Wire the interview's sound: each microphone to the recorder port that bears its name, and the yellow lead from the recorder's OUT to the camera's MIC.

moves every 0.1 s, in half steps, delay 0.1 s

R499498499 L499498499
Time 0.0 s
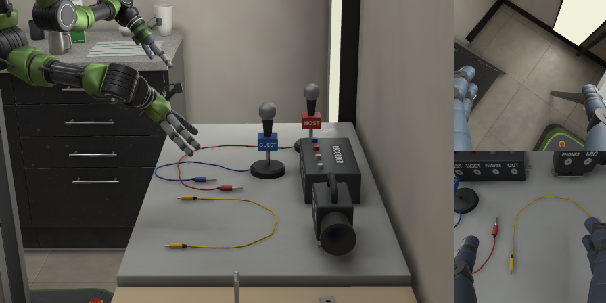C521 R474648658570571499503495400126t500425646i512574647m488574647e359593677 L435649871544584531548507413126t500575645i512426647m488426647e364593792

hold
hold
R497500500
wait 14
R499498499t500501500i500499500m500499500 L501500496501502501500t500499500i500501500m500501500
R496494499t500509500i500491500m500491500 L516502476507514507500t500491500i500509500m500509500
R490490499499500501500t500512500i500488500m500488500 L535506451512528513500t500488500i500512500m500512500
R486486501t500511500i500489500m500489500 L551506428520542520500t500489500i500511500m500511500
R484482500497498503500t500510499i500490499m500490499 L558508413524550524500t500489500i500511500m500511500
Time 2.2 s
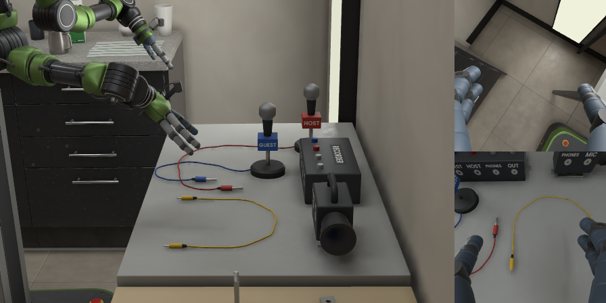C521 R474648658570572499503495400115t500433646i512565647m488565647e358593678 L437649868543585531543511410116t500567646i512434647m488434647e364593791

R483480501t500511500i500489500m500489500 L556506403527558527500t500489500i500511500m500511500
R482478500497498503500t500511500i500489500m500489500 L552506399529564528500t500489500i500511500m500511500
R479476503497498503500t500512500i500488500m500488500 L542504398530568527500t500489500i500511500m500511500
R479476503497498503500t500511497i500489496m500489496 L529502400530570527500t500489497i500511496m500511496
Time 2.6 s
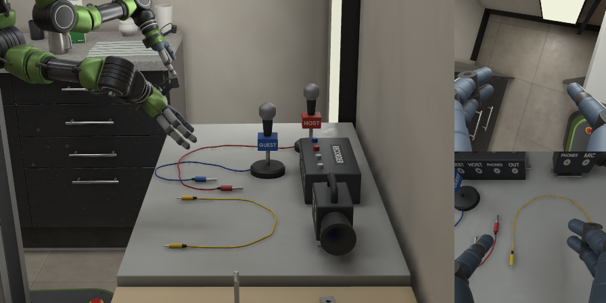C521 R471645659569573498504494400089t500446646i512552647m488552647e356593679 L447651854540586531512528405090t500554646i512447647m488447647e365593789

R478474504496498504500t500511492i500489491m500489491 L514500403531572525500t500489493i500511492m500511492
R477474501t500513486i500487485m500487485 L499496408531572525500t500488487i500513486m500513486
R476474503496500504500t500512487i500488488m500488488 L481494413531572525500t500488486i500512487m500512487
R476474503496500504500t500505498i500498500m500498500 L465492419533572524500t500493496i500502500m500502500
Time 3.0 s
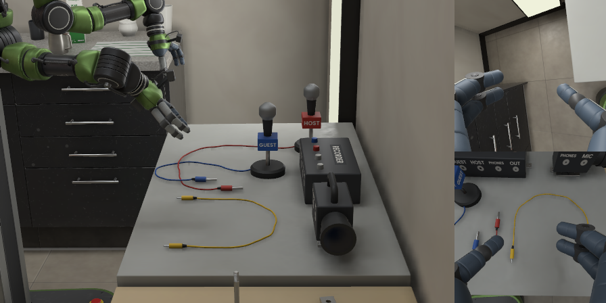C521 R468641659567574498505492400058t500461638i512536638m488536638e354593680 L450651838539587530471543414060t500539639i512463639m488463639e363594787

R476472503496500504500t500513495i500492497m500492497 L449490422533572524500t500486495i500509497m500509497
R477472501496500504500t500502498i500501499m500501499 L432488426533572524500t500498498i500500499m500500499
R476474503496500504500t500510494i500492495m500492495 L415486433533572524500t500490494i500509495m500509495
R478474504496500504500t500496499i500501498m500501498 L403484438534572522500t500504499i500499498m500499498
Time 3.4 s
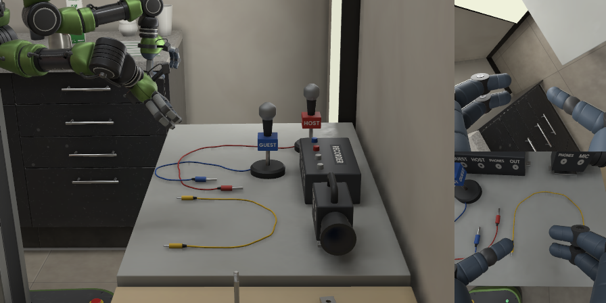C521 R465637659565576496505490401038t500473631i512528633m488528633e351593681 L444650826540587530436550442038t500527631i512472633m488472633e355593782

R478474504495500503500 L389482444534572522500
R479474503495500503500 L378478448535570521500i500497499m500497499
R480476501t500498500 L371476455534568519500t500502500
R482478503497502503500 L367476460535566518500
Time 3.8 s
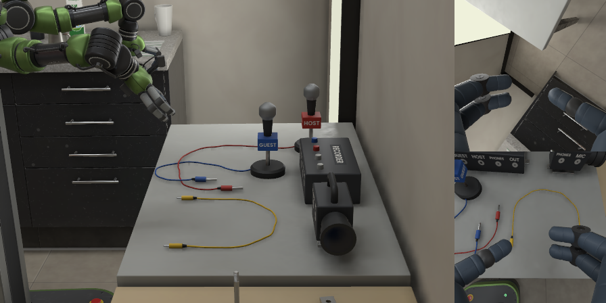C521 R461633660564577494506487401041t500470630i512529631m488529631e349592682 L428647816541586531414548482041t500530630i512471631m488471631e337590778

R482480503496502504500 L368476466534564516500
R483480504 L368476468534560516500
R485482502497500503500 L378474475531556514500
R487484502497500503500 L394476481526548513500
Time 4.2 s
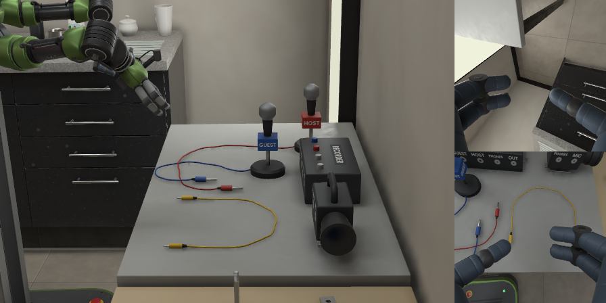C521 R459630660562578492505485401042t500470630i512529631m488529631e347592683 L407643810544584531410539522042t500530629i512471630m488471630e312580781

R492490503 L427482492517532507500
R496494502 L460492497510518504500
hold
hold
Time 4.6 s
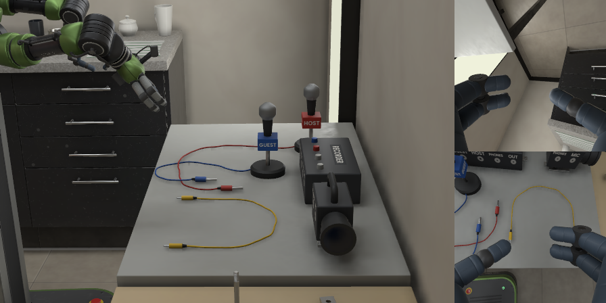C521 R457628661561579491505484401042t500470630i512529631m488529631e346592683 L393640807547583531416530546042t500530629i512471630m488471630e299569797

hold
hold
B502499497
B508496488
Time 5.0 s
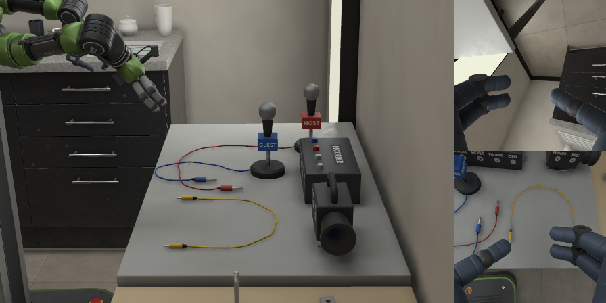C521 R457628660561579491505484401042t500470630i512529631m488529631e346592683 L393640807547583531416530546042t500530629i512471630m488471630e299569797

B517491475
B527486462
B535481450
B542477440
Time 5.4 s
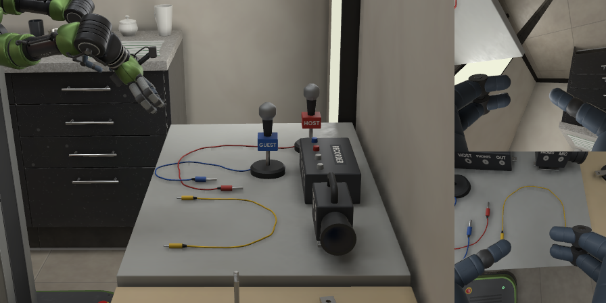C521 R457627651561578486499484401042t500470630i512529631m488529631e349592680 L402640801549583528420531551042t500530629i512471630m488471630e310569797

B547474433
L501498496 B551472427
B552471423
B552470422
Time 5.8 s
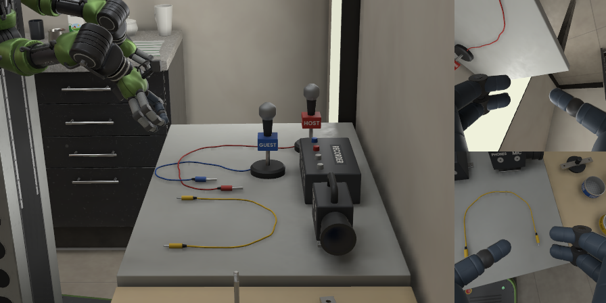C521 R461628618557579475480484403042t500470630i512529631m488529631e359592668 L436640777553583518431530566042t500530629i512471630m488471630e343569791

B551471424
B549472429
B545475435
B539479443
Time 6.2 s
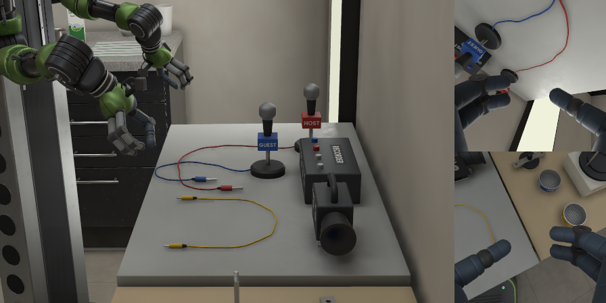C521 R455628582550579464459484410042t500470630i512529631m488529631e366592654 L466640742556583506447530580042t500530629i512471630m488471630e378569777

B532483453
B523488466
B514493479
B505497492
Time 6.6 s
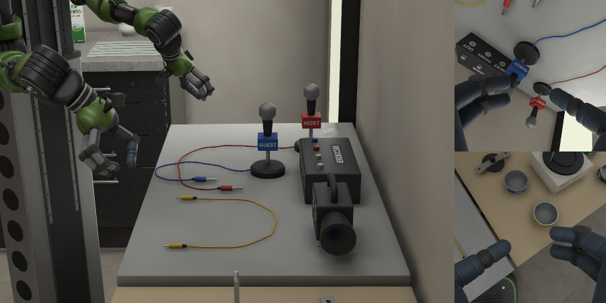C521 R447628559544579457447485417042t500470630i512529631m488529631e370592644 L480640716556583498459529586042t500530629i512471630m488471630e398569764

R498496509
hold
hold
hold
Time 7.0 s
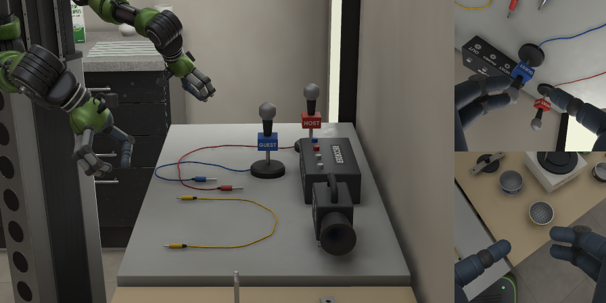C521 R445627559544579456445484418042t500470630i512529631m488529631e369591643 L481640715556583497460530587042t500530629i512471630m488471630e400569762

hold
hold
hold
hold
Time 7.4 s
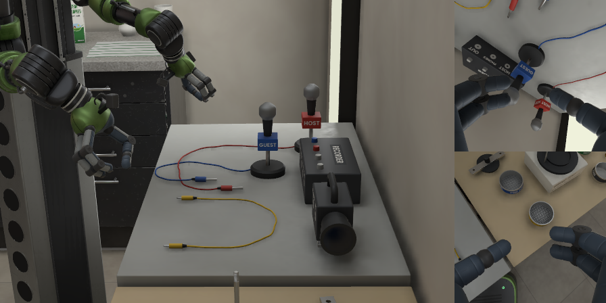C521 R445628558543579456445484418042t500470630i512529631m488529631e370592643 L481640714556583497460530587042t500530629i512471630m488471630e400569762

L501502501
L521514497503500500500
L545528492506498500500
L574548486503500500500
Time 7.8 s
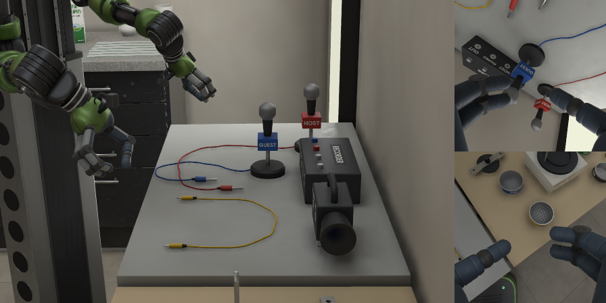C521 R445628558544579456445484418042t500470630i512529631m488529631e370592643 L482641714556583497460530587042t500530629i512471630m488471630e400570761

L595560483500502500500
L600562484511500499500
L591558487524496497500
L576548487538492496500
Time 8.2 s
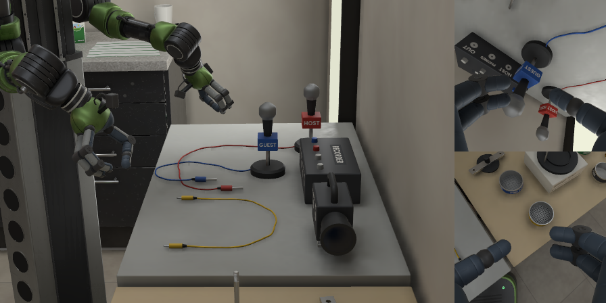C521 R445628558543579456445484418042t500470630i512529631m488529631e370592643 L495649712556583499460528588042t500530629i512471630m488471630e401579744

L566540489544488496500
L563532492542488497500
L564526498537490498500
L545516500525492498500
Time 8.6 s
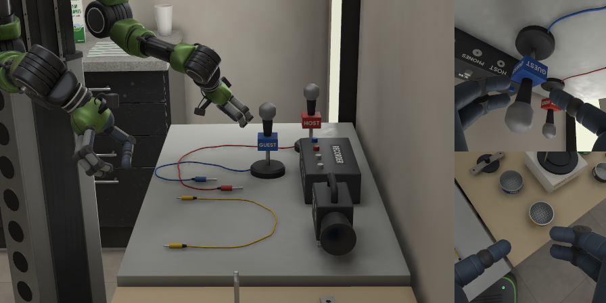C521 R445628558543579456445484418042t500470630i512529631m488529631e370592643 L507657711557580519456509589042t500530629i512471630m488471630e417588736

L526508501
hold
L501500501501500499500
hold
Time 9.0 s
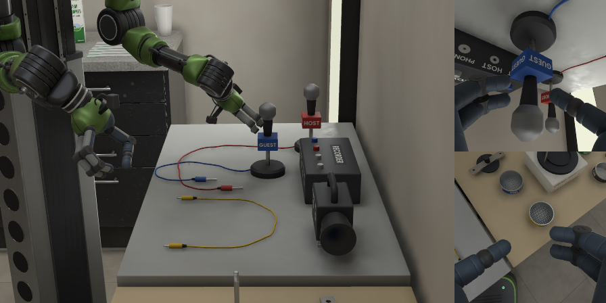C521 R445628558543579456445484418042t500470630i512529631m488529631e370592643 L512659711556577530453500588042t500530629i512471630m488471630e425591730

hold
L522508514
L544514526
L559520533
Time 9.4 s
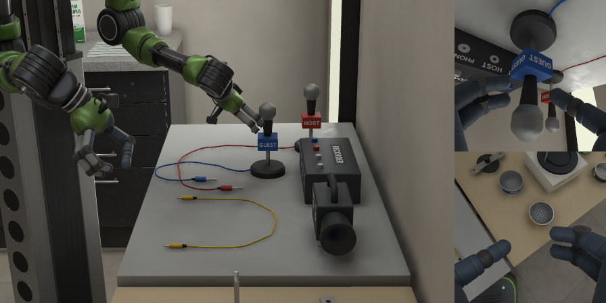C521 R445628558543579456445484418042t500470630i512529631m488529631e370592643 L513659711557577530454500589042t500530629i512471630m488471630e425591730

L559520533t500496500i500504500m500504500
L547514526t500495500i500505500m500505500
L529508518t500495500
L513504509t500495500i500505500m500505500
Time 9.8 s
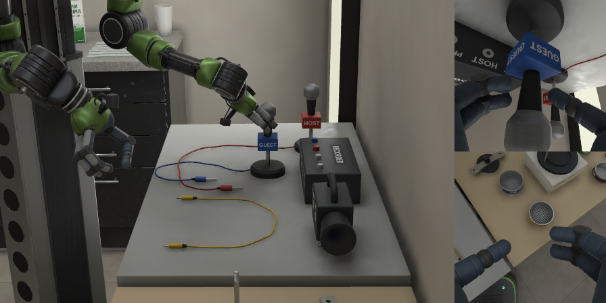C521 R445628558543579456445484418042t500470630i512529631m488529631e370592643 L522662716557577530453500589037t500527629i512473630m488473630e428592724

Lt500495500i500505500m500505500
Lt500495500i500505500m500505500
Lt500495500i500505500m500505500
Lt500501500i500505500m500505500
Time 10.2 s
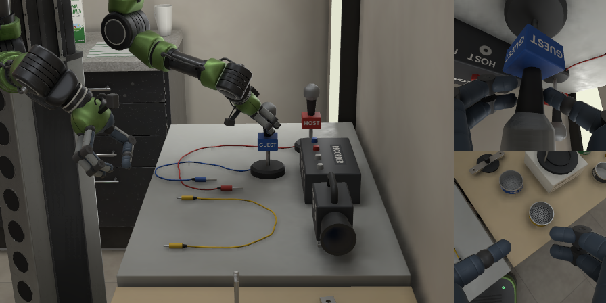C521 R445628558543579456445484418042t500470630i512529631m488529631e370592643 L524663717557577530453500589026t500522630i512479630m488479630e428592723

Li500505500m500505500
Li500505500m500499500
Li500502500m500499500
Lt500488494i500506497m500508497
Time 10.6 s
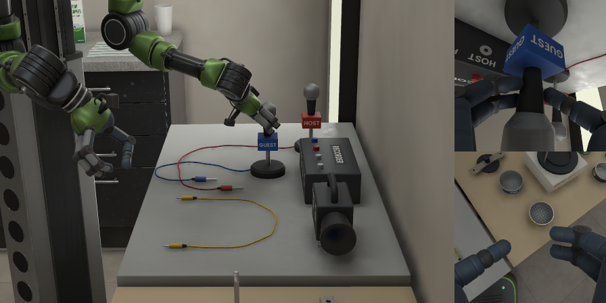C521 R445628558543579456445484418042t500470630i512529631m488529631e370592643 L524663717557577530454500589023t500523630i512484631m488482631e428592723

Lt500478486i500513492m500516492
Lt500480487
L497496500t500482488i500514492m500513493
L499488499t500480487i500516491m500514492
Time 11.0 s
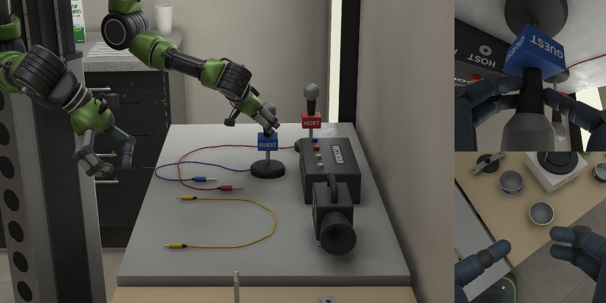C521 R445628558543579456445484418042t500470630i512529631m488529631e370592643 L524663717557577530454500589019t500520628i512484630m488484630e428592723

L497478500t500478484i500518489m500516490
L491470508t500476482i500520487m500518489
L481468518t500476482i500522486m500520488
L472476526i500522485m500521487
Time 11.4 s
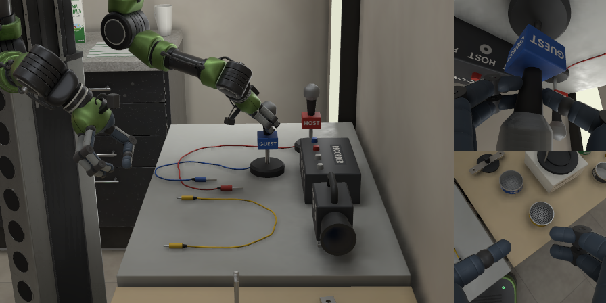C521 R446628558543579456445484418042t500470630i512529631m488529631e370592643 L524661718557577530454500589018t500518627i512483631m488484630e427592724

L465480530t500478484
L465488530
L469492529
L476500521500500500500
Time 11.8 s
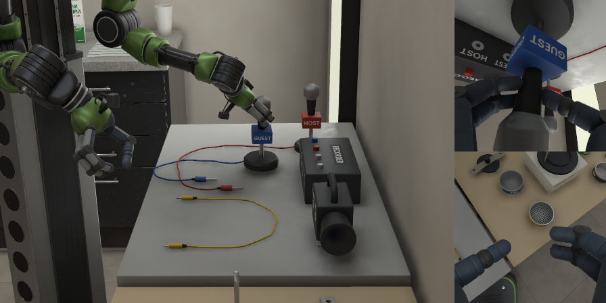C521 R445628558543579456445484418042t500470630i512529631m488529631e370592643 L520659722557577530454500589018t500518626i512483631m488483631e422591726

L487504512
Lt500478485i500522484m500521486
hold
hold
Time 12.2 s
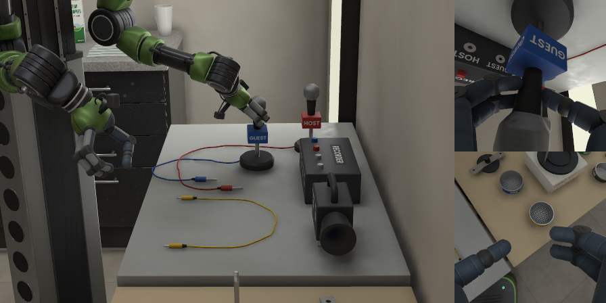C521 R446628558543579456445484418042t500470630i512529631m488529631e370592643 L517660725557577530454500589018t500518626i512483631m488483631e419590726

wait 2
Lt500478486i500523483
L496492499
L494492498
hold
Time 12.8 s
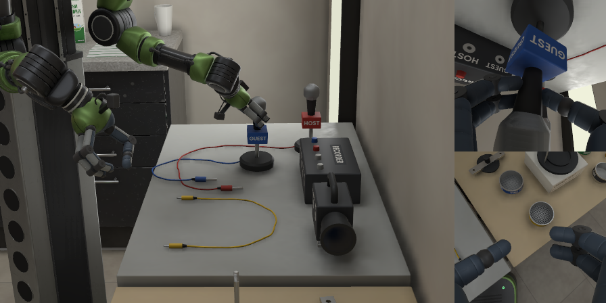C521 R445628558543579456445484418042t500470630i512529631m488529631e370592643 L517660725557576530454500589018t500518627i512483631m488483631e419590726

hold
hold
L497494497493500499500t500479487m500522485
L500496497489500498500
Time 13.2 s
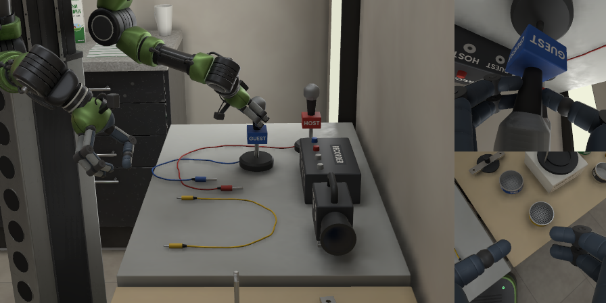C521 R446628558543579456445484418042t500470630i512529631m488529631e370592643 L517660725557576530454500589018t500518627i512483631m488483631e419590727

L501500496486500498500
L501502496489500498500
L498504496
L499508499t500483491i500518487m500517489
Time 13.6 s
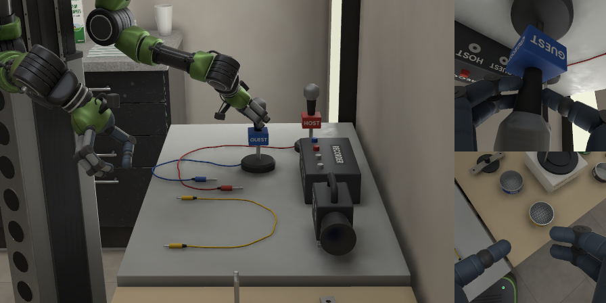C521 R445628558543579456445484418042t500470630i512529631m488529631e370592643 L518661724558578524454507588018t500518627i512484631m488484631e418590726

L497506500t500494497i500507496m500507497
L497502500t500501500i500499500m500499500
Lt500502500i500498500m500498500
L497500500t500503499i500496500m500497499
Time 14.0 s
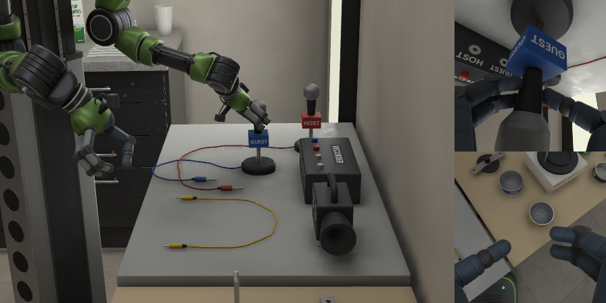C521 R445628558543579456445484418042t500470630i512529631m488529631e370592643 L518663724558577524454508588021t500520628i512483631m488482631e418590726

Lt500503499i500495500m500497499
Lt500510501i500489500m500488499
Lt500509502m500490500
Lt500505502m500493500
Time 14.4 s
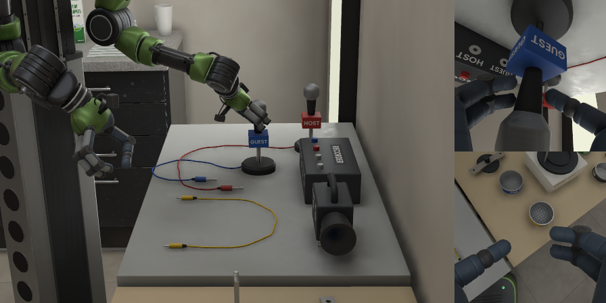C521 R445628558543579456445484418042t500470630i512529631m488529631e370592643 L518663724558578524454508588035t500527628i512475631m488475630e418590726

Lm500498500
hold
hold
L484494494
L469488486
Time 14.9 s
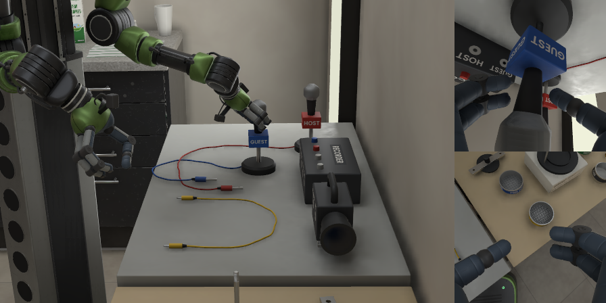C521 R445628558543579456445484418042t500470630i512529631m488529631e370592643 L518663724558578524454508588042t500530629i512471631m488471631e418590726

L452484476
L439482470
L432482469497504503500
L427486468495508506500
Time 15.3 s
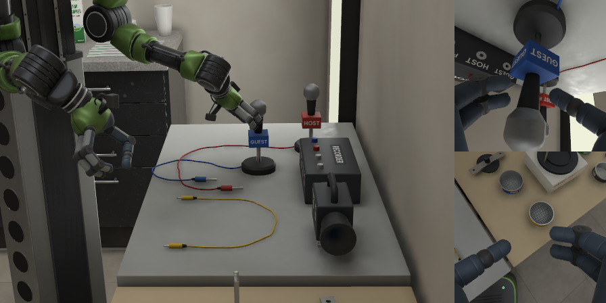C521 R445628558543579456445484418042t500470630i512529631m488529631e370592643 L510660720558578524454508588042t500530629i512471631m488471631e415588730

L425502471488518511500
L423520472481528512500t500496500i500505499m500504500
L425534476478536510500m500505500
L426542478479542508500t500495500i500505500m500505500
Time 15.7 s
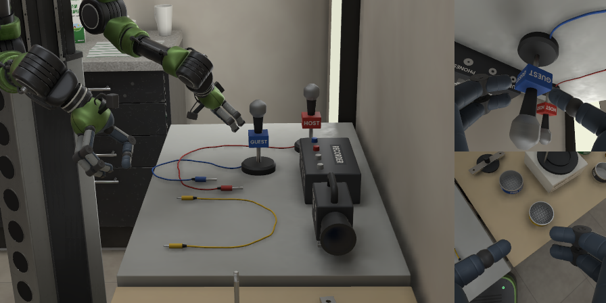C521 R445628558543579456445484418042t500470630i512529631m488529631e370592643 L499661714556582513462512592038t500528629i512473631m488472631e411585740

L428546476488544505500t500495500i500505500m500505500
L429548475499546504500t500500501i500500501m500501500
L431548476506542511500t500493497i500505498m500505498
L436544478511540521500t500498500i500502500m500503500
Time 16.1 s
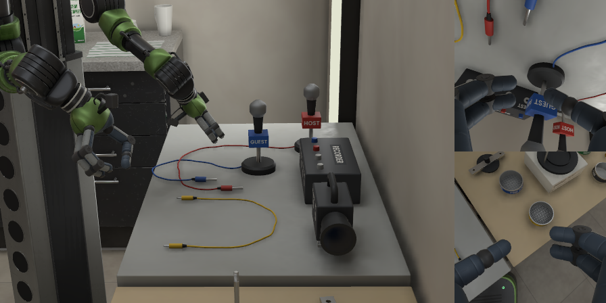C521 R445628558544579456445484418042t500470630i512529631m488529631e370592643 L487669710554584495485516598030t500524629i512477631m488477630e409580752

L442542478512534532500t500494497i500505498m500505498
L445542478509530538500t500501502i500500501m500500501
L447550475506526535500i500500501
L453556477503522530500
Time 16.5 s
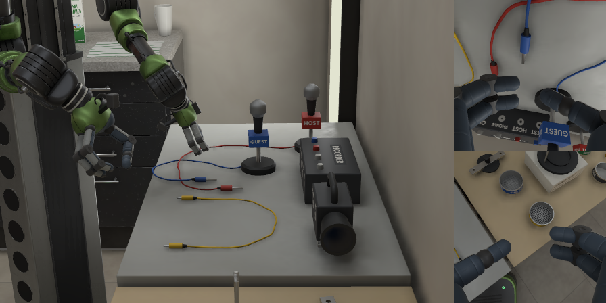C521 R445628558543579456445484418042t500470630i512529631m488529631e370592643 L478676706539592491501509600023t500520628i512480630m488480630e418580759

L468544482501516520500
hold
hold
L499502499500500503500
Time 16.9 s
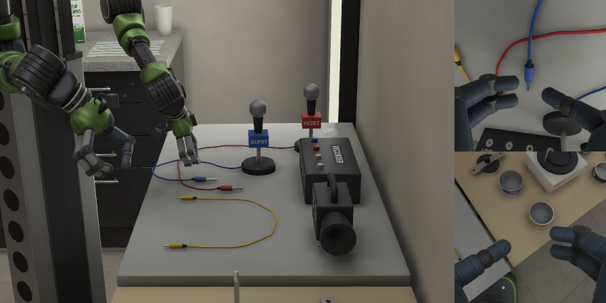C521 R445628558543579456445484418042t500470630i512529631m488529631e370592643 L472683704528595489509509599025t500521630i512480631m488479630e421582757

hold
hold
hold
L504518496505498512500
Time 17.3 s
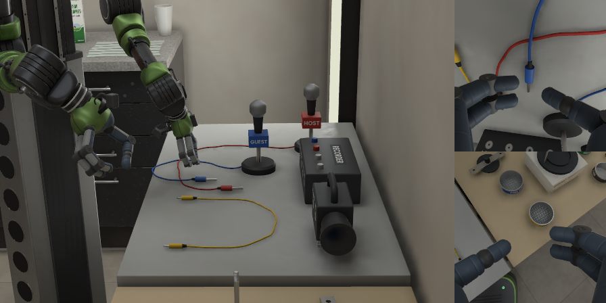C521 R445628558543579456445484418042t500470630i512529631m488529631e370592643 L472683703527596489509509599025t500521630i512480631m488479630e421582756

L509538492510498525500
L514550491514496536500
L514552491514496539500
L512552492512496535500
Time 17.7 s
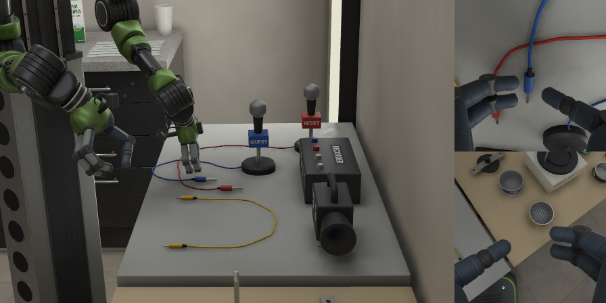C521 R445628558543579456445484418042t500470630i512529631m488529631e370592643 L473688703515599494506505600025t500521630i512480631m488479630e420585748

L508552494510498528500
L505540497
hold
hold
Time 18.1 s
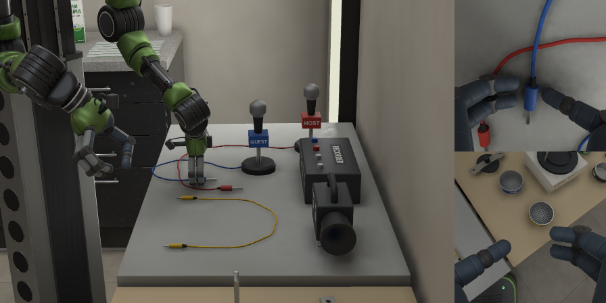C521 R445628558543579456445484418042t500470630i512529631m488529631e370592643 L474696702500600500505500600024t500521629i512480631m488479630e424590735

hold
hold
Lt500502502
Lt500497501i500505500m500505500
Lt500496501
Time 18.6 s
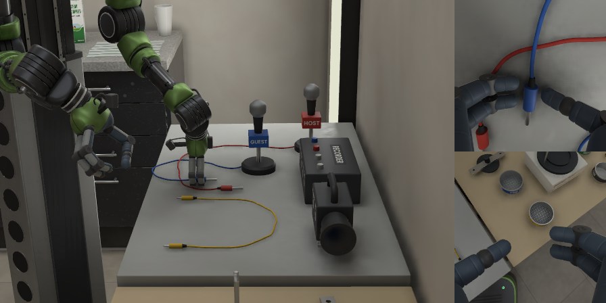C521 R445628558544579456445484418042t500470630i512529631m488529631e370592643 L474696702500600500505500600024t500521628i512480631m488479630e425590734

Li500505500m500505500
Lt500497501i500505500m500505500
Lt500497501i500505500m500505500
Lt500497501i500505500m500505500
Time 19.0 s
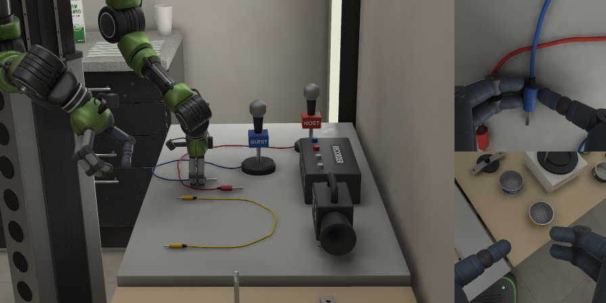C521 R445628558544579456445484418042t500470630i512529631m488529631e370592643 L474696702500600500505500600014t500516628i512485631m488485630e425590734

Lt500499500i500502499m500501499
Lt500493496i500506496m500506496
Lt500487492i500510494m500510494
Lt500486491i500511494m500511494
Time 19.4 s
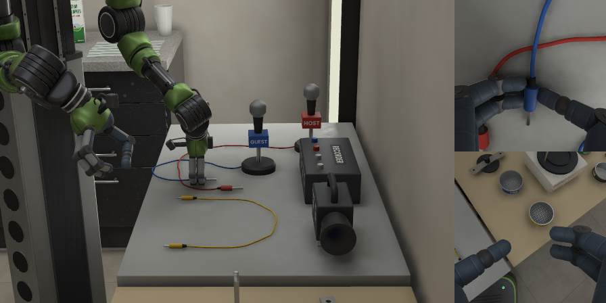C521 R445628558544579456445484418042t500470630i512529631m488529631e370592643 L474696702500600500505500600011t500515628i512488630m488487630e425590734

L501490501i500511494m500511494
L508464499
L530436497503500500500t500489494i500510495m500510495
L559414494507500498500t500492497i500508497m500508497
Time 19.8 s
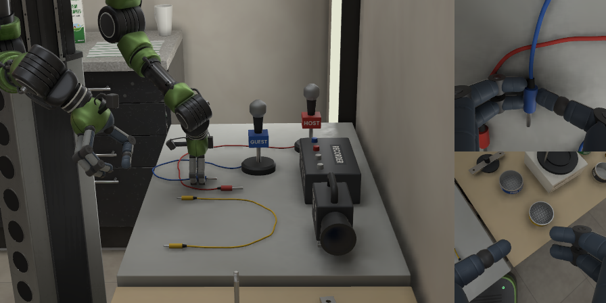C521 R445628558543579456445484418042t500470630i512529631m488529631e370592643 L475695702500600500505500600008t500513626i512488630m488488629e424590734

L592412490511500499500
L617422489517502499500t500491495i500509495m500508496
L632436486523502499500t500489493i500510494m500509495
L642448487527504500500t500487492i500511493m500511494
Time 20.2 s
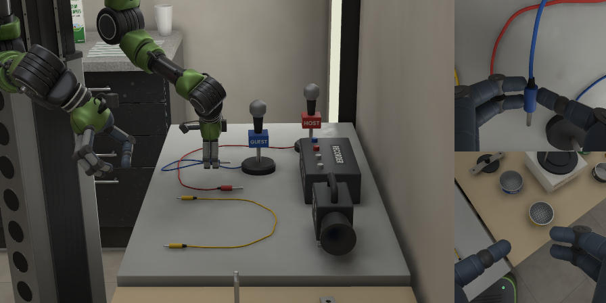C521 R445628558544579456445484418042t500470630i512529631m488529631e370592643 L487682700500600504505496600009t500514628i512488630m488488630e425591730

L645456490530504500500t500487492i500512494
L647462494531504498500t500489493i500511494m500510494
L641480510531504498500t500491495i500509495m500508495
L627506535528504498500t500490494i500510495m500510495
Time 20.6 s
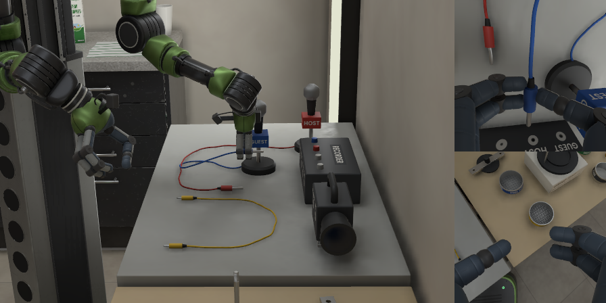C521 R445628558543579456445484418042t500470630i512529631m488529631e370592643 L510674699500598519507481598008t500513627i512488630m488488630e441594717

L600536565525504498500t500488493i500511494m500511494
L568562589523504499500t500487492i500512493
L537568600517504499500
L514560595
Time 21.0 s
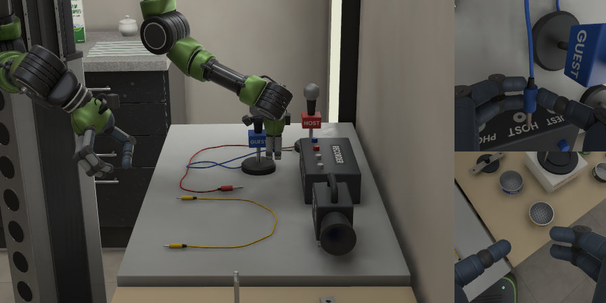C521 R445628558543579456445484418042t500470630i512529631m488529631e370592643 L528678707501594534509466594008t500513627i512488630m488488630e458592708

L503542575
L497524546
L497510521501500499500
L496504507t500491495i500509495m500509495
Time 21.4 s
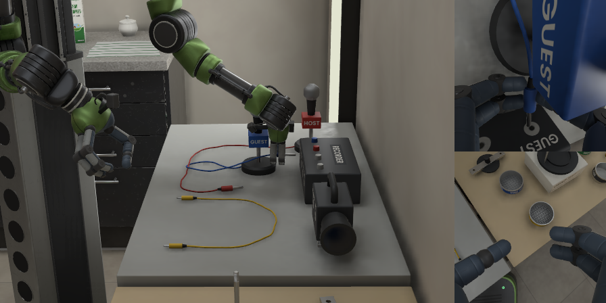C521 R445628558543579456445484418042t500470630i512529631m488529631e370592643 L530686720501593537510463592008t500513627i512488630m488488630e461591708

Lt500492496m500508496
hold
Lt500490494i500510494m500509495
L503498500500498497500t500485490i500514492m500513492
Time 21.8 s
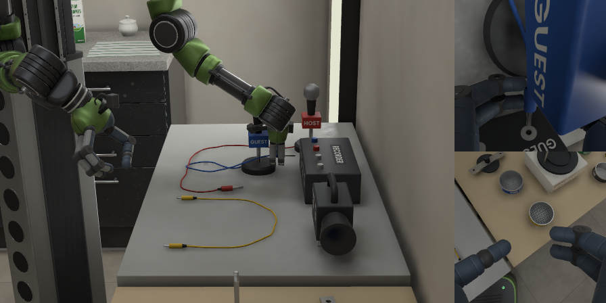C521 R445628558543579456445484418042t500470630i512529631m488529631e370592643 L530686721501592538510462592009t500514627i512488630m488488630e462591708

L507498498500496494500t500484489m500514492
L513498498500496494500i500515491
L513500498500496494500
L514500499
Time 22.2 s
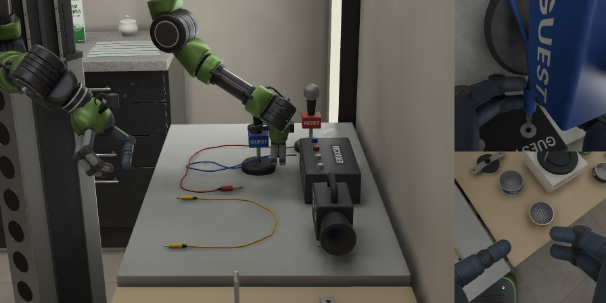C521 R445628558543579456445484418042t500470630i512529631m488529631e370592643 L531686721503592538508462592008t500513627i512488630m488488630e462591708

L513500501
L514498499
L513498501
L514498499
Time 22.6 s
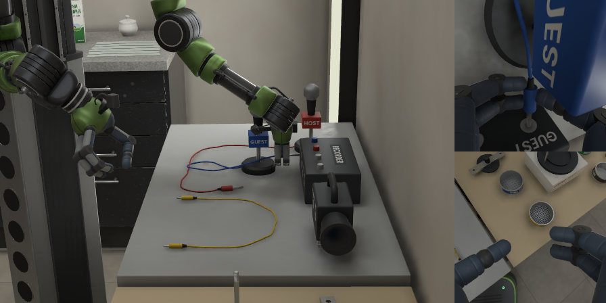C521 R445628558543579456445484418042t500470630i512529631m488529631e370592643 L533687720503592538506462592008t500513627i512488630m488488630e465591707

L516498500
L516498500
L516498500
L514498499t500484490i500516491m500515491
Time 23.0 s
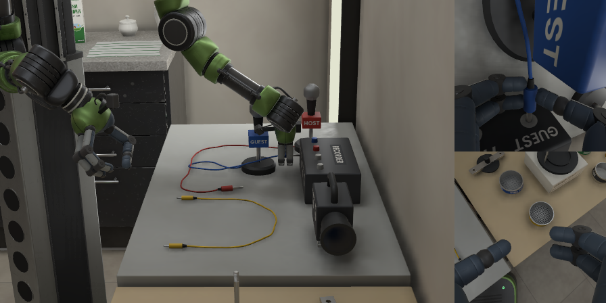C521 R445628558543579456445484418042t500470630i512529631m488529631e370592643 L536687720503592538506462592008t500513627i512488630m488488630e468590707

L517498499t500482487i500518489m500517489
L517498499t500480485i500520487m500519488
L518496500t500478483i500521486m500520486
L520496499t500479484m500520487
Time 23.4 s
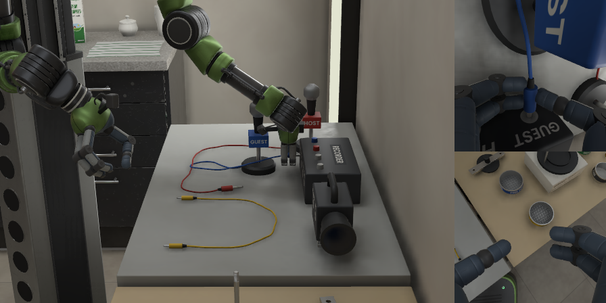C521 R445628558543579456445484418042t500470630i512529631m488529631e370592643 L538687720503592538507462592007t500513626i512488630m488488630e471589706

L523496499500502500500
L524496497
L525496498
L525496498
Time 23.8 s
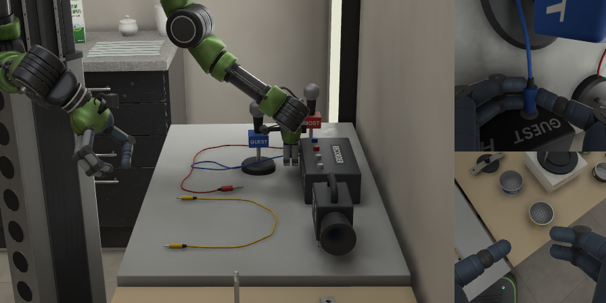C521 R445628558544579456445484418042t500470630i512529631m488529631e370592643 L540687720503592538507462592007t500512626i512488630m488488630e474588705

L525496498
L524496497
L530494497t500478482i500520487
L534494498
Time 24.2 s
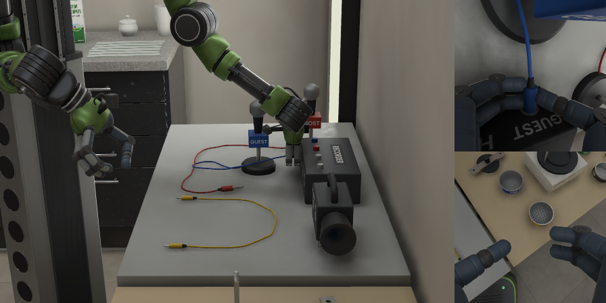C521 R445628558544579456445484418042t500470630i512529631m488529631e370592643 L541687721503592539508461592007t500512626i512488630m488488630e476587704

L538494496
L504502501500500500500
hold
hold
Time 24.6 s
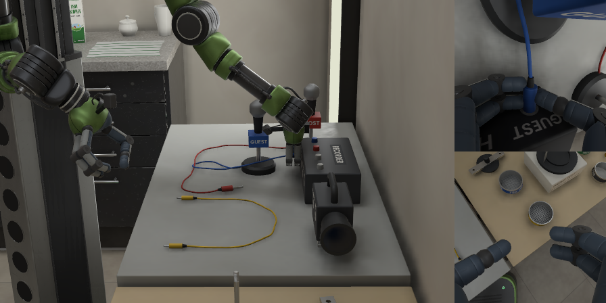C521 R444628558544579456445485418042t500470630i512529631m488529631e369592643 L541687721503592539508461592007t500512626i512488630m488488630e477586704

hold
L506502500
hold
hold
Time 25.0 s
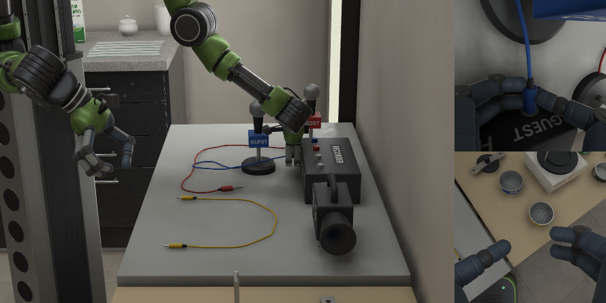C521 R445628558543579456445484418042t500470630i512529631m488529631e370592643 L541687721503592539508461592007t500512625i512488630m488488629e476587704

L501502501
L494500500t500479484
L493500502
hold
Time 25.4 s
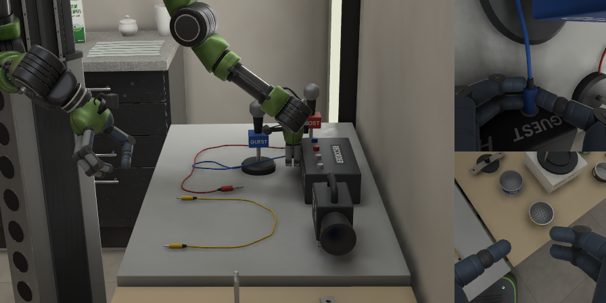C521 R445628558544579456445484418042t500470630i512529631m488529631e370592643 L541687721503592539508461592007t500512625i512488630m488488629e475587705

hold
hold
hold
hold
L494502500t500486490i500514492m500514492
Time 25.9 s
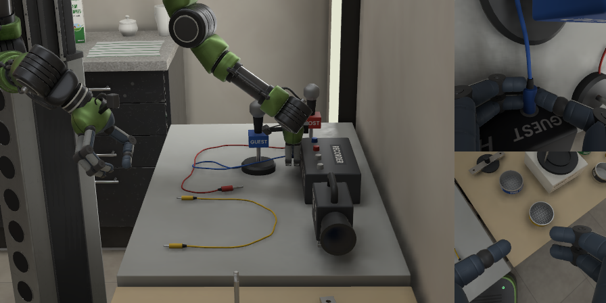C521 R445628558543579456445484418042t500470630i512529631m488529631e370592643 L541687721503592538508461592007t500512625i512488630m488488629e474588705

Lt500496498i500504499m500504499
L496500499t500501500i500499500m500499500
L496494499t500502500i500498500m500498500
L491474486t500502500i500497500m500497500
L486450471499500499500t500504500i500494500m500494500
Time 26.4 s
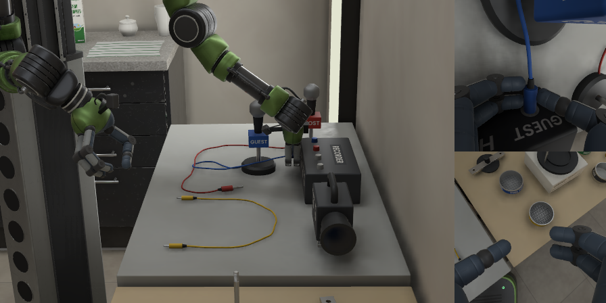C521 R445628558543579456445484418042t500470630i512529631m488529631e370592643 L540687720502592539508461592012t500515626i512486630m488486630e475587705

L479434455491500489500t500507502i500494500m500494500
L471430445482500478500t500504502
L465436440470500465500t500503502
L459444437461500457500
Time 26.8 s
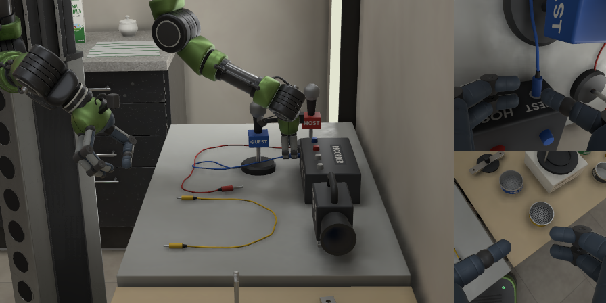C521 R445628558543579456445484418042t500470630i512529631m488529631e369592643 L538677713509594533505466594023t500520628i512480630m488480630e463591707

L455452436452502449500t500501501
L451460435446502444500
L442466433440500441500
L429470432437498444500
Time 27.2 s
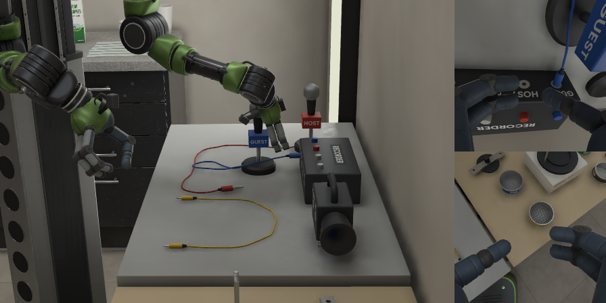C521 R445628558543579456445484418042t500470630i512529631m488529631e370592643 L531670702535593509500490600024t500521629i512480630m488480630e442594716

L410474433444492464500
L389482439454488489500
L377498449471484520500
L372520464487482542500
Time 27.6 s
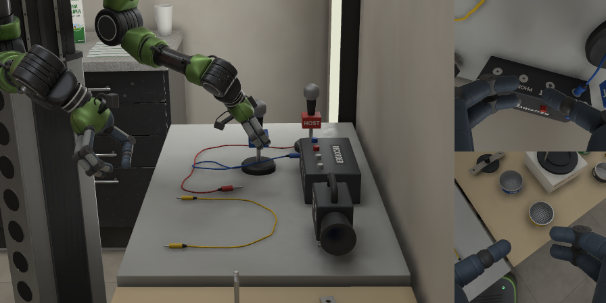C521 R445628558543579456445484418042t500470630i512529631m488529631e370592643 L518666691552584485496519598025t500521629i512480630m488480630e424591729

L375548475496484553500
L383570482499486550500
L404584487497490537500
L427586492497492524500
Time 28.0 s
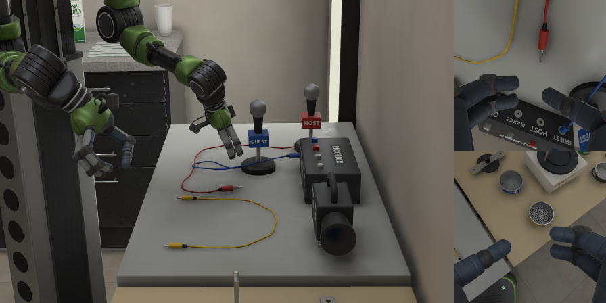C521 R445628558543579456445484418042t500470630i512529631m488529631e370592643 L498674686532594486482521596025t500521629i512480630m488480630e423590733

L456564496497496513500
hold
hold
hold
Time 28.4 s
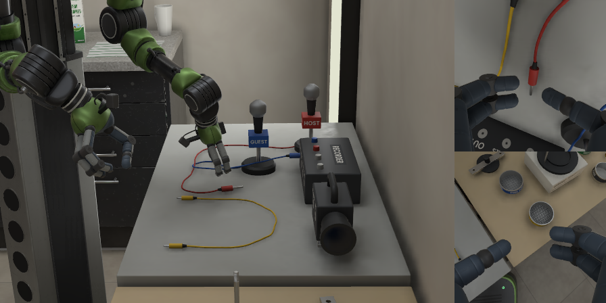C521 R445628558543579456445484418042t500470630i512529631m488529631e370592643 L491683686525596485478521595025t500521629i512480630m488480630e426590733

hold
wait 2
L504516498506500511500
L510532498514502523500
L512542495520502531500
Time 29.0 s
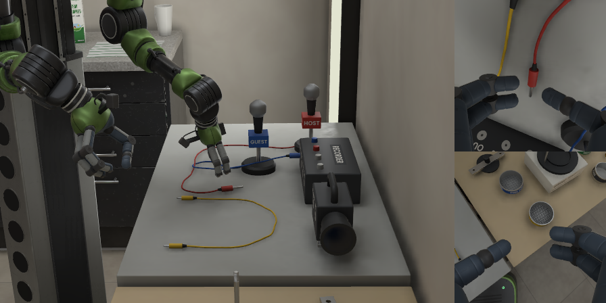C521 R445628558543579456445484418042t500470630i512529631m488529631e370592643 L491684686524596485478520595025t500521629i512480630m488480630e426591732

L514544496522502536500
L511546496520502531500
L507546498516502525500t500497500i500504500m500504500
L503536500t500496500i500505500
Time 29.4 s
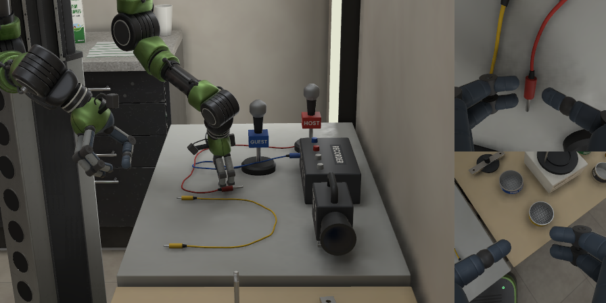C521 R445628558543579456445484418042t500470630i512529631m488529631e370592643 L492691685507600496477506597025t500521629i512480630m488480630e437593721

L500524500t500496500i500505500m500504500
Lt500496500i500505500m500504500
Lt500496500i500505500m500504500
Lt500496501i500505500m500504500
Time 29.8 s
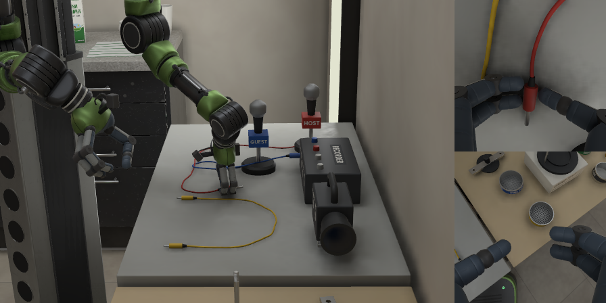C521 R445628558543579456445484418042t500470630i512529631m488529631e370591643 L493696685500600500477500597015t500517628i512485630m488484630e442594716

L500504500499500501500t500502501i500501500m500505500
Lt500498499i500502498m500502499
L500504500t500492495i500507496m500506496
Lt500486492i500511494m500509494
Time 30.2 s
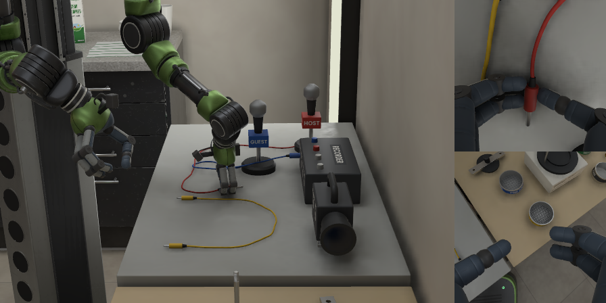C521 R445628558543579456445484418042t500470630i512529631m488529631e370592643 L493696685500600500477500597011t500516628i512487631m488487631e443594716

L500488500t500486491i500512494m500510494
L504466501i500512494m500511495
L517436502498502496500t500489493i500511494m500510495
L538412502496506489500t500492497i500509496m500507497
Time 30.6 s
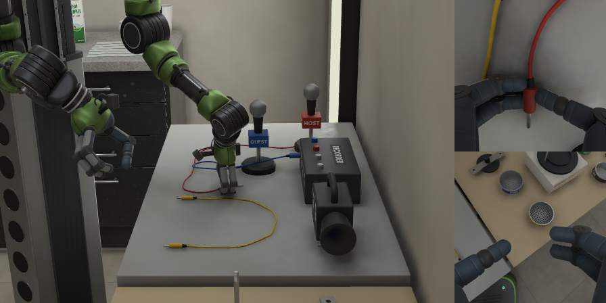C521 R445628558543579456445484418042t500470630i512529631m488529631e370592643 L493695685499600500477500597008t500513626i512488630m488488629e442594716

L557406505492512479500
L574414507488518471500t500491496i500510495m500509496
L587428516491522468500t500489493i500511493m500510494
L601438528495528472500t500487492i500512493m500511494
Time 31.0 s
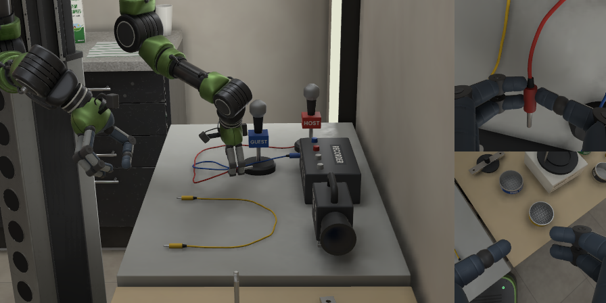C521 R445628558543579456445484418042t500470630i512529631m488529631e370592643 L501681685508600496483506598008t500513627i512488630m488488630e437593720

L604460539505530486500
L599488548512528505500i500513493m500512494
L590524555514526520500
L580554560514522529500
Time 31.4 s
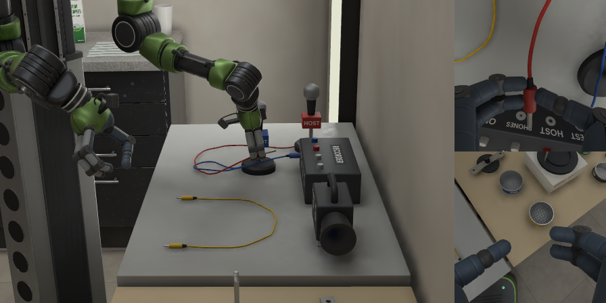C521 R445628558544579456445484418042t500470630i512529631m488529631e370592643 L517674690516598493499507600007t500513627i512488630m488488630e437593719

L563568561513518528500
L542564561508512518500
L520546550505506510500
L506526532
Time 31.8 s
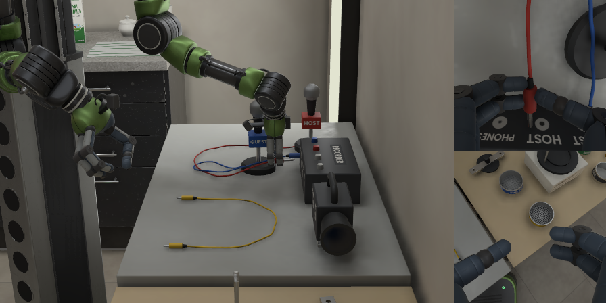C521 R446628558543579456445484418042t500470630i512529631m488529631e370592643 L528683700501600499509501600007t500513627i512489630m488488630e452593712

hold
Lt500491496i500510495m500509495
Lt500492496i500509495m500508495
hold
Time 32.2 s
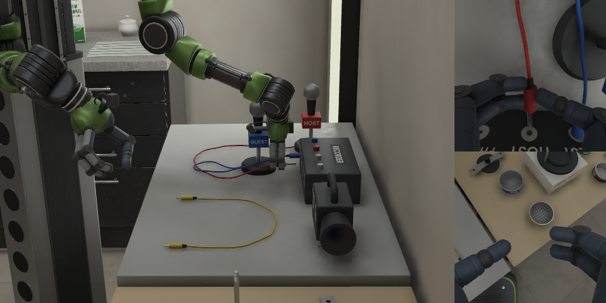C521 R445628558543579456445484418042t500470630i512529631m488529631e370591643 L529687704500600500510500600007t500513627i512489630m488488630e454593712

Lt500489494i500511494m500510494
L504498501499502501500t500484490i500515491m500513492
L509498502499506504500t500484489m500514492
L511498502500508506500t500483489i500516491m500515491
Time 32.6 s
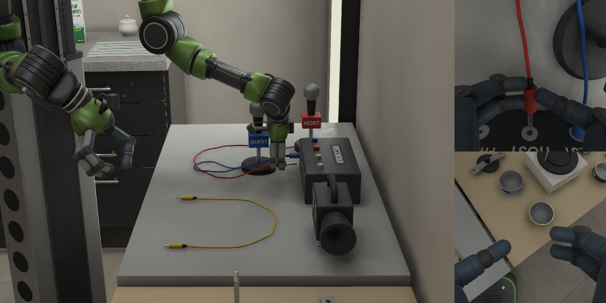C521 R445628558543579456445484418042t500470630i512529631m488529631e370592643 L530687703499600500510500599007t500512627i512489630m488488630e455593711

L514498502t500484489
L516498500
L516498500
L514500499
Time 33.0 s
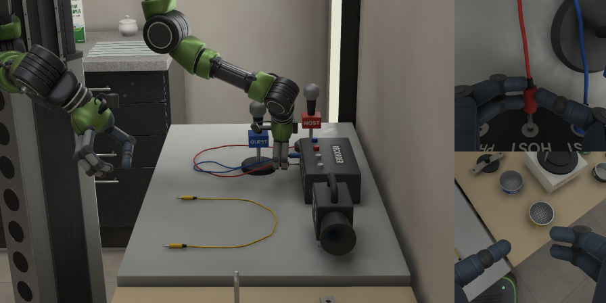C521 R445628558543579456445484418042t500470630i512529631m488529631e370592643 L532687704497600500513500599007t500512627i512489630m488488630e458592711

L514498499
L514498499
L513498501
L510500501498500496500
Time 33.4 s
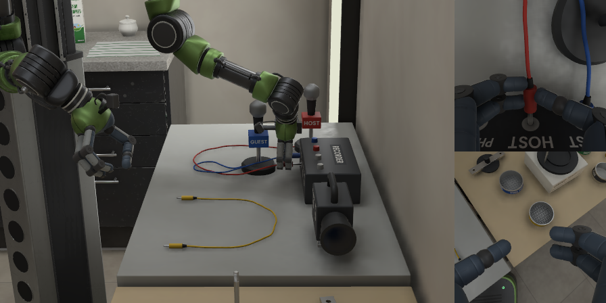C521 R445628558543579456445484418042t500470630i512529631m488529631e370592643 L534687704497600500514500599006t500512627i512489630m488488630e460592710

L511498499498500493500
L514498499t500482487i500518488m500517489
L517498499t500480485i500519487m500518488
L521498500500500497500t500478482i500521485m500520486
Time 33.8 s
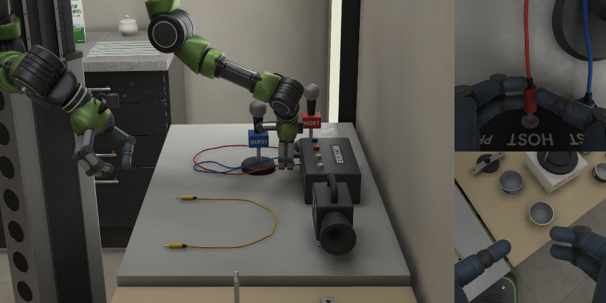C521 R445628558544579456445484418042t500470630i512529631m488529631e370592643 L535687704499600500513500599006t500512627i512489630m488488630e460592710

L518498500t500478483
L518496500
L523496499t500479484
L527496500
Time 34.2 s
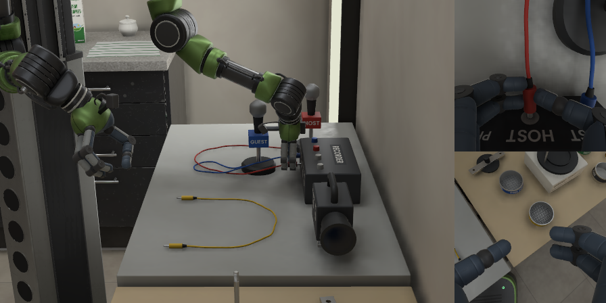C521 R445628558543579456445484418042t500470630i512529631m488529631e370592643 L537687704499600500514500599006t500512626i512489630m488488630e462591709

L530496500
L534496498t500478482i500521486m500520487
L531498498
L530496500
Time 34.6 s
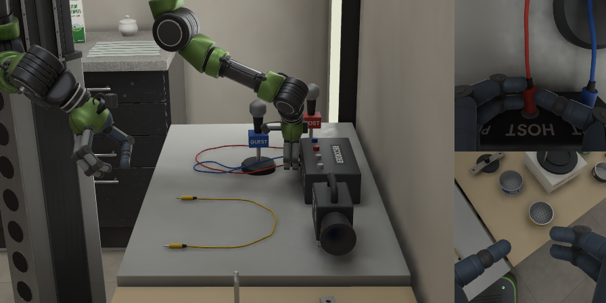C521 R445628558544579456445485418042t500470630i512529631m488529631e370592643 L539687703500600500514500599006t500511626i512489630m488488630e465591709

L528496498
L534496498
L538496499
L544496499
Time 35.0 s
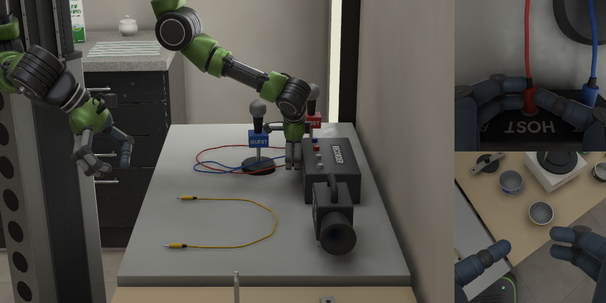C521 R444628558544579456445485418042t500470630i512529631m488529631e370592643 L540687704499600500514500599006t500511626i512489630m488488630e466590708

L504504501500500500500
hold
hold
hold
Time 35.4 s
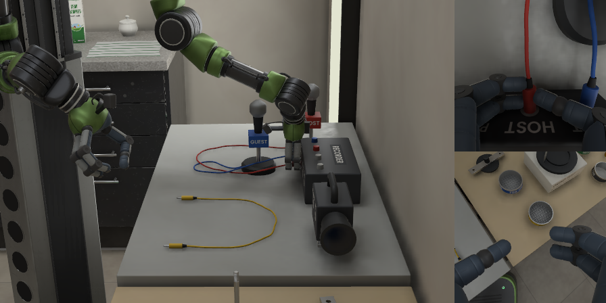C521 R444628558544579456445485418042t500470630i512529631m488529631e369592643 L540687704500600500514500599006t500511626i512489630m488488630e466590708

hold
hold
L499502501
L493502502
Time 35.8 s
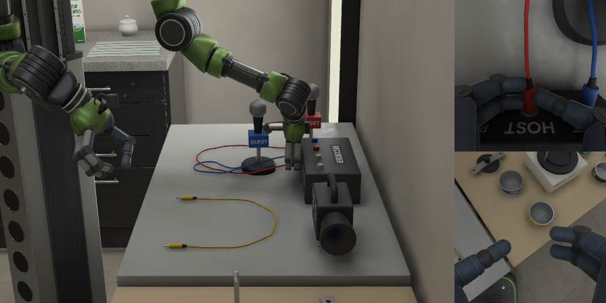C521 R445628558544579456445484418042t500470630i512529631m488529631e370592643 L540687704499600500514500599005t500511625i512489630m488488630e466591709

hold
hold
hold
hold
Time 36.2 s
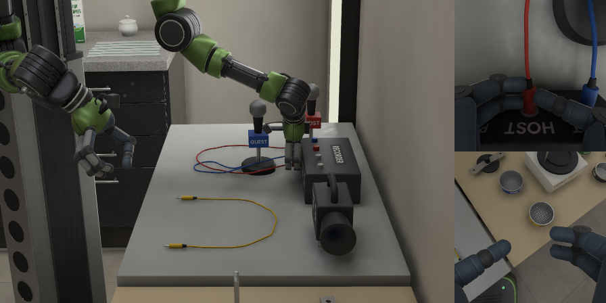C521 R446628558543579456445484418042t500470630i512529631m488529631e370592643 L540687704499600500514500599005t500511625i512489630m488488630e465591709

L490502502
hold
hold
hold
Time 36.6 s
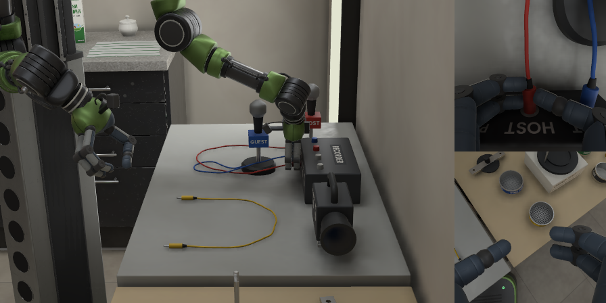C521 R446628558543579456445484418042t500470630i512529631m488529631e370592643 L540687704499600500514500599005t500511625i512489630m488488630e465591709

L493502502t500481486i500518488m500518489
L494502500t500492495i500508495m500508495
L496500502t500505502i500495500m500496500
L494494500t500510504i500491501m500492501
L487472497t500511504i500490501m500491501
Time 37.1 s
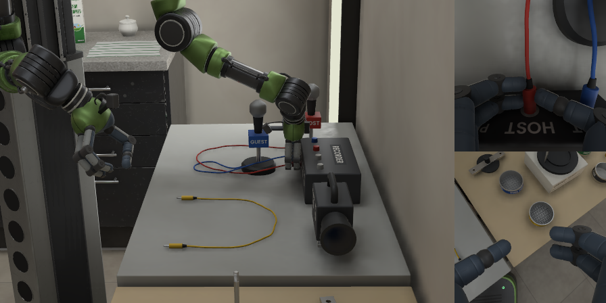C521 R445628558543579456445484418042t500470630i512529631m488529631e369591643 L540687704499600500514500599010t500514626i512486630m488486630e465591709

L482446490499496499500t500509503m500493501
L472432478497484495500t500503501i500498500m500497500
L461430468495468488500m500501500
L449438458490454481500t500494497i500505498m500505498
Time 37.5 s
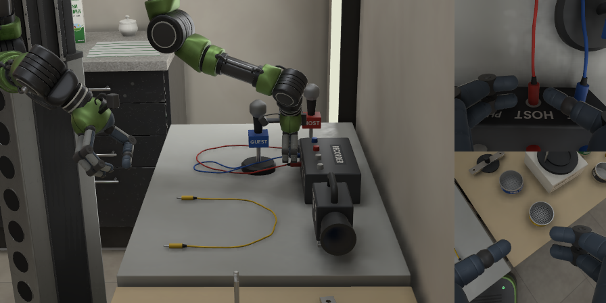C521 R445628558543579456445484418042t500470630i512529631m488529631e369592643 L537679701500600499509501600027t500523630i512479631m488479631e460592710

L443446452487444475500t500497500i500503500m500503500
L440456447480438471500t500494497i500504498m500504498
L439462446474432469500t500501501i500500501m500500501
L440470447466430469500t500501501
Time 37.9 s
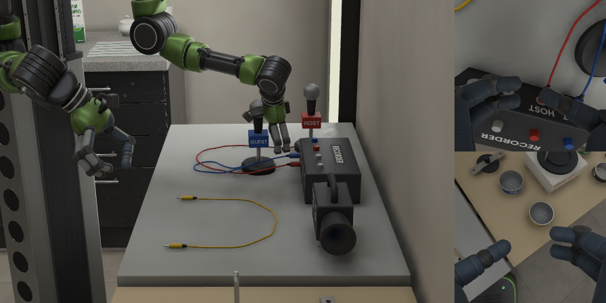C521 R445628558543579456445484418042t500470630i512529631m488529631e370592643 L529671693516599494480509598018t500518628i512483630m488483630e449593713

L440476450460428473500
L443482452456430477500
L445484457452430482500
L446486458450430487500
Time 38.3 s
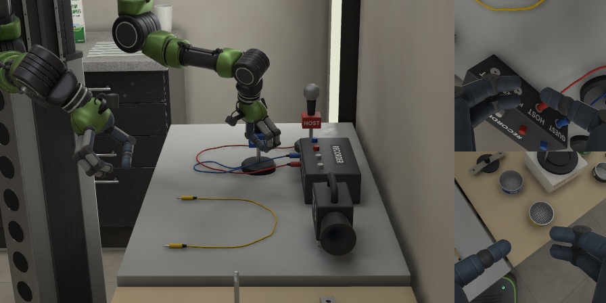C521 R445628558543579456445484418042t500470630i512529631m488529631e370592643 L520667685535592484448533579021t500520629i512482631m488482631e436593719

L448488459447432493500
L449490461445432499500
L451492462444434506500
L451494465444434515500
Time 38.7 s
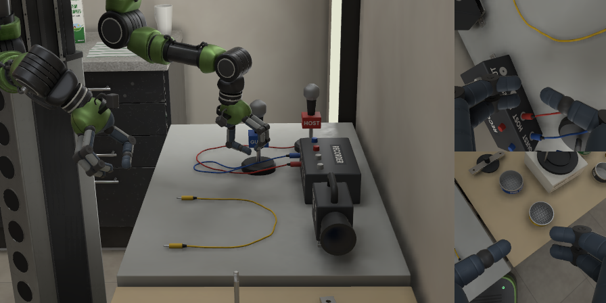C521 R445628558543579456445484418042t500470630i512529631m488529631e370592643 L512665678547585474427553542021t500520629i512482631m488482631e426592725

L453494466446436522500
L453496466449436530500
L453496466453438535500
L451498468456438541500
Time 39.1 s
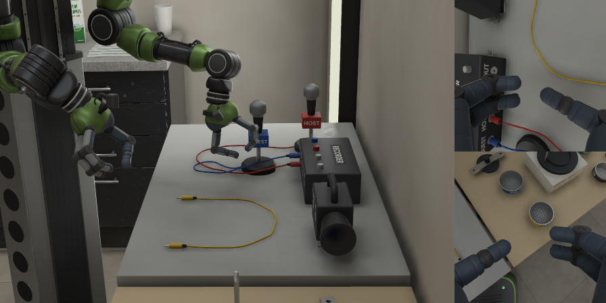C521 R445628558543579456445484418042t500470630i512529631m488529631e370592643 L505665672548582467413549497021t500520629i512482631m488482631e419590728

L450500469460438545500
L446502471465436549500
L446504474469436550500
L442508478475436553500
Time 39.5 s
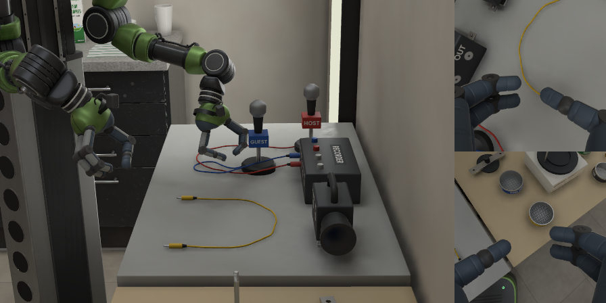C521 R445628558543579456445484418042t500470630i512529631m488529631e370592643 L497665667539585465412523458021t500520629i512482631m488482631e416589728

L438514482479434551500
L433522491485432551500
L431528500489430549500
L429536514491428546500
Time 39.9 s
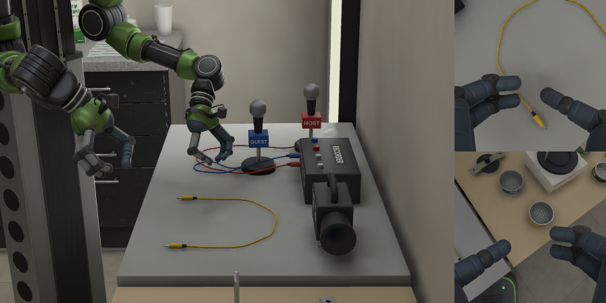C521 R445628558543579456445484418042t500470630i512529631m488529631e370592643 L487667664527591468432494427021t500520629i512482631m488482631e412587731

L428542524494428543500
L430550537495430536500
L435554544495434530500
L445560544496442523500
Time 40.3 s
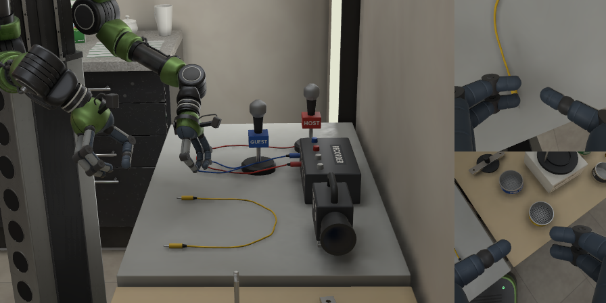C521 R445628558543579456445484418042t500470630i512529631m488529631e370592643 L476674668517595473468480407021t500520629i512482631m488482631e407584736

L454560542497452516500
L471546530498468509500
hold
hold
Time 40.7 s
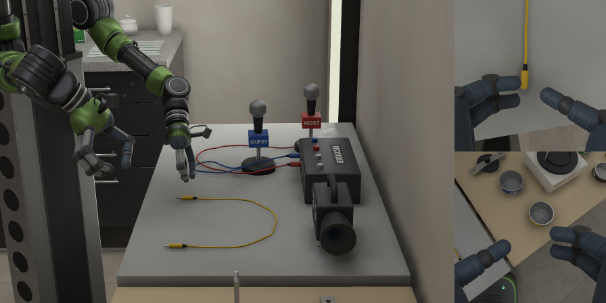C521 R445628558544579456445484418042t500470630i512529631m488529631e370592643 L469683674515596475494476403021t500520629i512482631m488482631e403581740

hold
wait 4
L501500501
hold
hold
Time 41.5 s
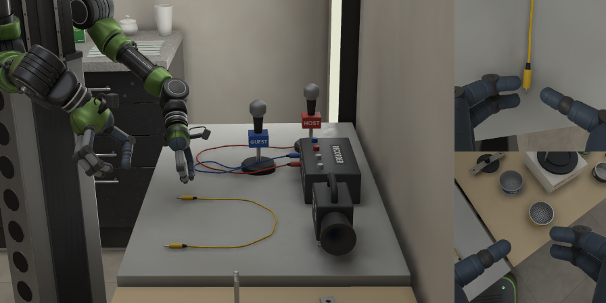C521 R445628558544579456445484418042t500470630i512529631m488529631e370592643 L468684674515596475496476403021t500520629i512482631m488482631e403581740

L500500500
hold
hold
L503516497512500508500
L504530493522502514500
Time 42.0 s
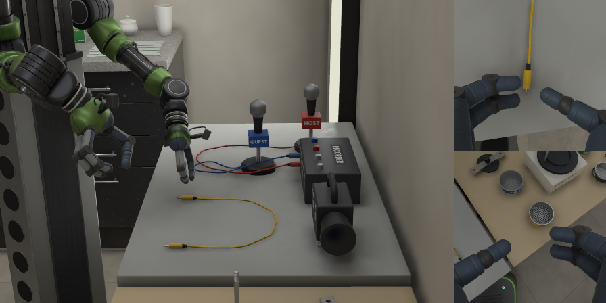C521 R445628558544579456445484418042t500470630i512529631m488529631e370592643 L468684674515596475496476403021t500520629i512482631m488482631e402581740

L508540488531502519500
L508542488534502522500
L509544490531500519500
L505548494526500515500t500496500i500504500m500504500
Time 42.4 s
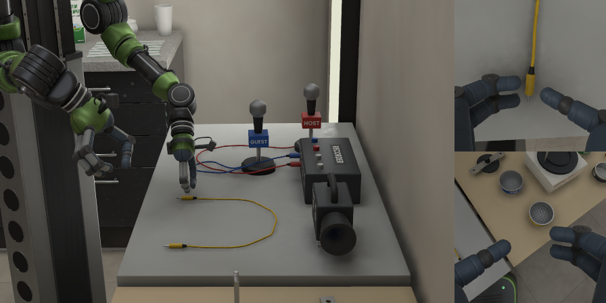C521 R445628558543579456445484418042t500470630i512529631m488529631e370592643 L469690673505599491496491400021t500520629i512482631m488482631e412585740

L503538497t500495500i500505500m500505500
L501526499t500495500i500505500m500505500
Lt500495500i500505500m500505500
Lt500495500i500505500m500505500
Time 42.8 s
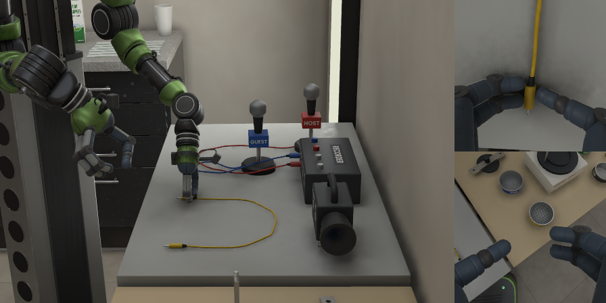C521 R445628558543579456445484418042t500470630i512529631m488529631e370592643 L470696672500600500496500400011t500514629i512486631m488487631e420588737

Lt500496501i500505500m500505500
Lt500498499i500502498m500502498
Lt500493494i500507495m500507495
Lt500487490i500511492m500511492
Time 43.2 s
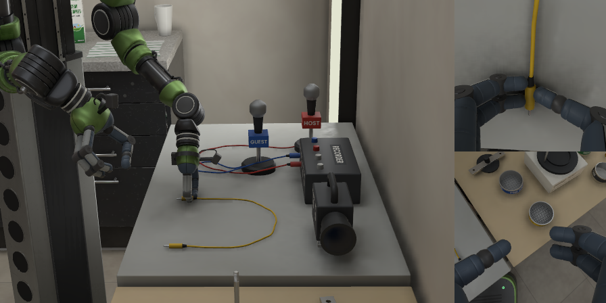C521 R445628558544579456445484418042t500470630i512529631m488529631e370592643 L470696672500600500496500400007t500512629i512489631m488489631e420588737

L500488503t500486490i500512493m500512493
L503462503500502500500t500487492
L507436501499510499500t500491495i500509496m500509496
L513420501493526496500t500492496i500508496m500508496
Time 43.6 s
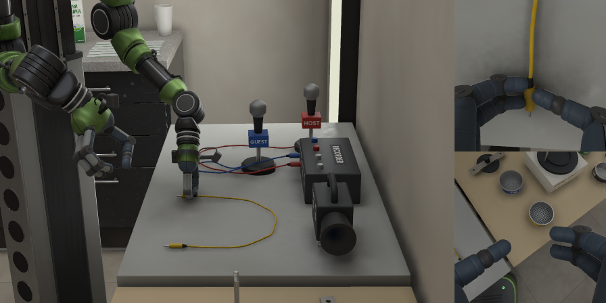C521 R445628558543579456445484418042t500470630i512529631m488529631e370592643 L470693672500600500496500400004t500510627i512490630m488490630e419588737

L521416500488542492500
L531418501485556487500
L538424499482566481500t500490494i500509495m500509495
L543430500480574474500t500489493i500510494m500510494
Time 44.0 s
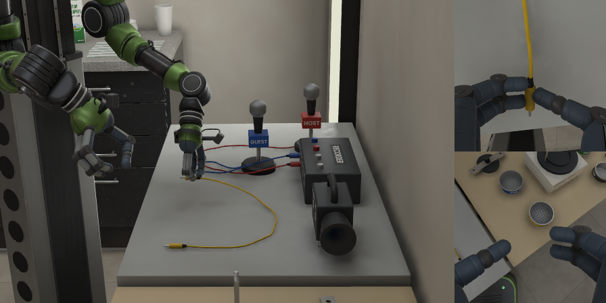C521 R445628558544579456445484418042t500470630i512529631m488529631e370592643 L474680672504600494473495404004t500511627i512490630m488489630e413587737

L545436500481576470500t500487491i500511493m500512493
L545444500485578465500t500489493i500510494m500510494
L548452500490580459500t500490495i500510495m500510495
L548458500495580458500t500492496i500508496m500508496
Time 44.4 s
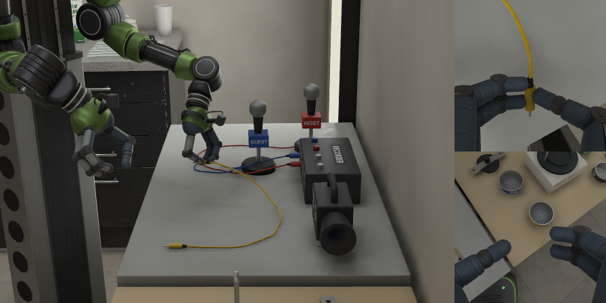C521 R445628558543579456445484418042t500470630i512529631m488529631e370592643 L481670672515597480436494424004t500510627i512490630m488490630e411587731

L548464500502578456500
L547470499507578456500
L549474498512578457500
L549478498517578459500
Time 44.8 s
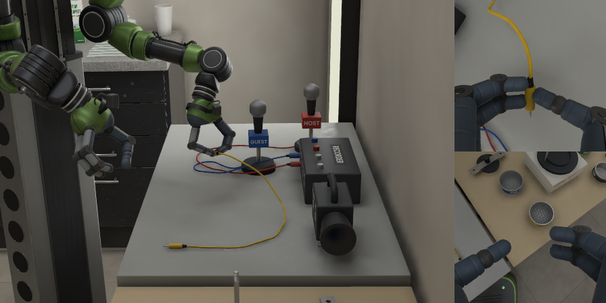C521 R445628558543579456445484418042t500470630i512529631m488529631e370592643 L490664672529591471409517463004t500511627i512490630m488490630e414588728

L552484498523576462500
L552488498528576463500
L555494498531578468500
L555500498534578474500
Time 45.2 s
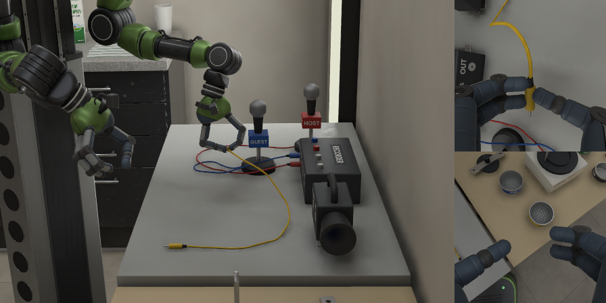C521 R445628558543579456445484418042t500470630i512529631m488529631e370592643 L498662671534589469407536501004t500511627i512490630m488490630e419590728

L556506497534580480500t500491495i500509495m500509495
L558512498536580484500t500489493i500510494m500510494
L558516498535582491500t500488492i500511493m500512493
L558522498534584495500t500487492i500512493
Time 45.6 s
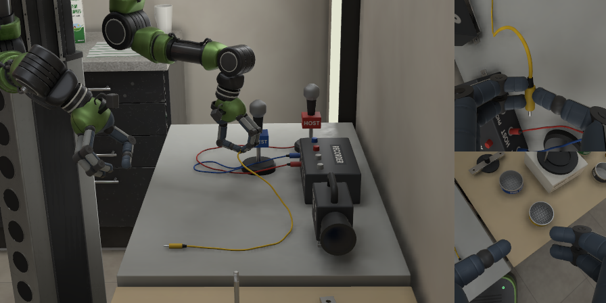C521 R445628558543579456445484418042t500470630i512529631m488529631e370592643 L507663671531591471422542547004t500511627i512490630m488490630e429592724

L558530498530584500500
L559538499526586504500
L561546498520586507500
L562552499515584508500
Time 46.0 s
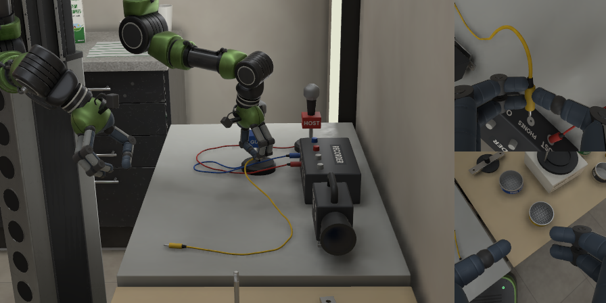C521 R445628558543579456445484418042t500470630i512529631m488529631e370592643 L516669670518595474454532583004t500510627i512490630m488490630e441594717

L561558501510580506500
L558562501506576505500
L554562500503564503500
L551562500500548500500
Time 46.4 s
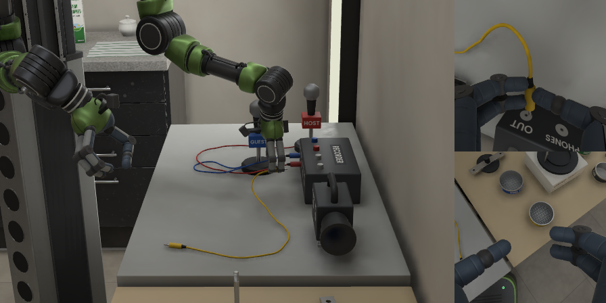C521 R445628558543579456445484418042t500470630i512529631m488529631e370592643 L526678670503597475493526596004t500510627i512490630m488490630e453593709

L540550500499528499500
L523532501499514499500
hold
hold
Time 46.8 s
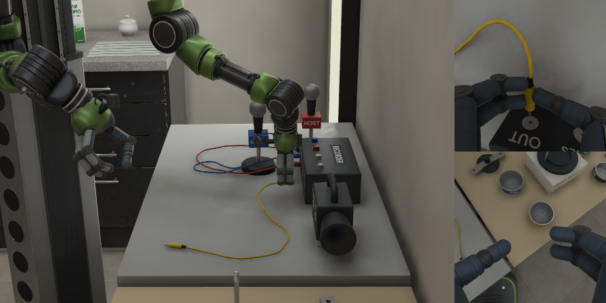C521 R445628558543579456445484418042t500470630i512529631m488529631e370592643 L532686670498597474509526596004t500510627i512490630m488490630e462591705

hold
hold
L500498500t500485490i500515491m500515491
L504498501500504500500t500479484i500520487m500520487
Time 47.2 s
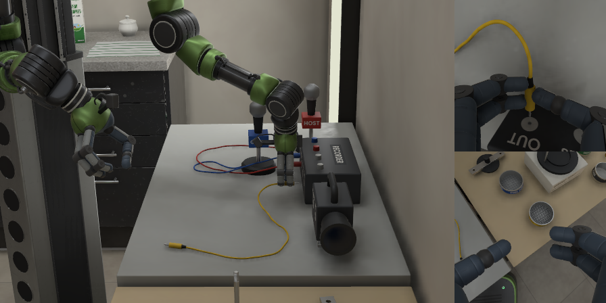C521 R445628558543579456445484418042t500470630i512529631m488529631e370592643 L532686670499597474509526596004t500510627i512490630m488490630e463591705

L509496502500506500500t500479483i500520486m500520486
L513496503500508500500t500479483i500521486m500520486
L514498502t500479482
L514498502
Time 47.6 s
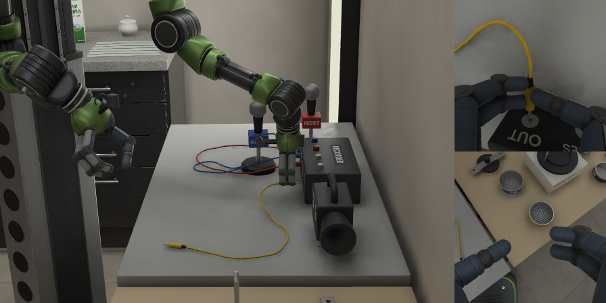C521 R445628558543579456445484418042t500470630i512529631m488529631e370592643 L534686670498597474512526596001t500509625i512490631m488490630e463591705

L513498501
L513498501
L514498499501500499500
L516498500
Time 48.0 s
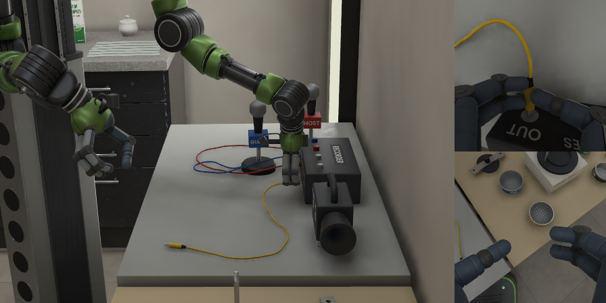C521 R445628558543579456445484418042t500470630i512529631m488529631e370592643 L536686670497597474513526596001t500509625i512490631m488490630e466590704

L517498499500498497500
L518498500
L520496499498498496500
L523496499
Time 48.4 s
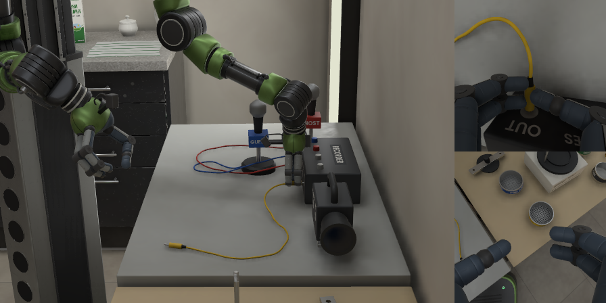C521 R445628558543579456445484418042t500470630i512529631m488529631e370592643 L537686670498597474513526596001t500508625i512490631m488490630e468589703

L525496498
L527496500
L527496500
L531496498
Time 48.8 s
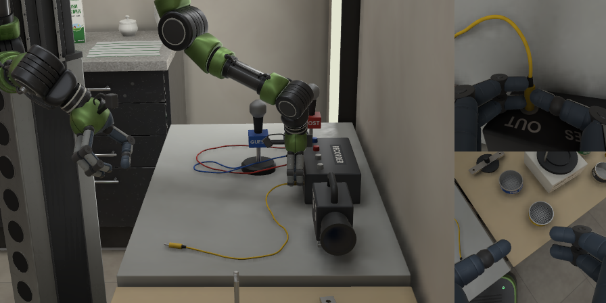C521 R445628558544579456445485418042t500470630i512529631m488529631e370592643 L539686670499597474513526596001t500508625i512490631m488490630e469589702

L535496499500500497500
L540496498
L504502501500500500500
hold
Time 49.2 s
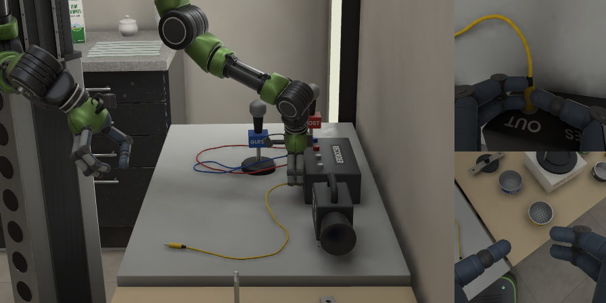C521 R444628558544579456445485418042t500470630i512529631m488529631e369592643 L539686670498597475513525596001t500508625i512490631m488490630e470588702

hold
hold
hold
L506502502
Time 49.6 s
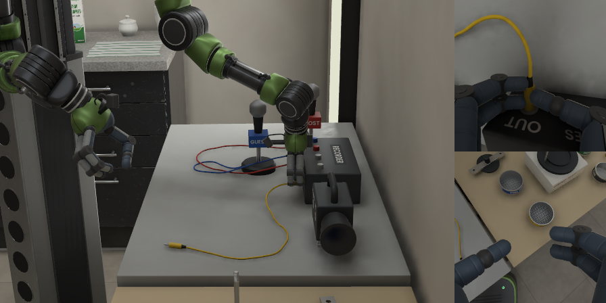C521 R445628558543579456445484418042t500470630i512529631m488529631e370592643 L539686670498597475513525596001t500508625i512490631m488490630e469589702

L503502503
L497502503
L493502502
L492502503
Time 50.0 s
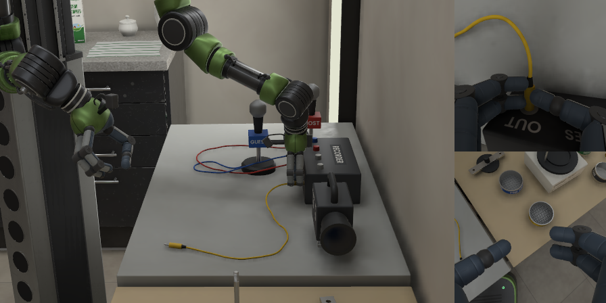C521 R445628558544579456445484418042t500470630i512529631m488529631e370592643 L539686670499597475513525596001t500508625i512490631m488490630e469589703

hold
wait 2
L495502503t500481485i500519486m500519487
L496502502t500490493i500511492m500511493
L497500503t500504502i500498498m500498499
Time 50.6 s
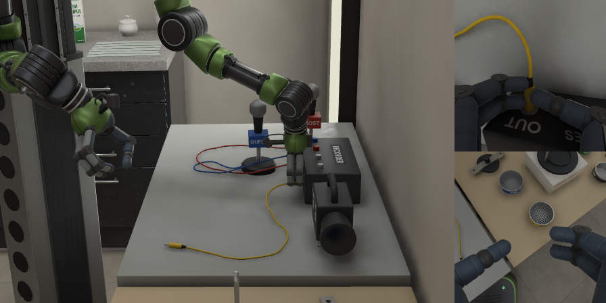C521 R445628558543579456445484418042t500470630i512529631m488529631e370592643 L539686670499597475513525596001t500508625i512490631m488490630e468589703

L495494503t500511505i500492500m500492501
L489472506t500512505i500491500m500492500
L483446507500498500500t500511504i500492501m500492501
L472426499499484499500t500504501i500497500m500497500
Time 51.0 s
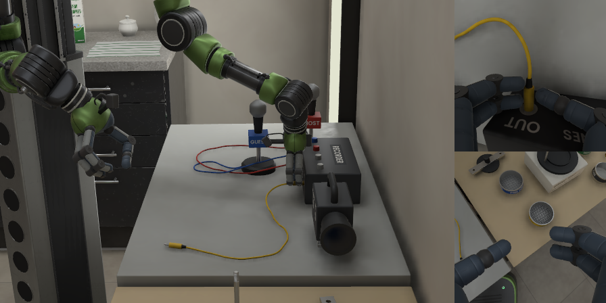C521 R445628558543579456445484418042t500470630i512529631m488529631e369592643 L538685671498597475513525596016t500517629i512484630m488484630e467590703

L458418487496468496500t500500499
L442422472494452492500t500499499i500501500m500501500
L432432459491442489500t500499500
L428444452484434488500
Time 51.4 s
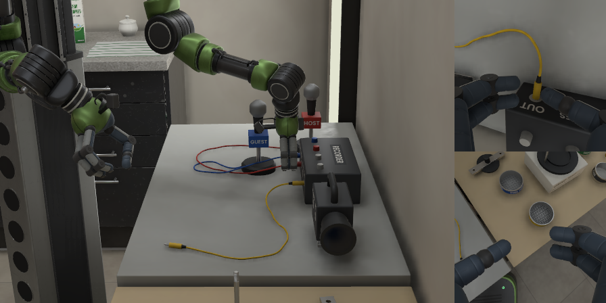C521 R445628558543579456445484418042t500470630i512529631m488529631e369592643 L533674669504596473500527596023t500520629i512481630m488481631e458592707

L427456446478430489500
L429464448472430489500
L432470447468428493500
L433476452462428498500
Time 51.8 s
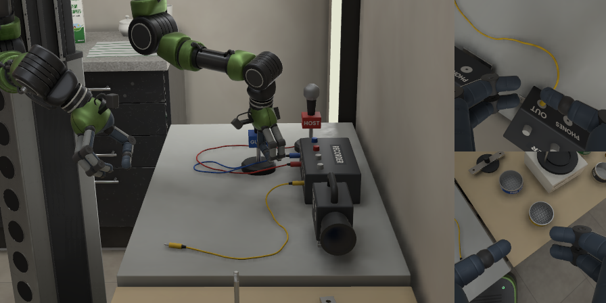C521 R445628558543579456445484418042t500470630i512529631m488529631e370592643 L522666661522593469468537587022t500520630i512481630m488481631e447594713

L438480453458428503500
L439484454454430510500
L442486454453430517500
L443488455452432524500
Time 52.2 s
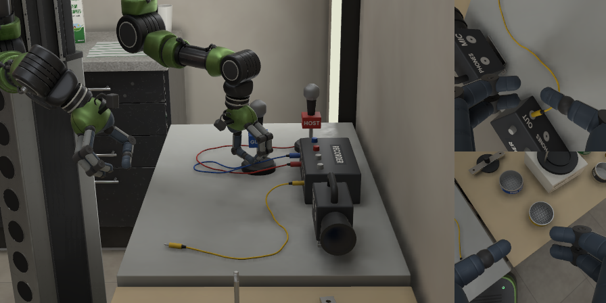C521 R445628558543579456445484418042t500470630i512529631m488529631e370592643 L513662652536585461439553559022t500520630i512481631m488481631e438593719

L446490455452434533500
L448490456456438538500
L449492458459440544500
L449492458463440550500
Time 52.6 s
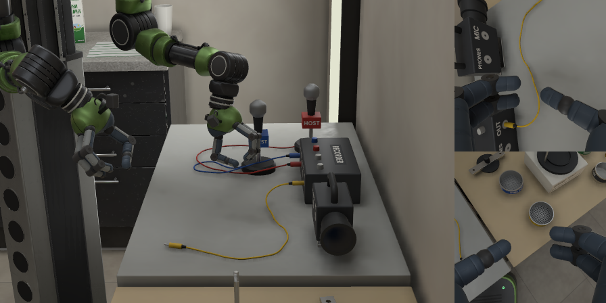C521 R445628558543579456445484418042t500470630i512529631m488529631e370592643 L504660645539580454416552518022t500520630i512481630m488481631e433593724

L449494458468442554500
L449496458472442558500
L449498455477442559500
L448498454482442559500
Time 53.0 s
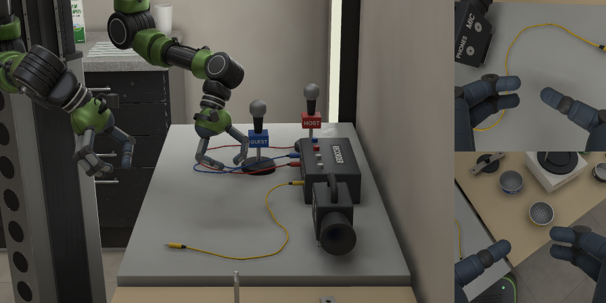C521 R445628558543579456445484418042t500470630i512529631m488529631e370592643 L496659638532581452405526480022t500520630i512481631m488481631e432593725

L447500451488440559500
L442504448494440558500
L439506446499438558500
L434508442502438555500
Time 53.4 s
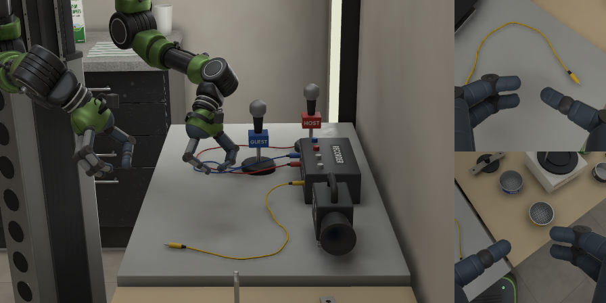C521 R445628558543579456445484418042t500470630i512529631m488529631e370592643 L488660630521586454414494449022t500520630i512481630m488481631e433593725

L430510438504436549500
L428514436505438542500
L427518435505442537500
L428524439506448529500
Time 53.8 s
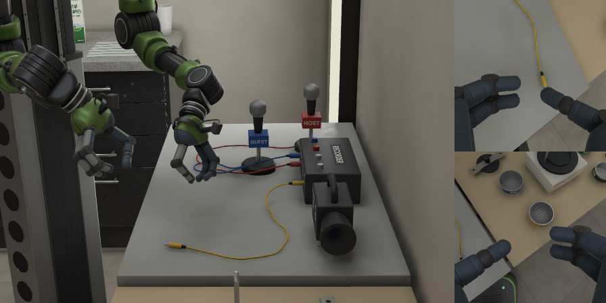C521 R445628558543579456445484418042t500470630i512529631m488529631e370592643 L477662620511592462442475423022t500520630i512481631m488481631e436593725

L434524444504454522500
L454518462501468514500
L473508479
hold
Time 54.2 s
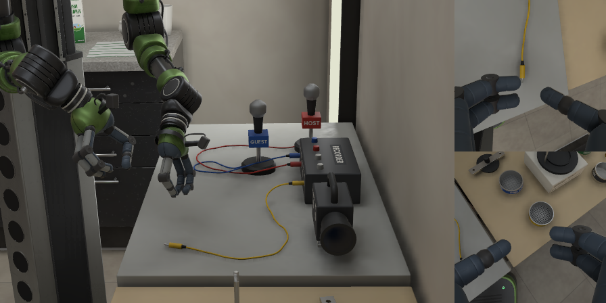C521 R445628558543579456445484418042t500470630i512529631m488529631e370592643 L467665611507594467468471410022t500520630i512481630m488481631e440593723

hold
hold
L499500501
R499504501 L499504501
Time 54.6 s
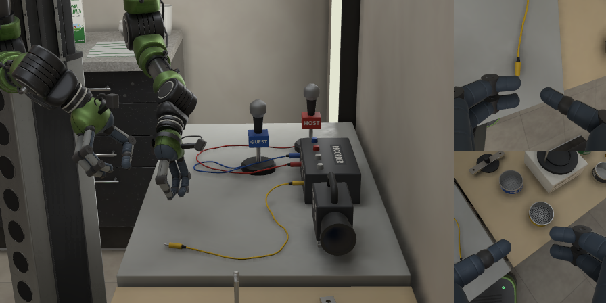C521 R445628558543579456445484418042t500470630i512529631m488529631e370592643 L466666610507594466471470409022t500520630i512481631m488481631e440593723

R499516501e500516500 L499516501e501518499
R499534501e500534500 L499534501e501534499
R499552501e500550500 L499554501e500550497
R499562501e499556501 L499564501e501556496
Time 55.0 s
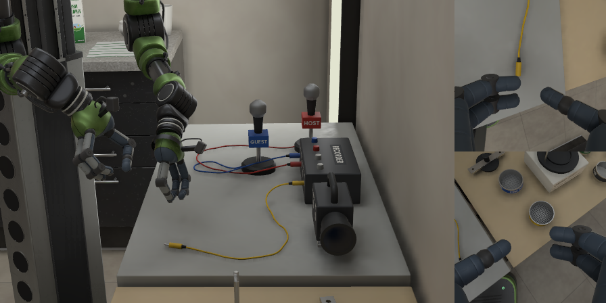C521 R445630558543579456445484418042t500470630i512529631m488529631e370593643 L466668610507594466471470409022t500520630i512481631m488481631e440595723

R499564501e499556501 L499564501e501558496
R499560501e499556501 L499560501500500500500e500556497
R499552501e500556500 L499552501e500556500
R499540501e501554499 L499538501e499554504
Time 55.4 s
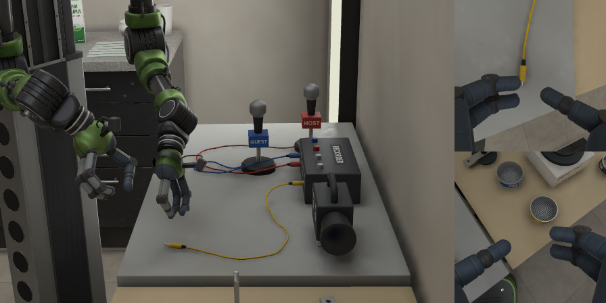C521 R445640558543579456445484418042t500470630i512529631m488529631e370602643 L466678610507594466471470409022t500520630i512481631m488481631e440604722

hold
L500508503
hold
hold
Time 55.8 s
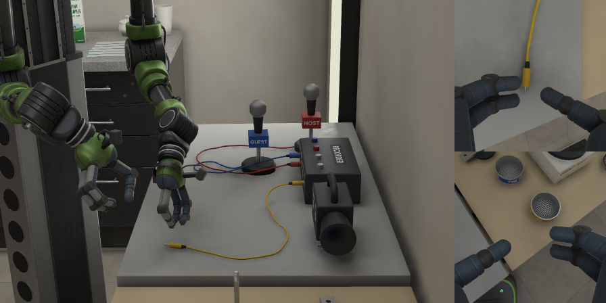C521 R445645558543579456445484418042t500470630i512529631m488529631e370609643 L466683610507594466471470409022t500520630i512481630m488481631e440611723

hold
hold
L501516493516502503500
L503532487530502505500
L506540484543502509500
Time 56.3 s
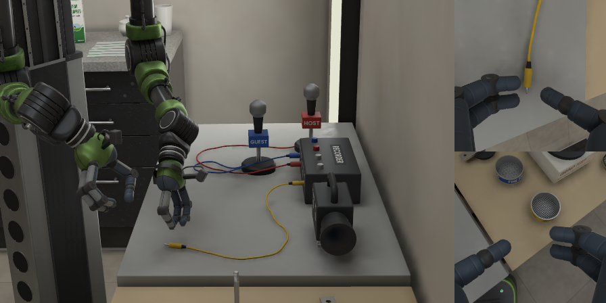C521 R445645558543579456445484418042t500470630i512529631m488529631e370609643 L466685610506595470470473408022t500520630i512481631m488481631e441611722

L508542485546502509500
L505544488542500507500
L504548493534500506500t500495500i500504500m500504500
R499498504 L501540496523500504500i500505500m500505500
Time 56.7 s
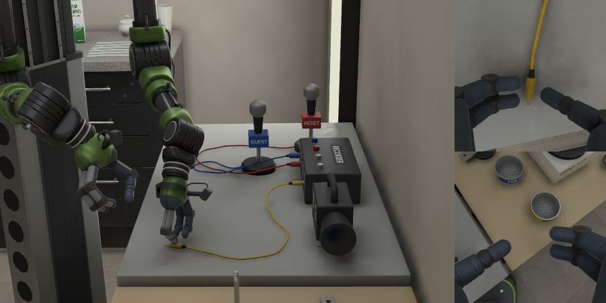C521 R445645558543579456445484418042t500470630i512529631m488529631e370609643 L467692607501600493470493405021t500520630i512481631m488481631e445611708

L500526500t500495500i500505500m500505500
Lt500495500i500505500m500505500
Lt500495500i500505500m500505500
Li500505500m500505500
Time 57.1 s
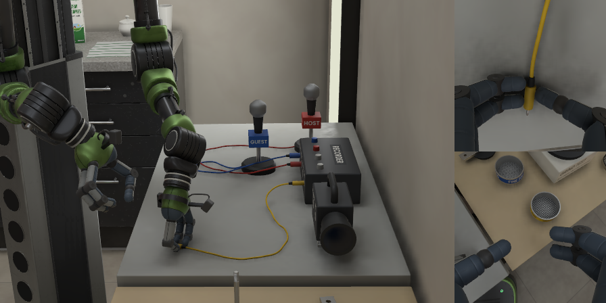C521 R445645558544579456445484418042t500470630i512529631m488529631e370609643 L467696607500600500470500404009t500513629i512487631m488487631e447610701

Lt500501500i500501500m500501500
Lt500494496i500504497m500505497
Lt500488492i500509494m500509494
L499490504t500485489i500512492m500512492
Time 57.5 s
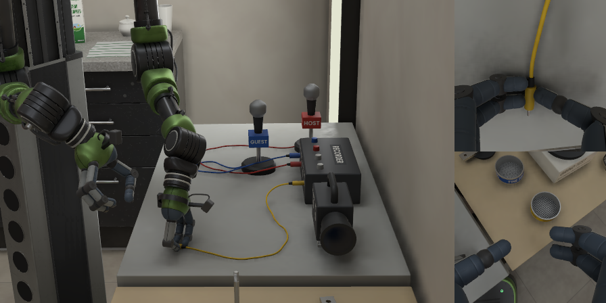C521 R445645558543579456445484418042t500470630i512529631m488529631e370609643 L467696607500600500470500405005t500511628i512489630m488489630e448610701

L502466504t500486491i500511494
L507440504496508499500t500488493m500511494
L516424503489520498500t500492496i500508496m500508496
L523422504483536495500
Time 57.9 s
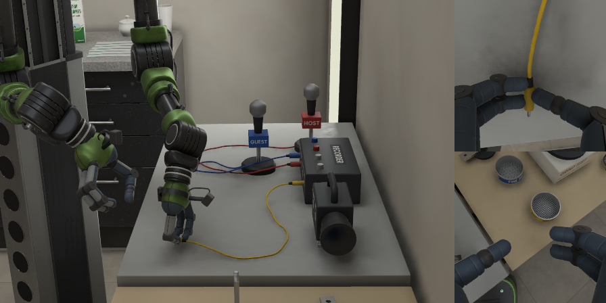C521 R445645558543579456445484418042t500470630i512529631m488529631e370609643 L468691607500600499468499405004t500510627i512489630m488489630e447610702

L530426505475548492500
L536434505471556488500t500491495i500509495m500509495
L540440506468560482500i500508495
L543446506469562478500
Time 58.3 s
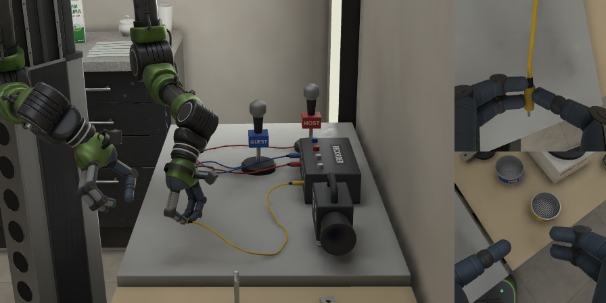C521 R445645558544579456445484418042t500470630i512529631m488529631e370609643 L473679608503599486445490417004t500510627i512489630m488489630e446611707

L546452506469564472500
L547458507470568468500
L547464507472568462500
L549468506476570458500
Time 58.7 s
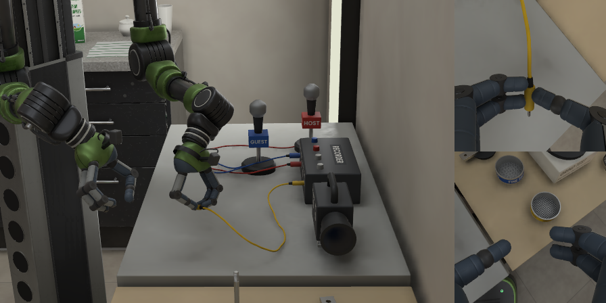C521 R445645558543579456445484418042t500470630i512529631m488529631e370609643 L480672608509594467418489444004t500510627i512489630m488489630e446611710

L549472506483570453500
L550474504488570450500
L550478504494568449500t500492496i500509495
L548482503501568450500
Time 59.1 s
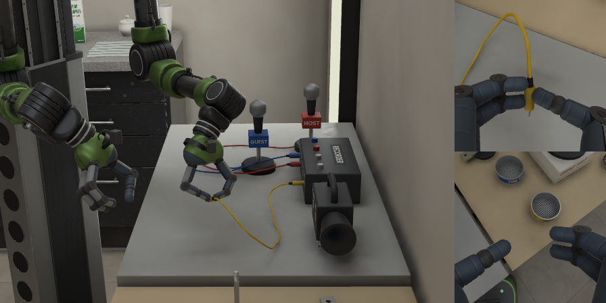C521 R445645558543579456445484418042t500470630i512529631m488529631e370609643 L488667608517587453403508479004t500510627i512489630m488489630e447611710

L551484503507568450500
L551486503514570451500
L553490504519570455500
L554492502522570458500t500491495
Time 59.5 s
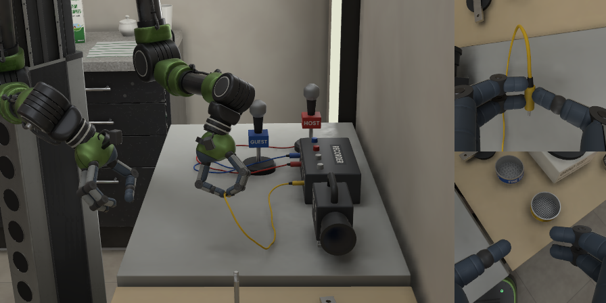C521 R445645558543579456445484418042t500470630i512529631m488529631e370609643 L497665609522583449408535517004t500511628i512489630m488489630e450610705

L557496502523572462500t500489494i500510494m500510495
L558500504523574465500t500488493i500512493m500511494
L561504503525576469500t500487492i500512492m500512493
L564510503522576472500i500513492
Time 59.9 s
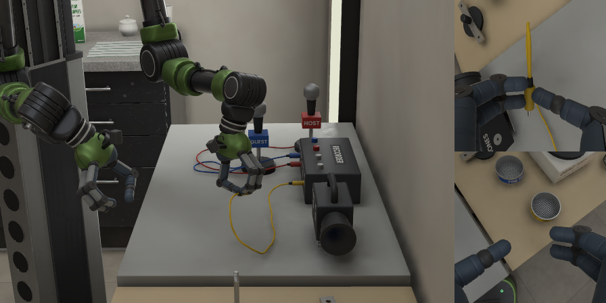C521 R445645558543579456445484418042t500470630i512529631m488529631e370609643 L506665609519585450431548555004t500510628i512489630m488489630e456608698

L567516503518576476500
L571524504514576481500
L574530504510576482500
L574538504505574483500
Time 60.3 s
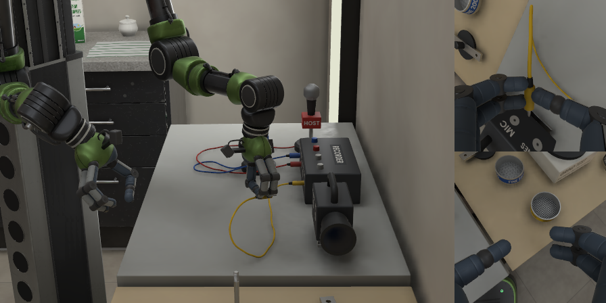C521 R445645558543579456445484418042t500470630i512529631m488529631e369609643 L517668609510588453467548581004t500510628i512489630m488489630e463605690

L571544504499568483500
L565548502496556486500
L557550499496540489500
L544542499497526492500
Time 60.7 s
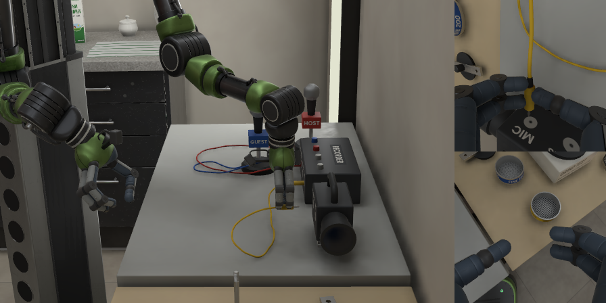C521 R445645558543579456445484418042t500470630i512529631m488529631e369609643 L528675609500587451501549587004t500510628i512489630m488489630e470602685

L527526500
hold
hold
L499500501
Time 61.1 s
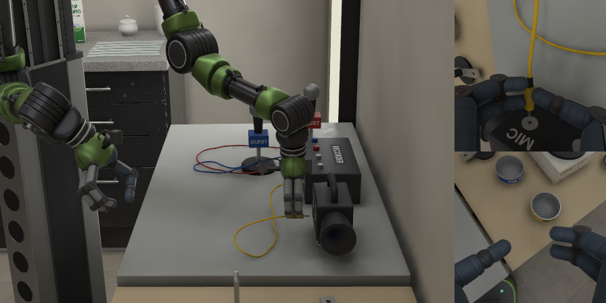C521 R445645558543579456445484418042t500470630i512529631m488529631e369609643 L533679609498587450510550586004t500510628i512489630m488489630e474599682

hold
hold
Lt500485490i500515490m500515491
L504500501t500479484i500520486m500520487
L509500502499502501500t500479483i500521485m500520486
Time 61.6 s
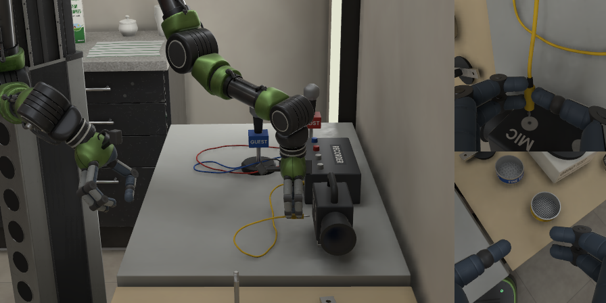C521 R445645558543579456445484418042t500470630i512529631m488529631e369609643 L533680609498587450510550586003t500510628i512489630m488489630e475599682

L513500503500502503500t500479483i500522484m500520486
L514498502t500480483i500521486
L514498502
L514498502
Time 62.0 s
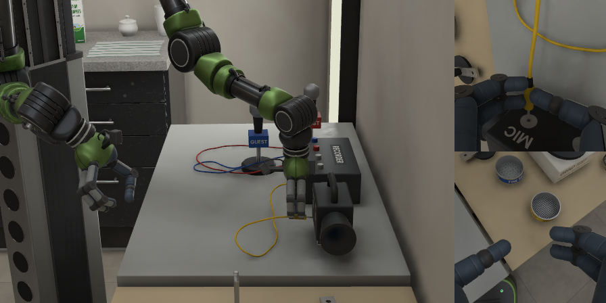C521 R445645558543579456445484418042t500470630i512529631m488529631e369609643 L534680609497587450510550586001t500508626i512490631m488489630e476598681

L514498502
L514498499
L517496499500500497500
L520498499
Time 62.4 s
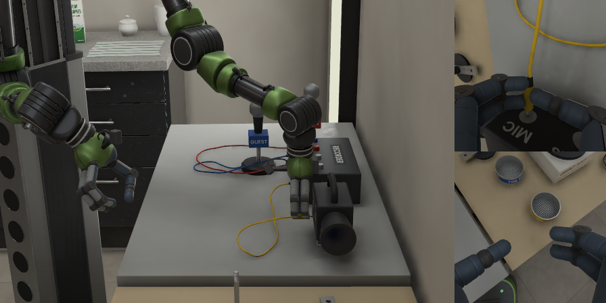C521 R445645558544579456445484418042t500470630i512529631m488529631e369609643 L536680609497587450510550586001t500508626i512490631m488489630e479596680

L520498499500498497500
L520500499
L520498499
L524498500
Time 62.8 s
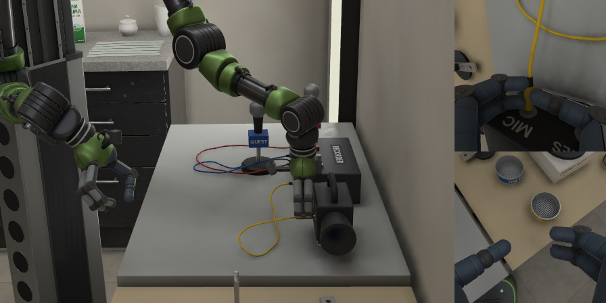C521 R445645558543579456445484418042t500470630i512529631m488529631e369609643 L538680609497587451510549586001t500508626i512490631m488489630e479595679

L528496498
L531498498499500499500
L530498500
L534498498
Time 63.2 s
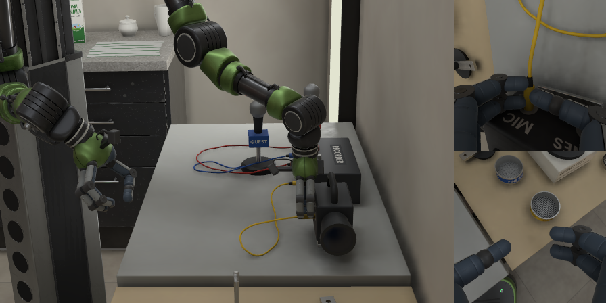C521 R445645558544579456445485418042t500470630i512529631m488529631e369609643 L539680609497587451510549586001t500508626i512490631m488489630e481594678

L503500500
hold
hold
hold
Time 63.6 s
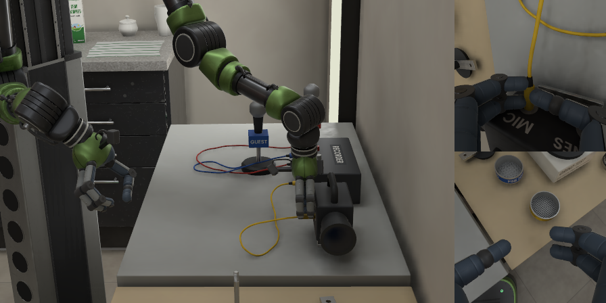C521 R445645558544579456445484418042t500470630i512529631m488529631e370609643 L539680609498587450510550586001t500508626i512490631m488489630e480595679

hold
L504500501500500500500
L501498501
L494498500
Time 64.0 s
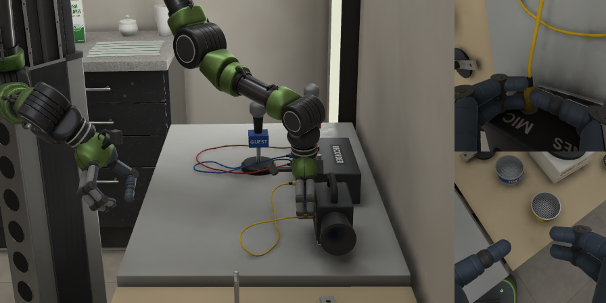C521 R445645558544579456445484418042t500470630i512529631m488529631e370609643 L539680609498587450510550586001t500508626i512490631m488489630e480595679

L490498502
hold
hold
hold
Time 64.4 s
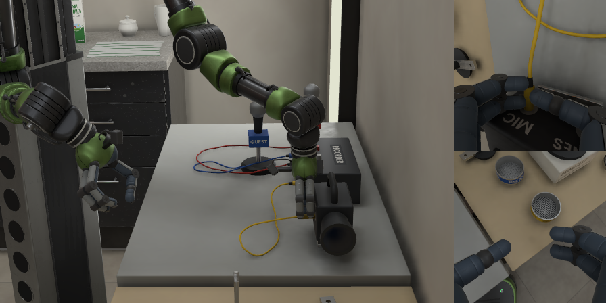C521 R446645558543579456446484418042t500470630i512529631m488529631e370609643 L539680609498587450510550586001t500508626i512490631m488489630e479596680

hold
hold
hold
hold
hold
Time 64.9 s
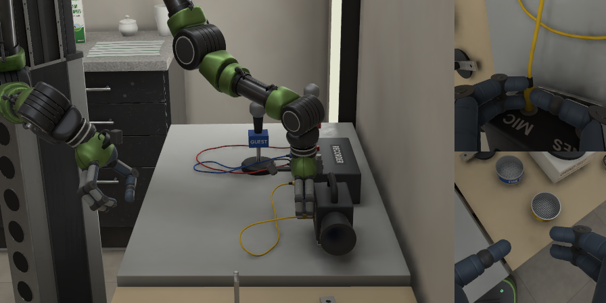C521 R445645558543579456445484418042t500470630i512529631m488529631e369609643 L538680609498587450510550586001t500508626i512490631m488489630e479596680

Lt500479483i500521485
L497498500t500482486i500518487m500518489
L500498500t500494495i500507494m500507495
Lt500507502i500495498m500496499
L500492506t500512504i500492500m500492501
L497474516t500513505i500491500m500491501
L492454530t500509503i500494501m500494501
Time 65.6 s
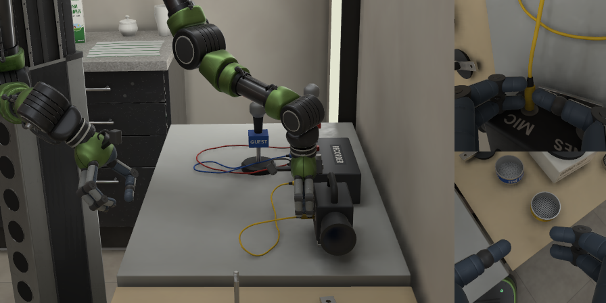C521 R445645558543579456445484418042t500470630i512529631m488529631e369609643 L538679609498587450510550586010t500513627i512486630m488486630e479596680

L484432542500498494500t500502500i500498500m500498500
L475418553499496486500
L460412558500494476500
L447412560499492467500t500499500
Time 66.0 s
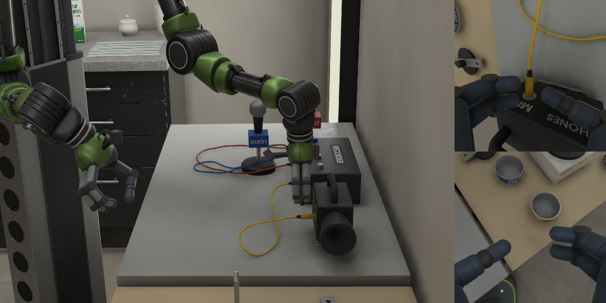C521 R445645558543579456445484418042t500470630i512529631m488529631e369609643 L537671614501587450511549586022t500521629i512481631m488481630e473601686

L437416559499490462500
L433420558499488459500
L429418560499488456500
L427418558497488458500
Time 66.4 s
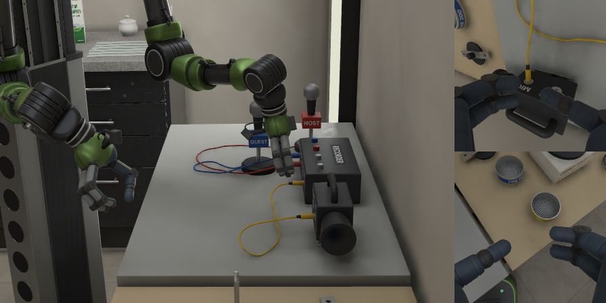C521 R445645558543579456445484418042t500470630i512529631m488529631e369609643 L529657623520585451516547587022t500520629i512481631m488481630e457609700

L431422557498490463500
L441432549498492472500
L460454534
L478474518
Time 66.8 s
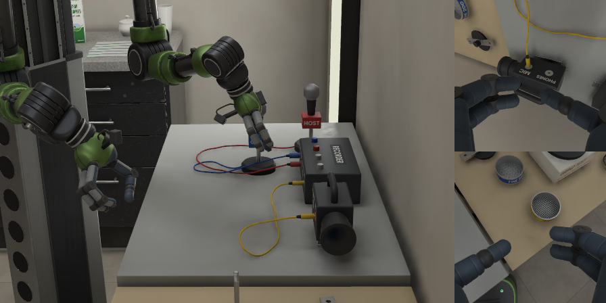C521 R445645558543579456445484418042t500470630i512529631m488529631e370609643 L518645632540578452520544588021t500520629i512481631m488481630e445611713

L491490508500500497500
hold
hold
L499498501
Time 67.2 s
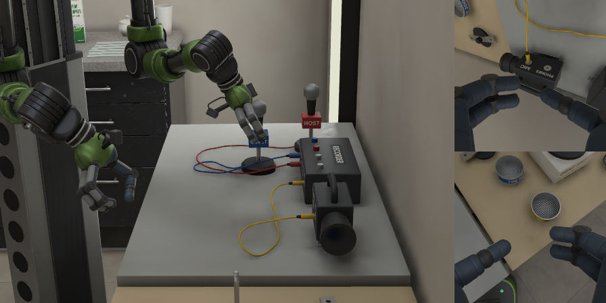C521 R445645558543579456445484418042t500470630i512529631m488529631e370609643 L516642634543577452521543588021t500520629i512481631m488481630e442611716

hold
hold
L497498503
hold
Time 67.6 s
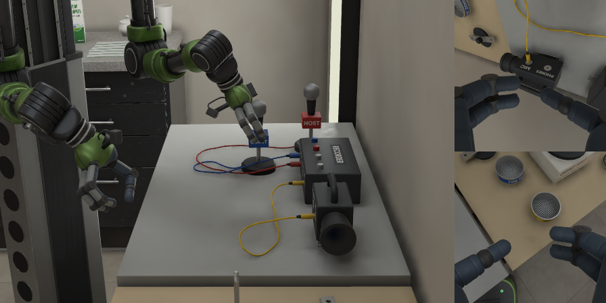C521 R445645558543579456445484418042t500470630i512529631m488529631e370609643 L516642634543577452521543588021t500520629i512481631m488481630e442611716

hold
hold
hold
hold
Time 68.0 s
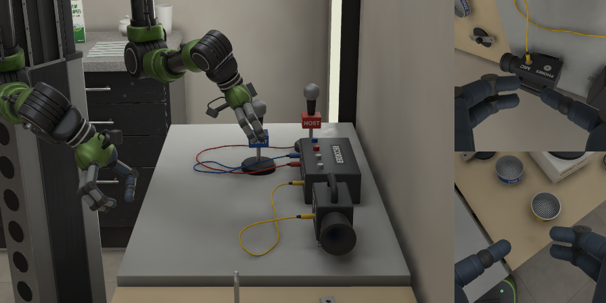C521 R445645558543579456445484418042t500470630i512529631m488529631e370609643 L516642634543577452521543588021t500520629i512481631m488481630e442611716

done
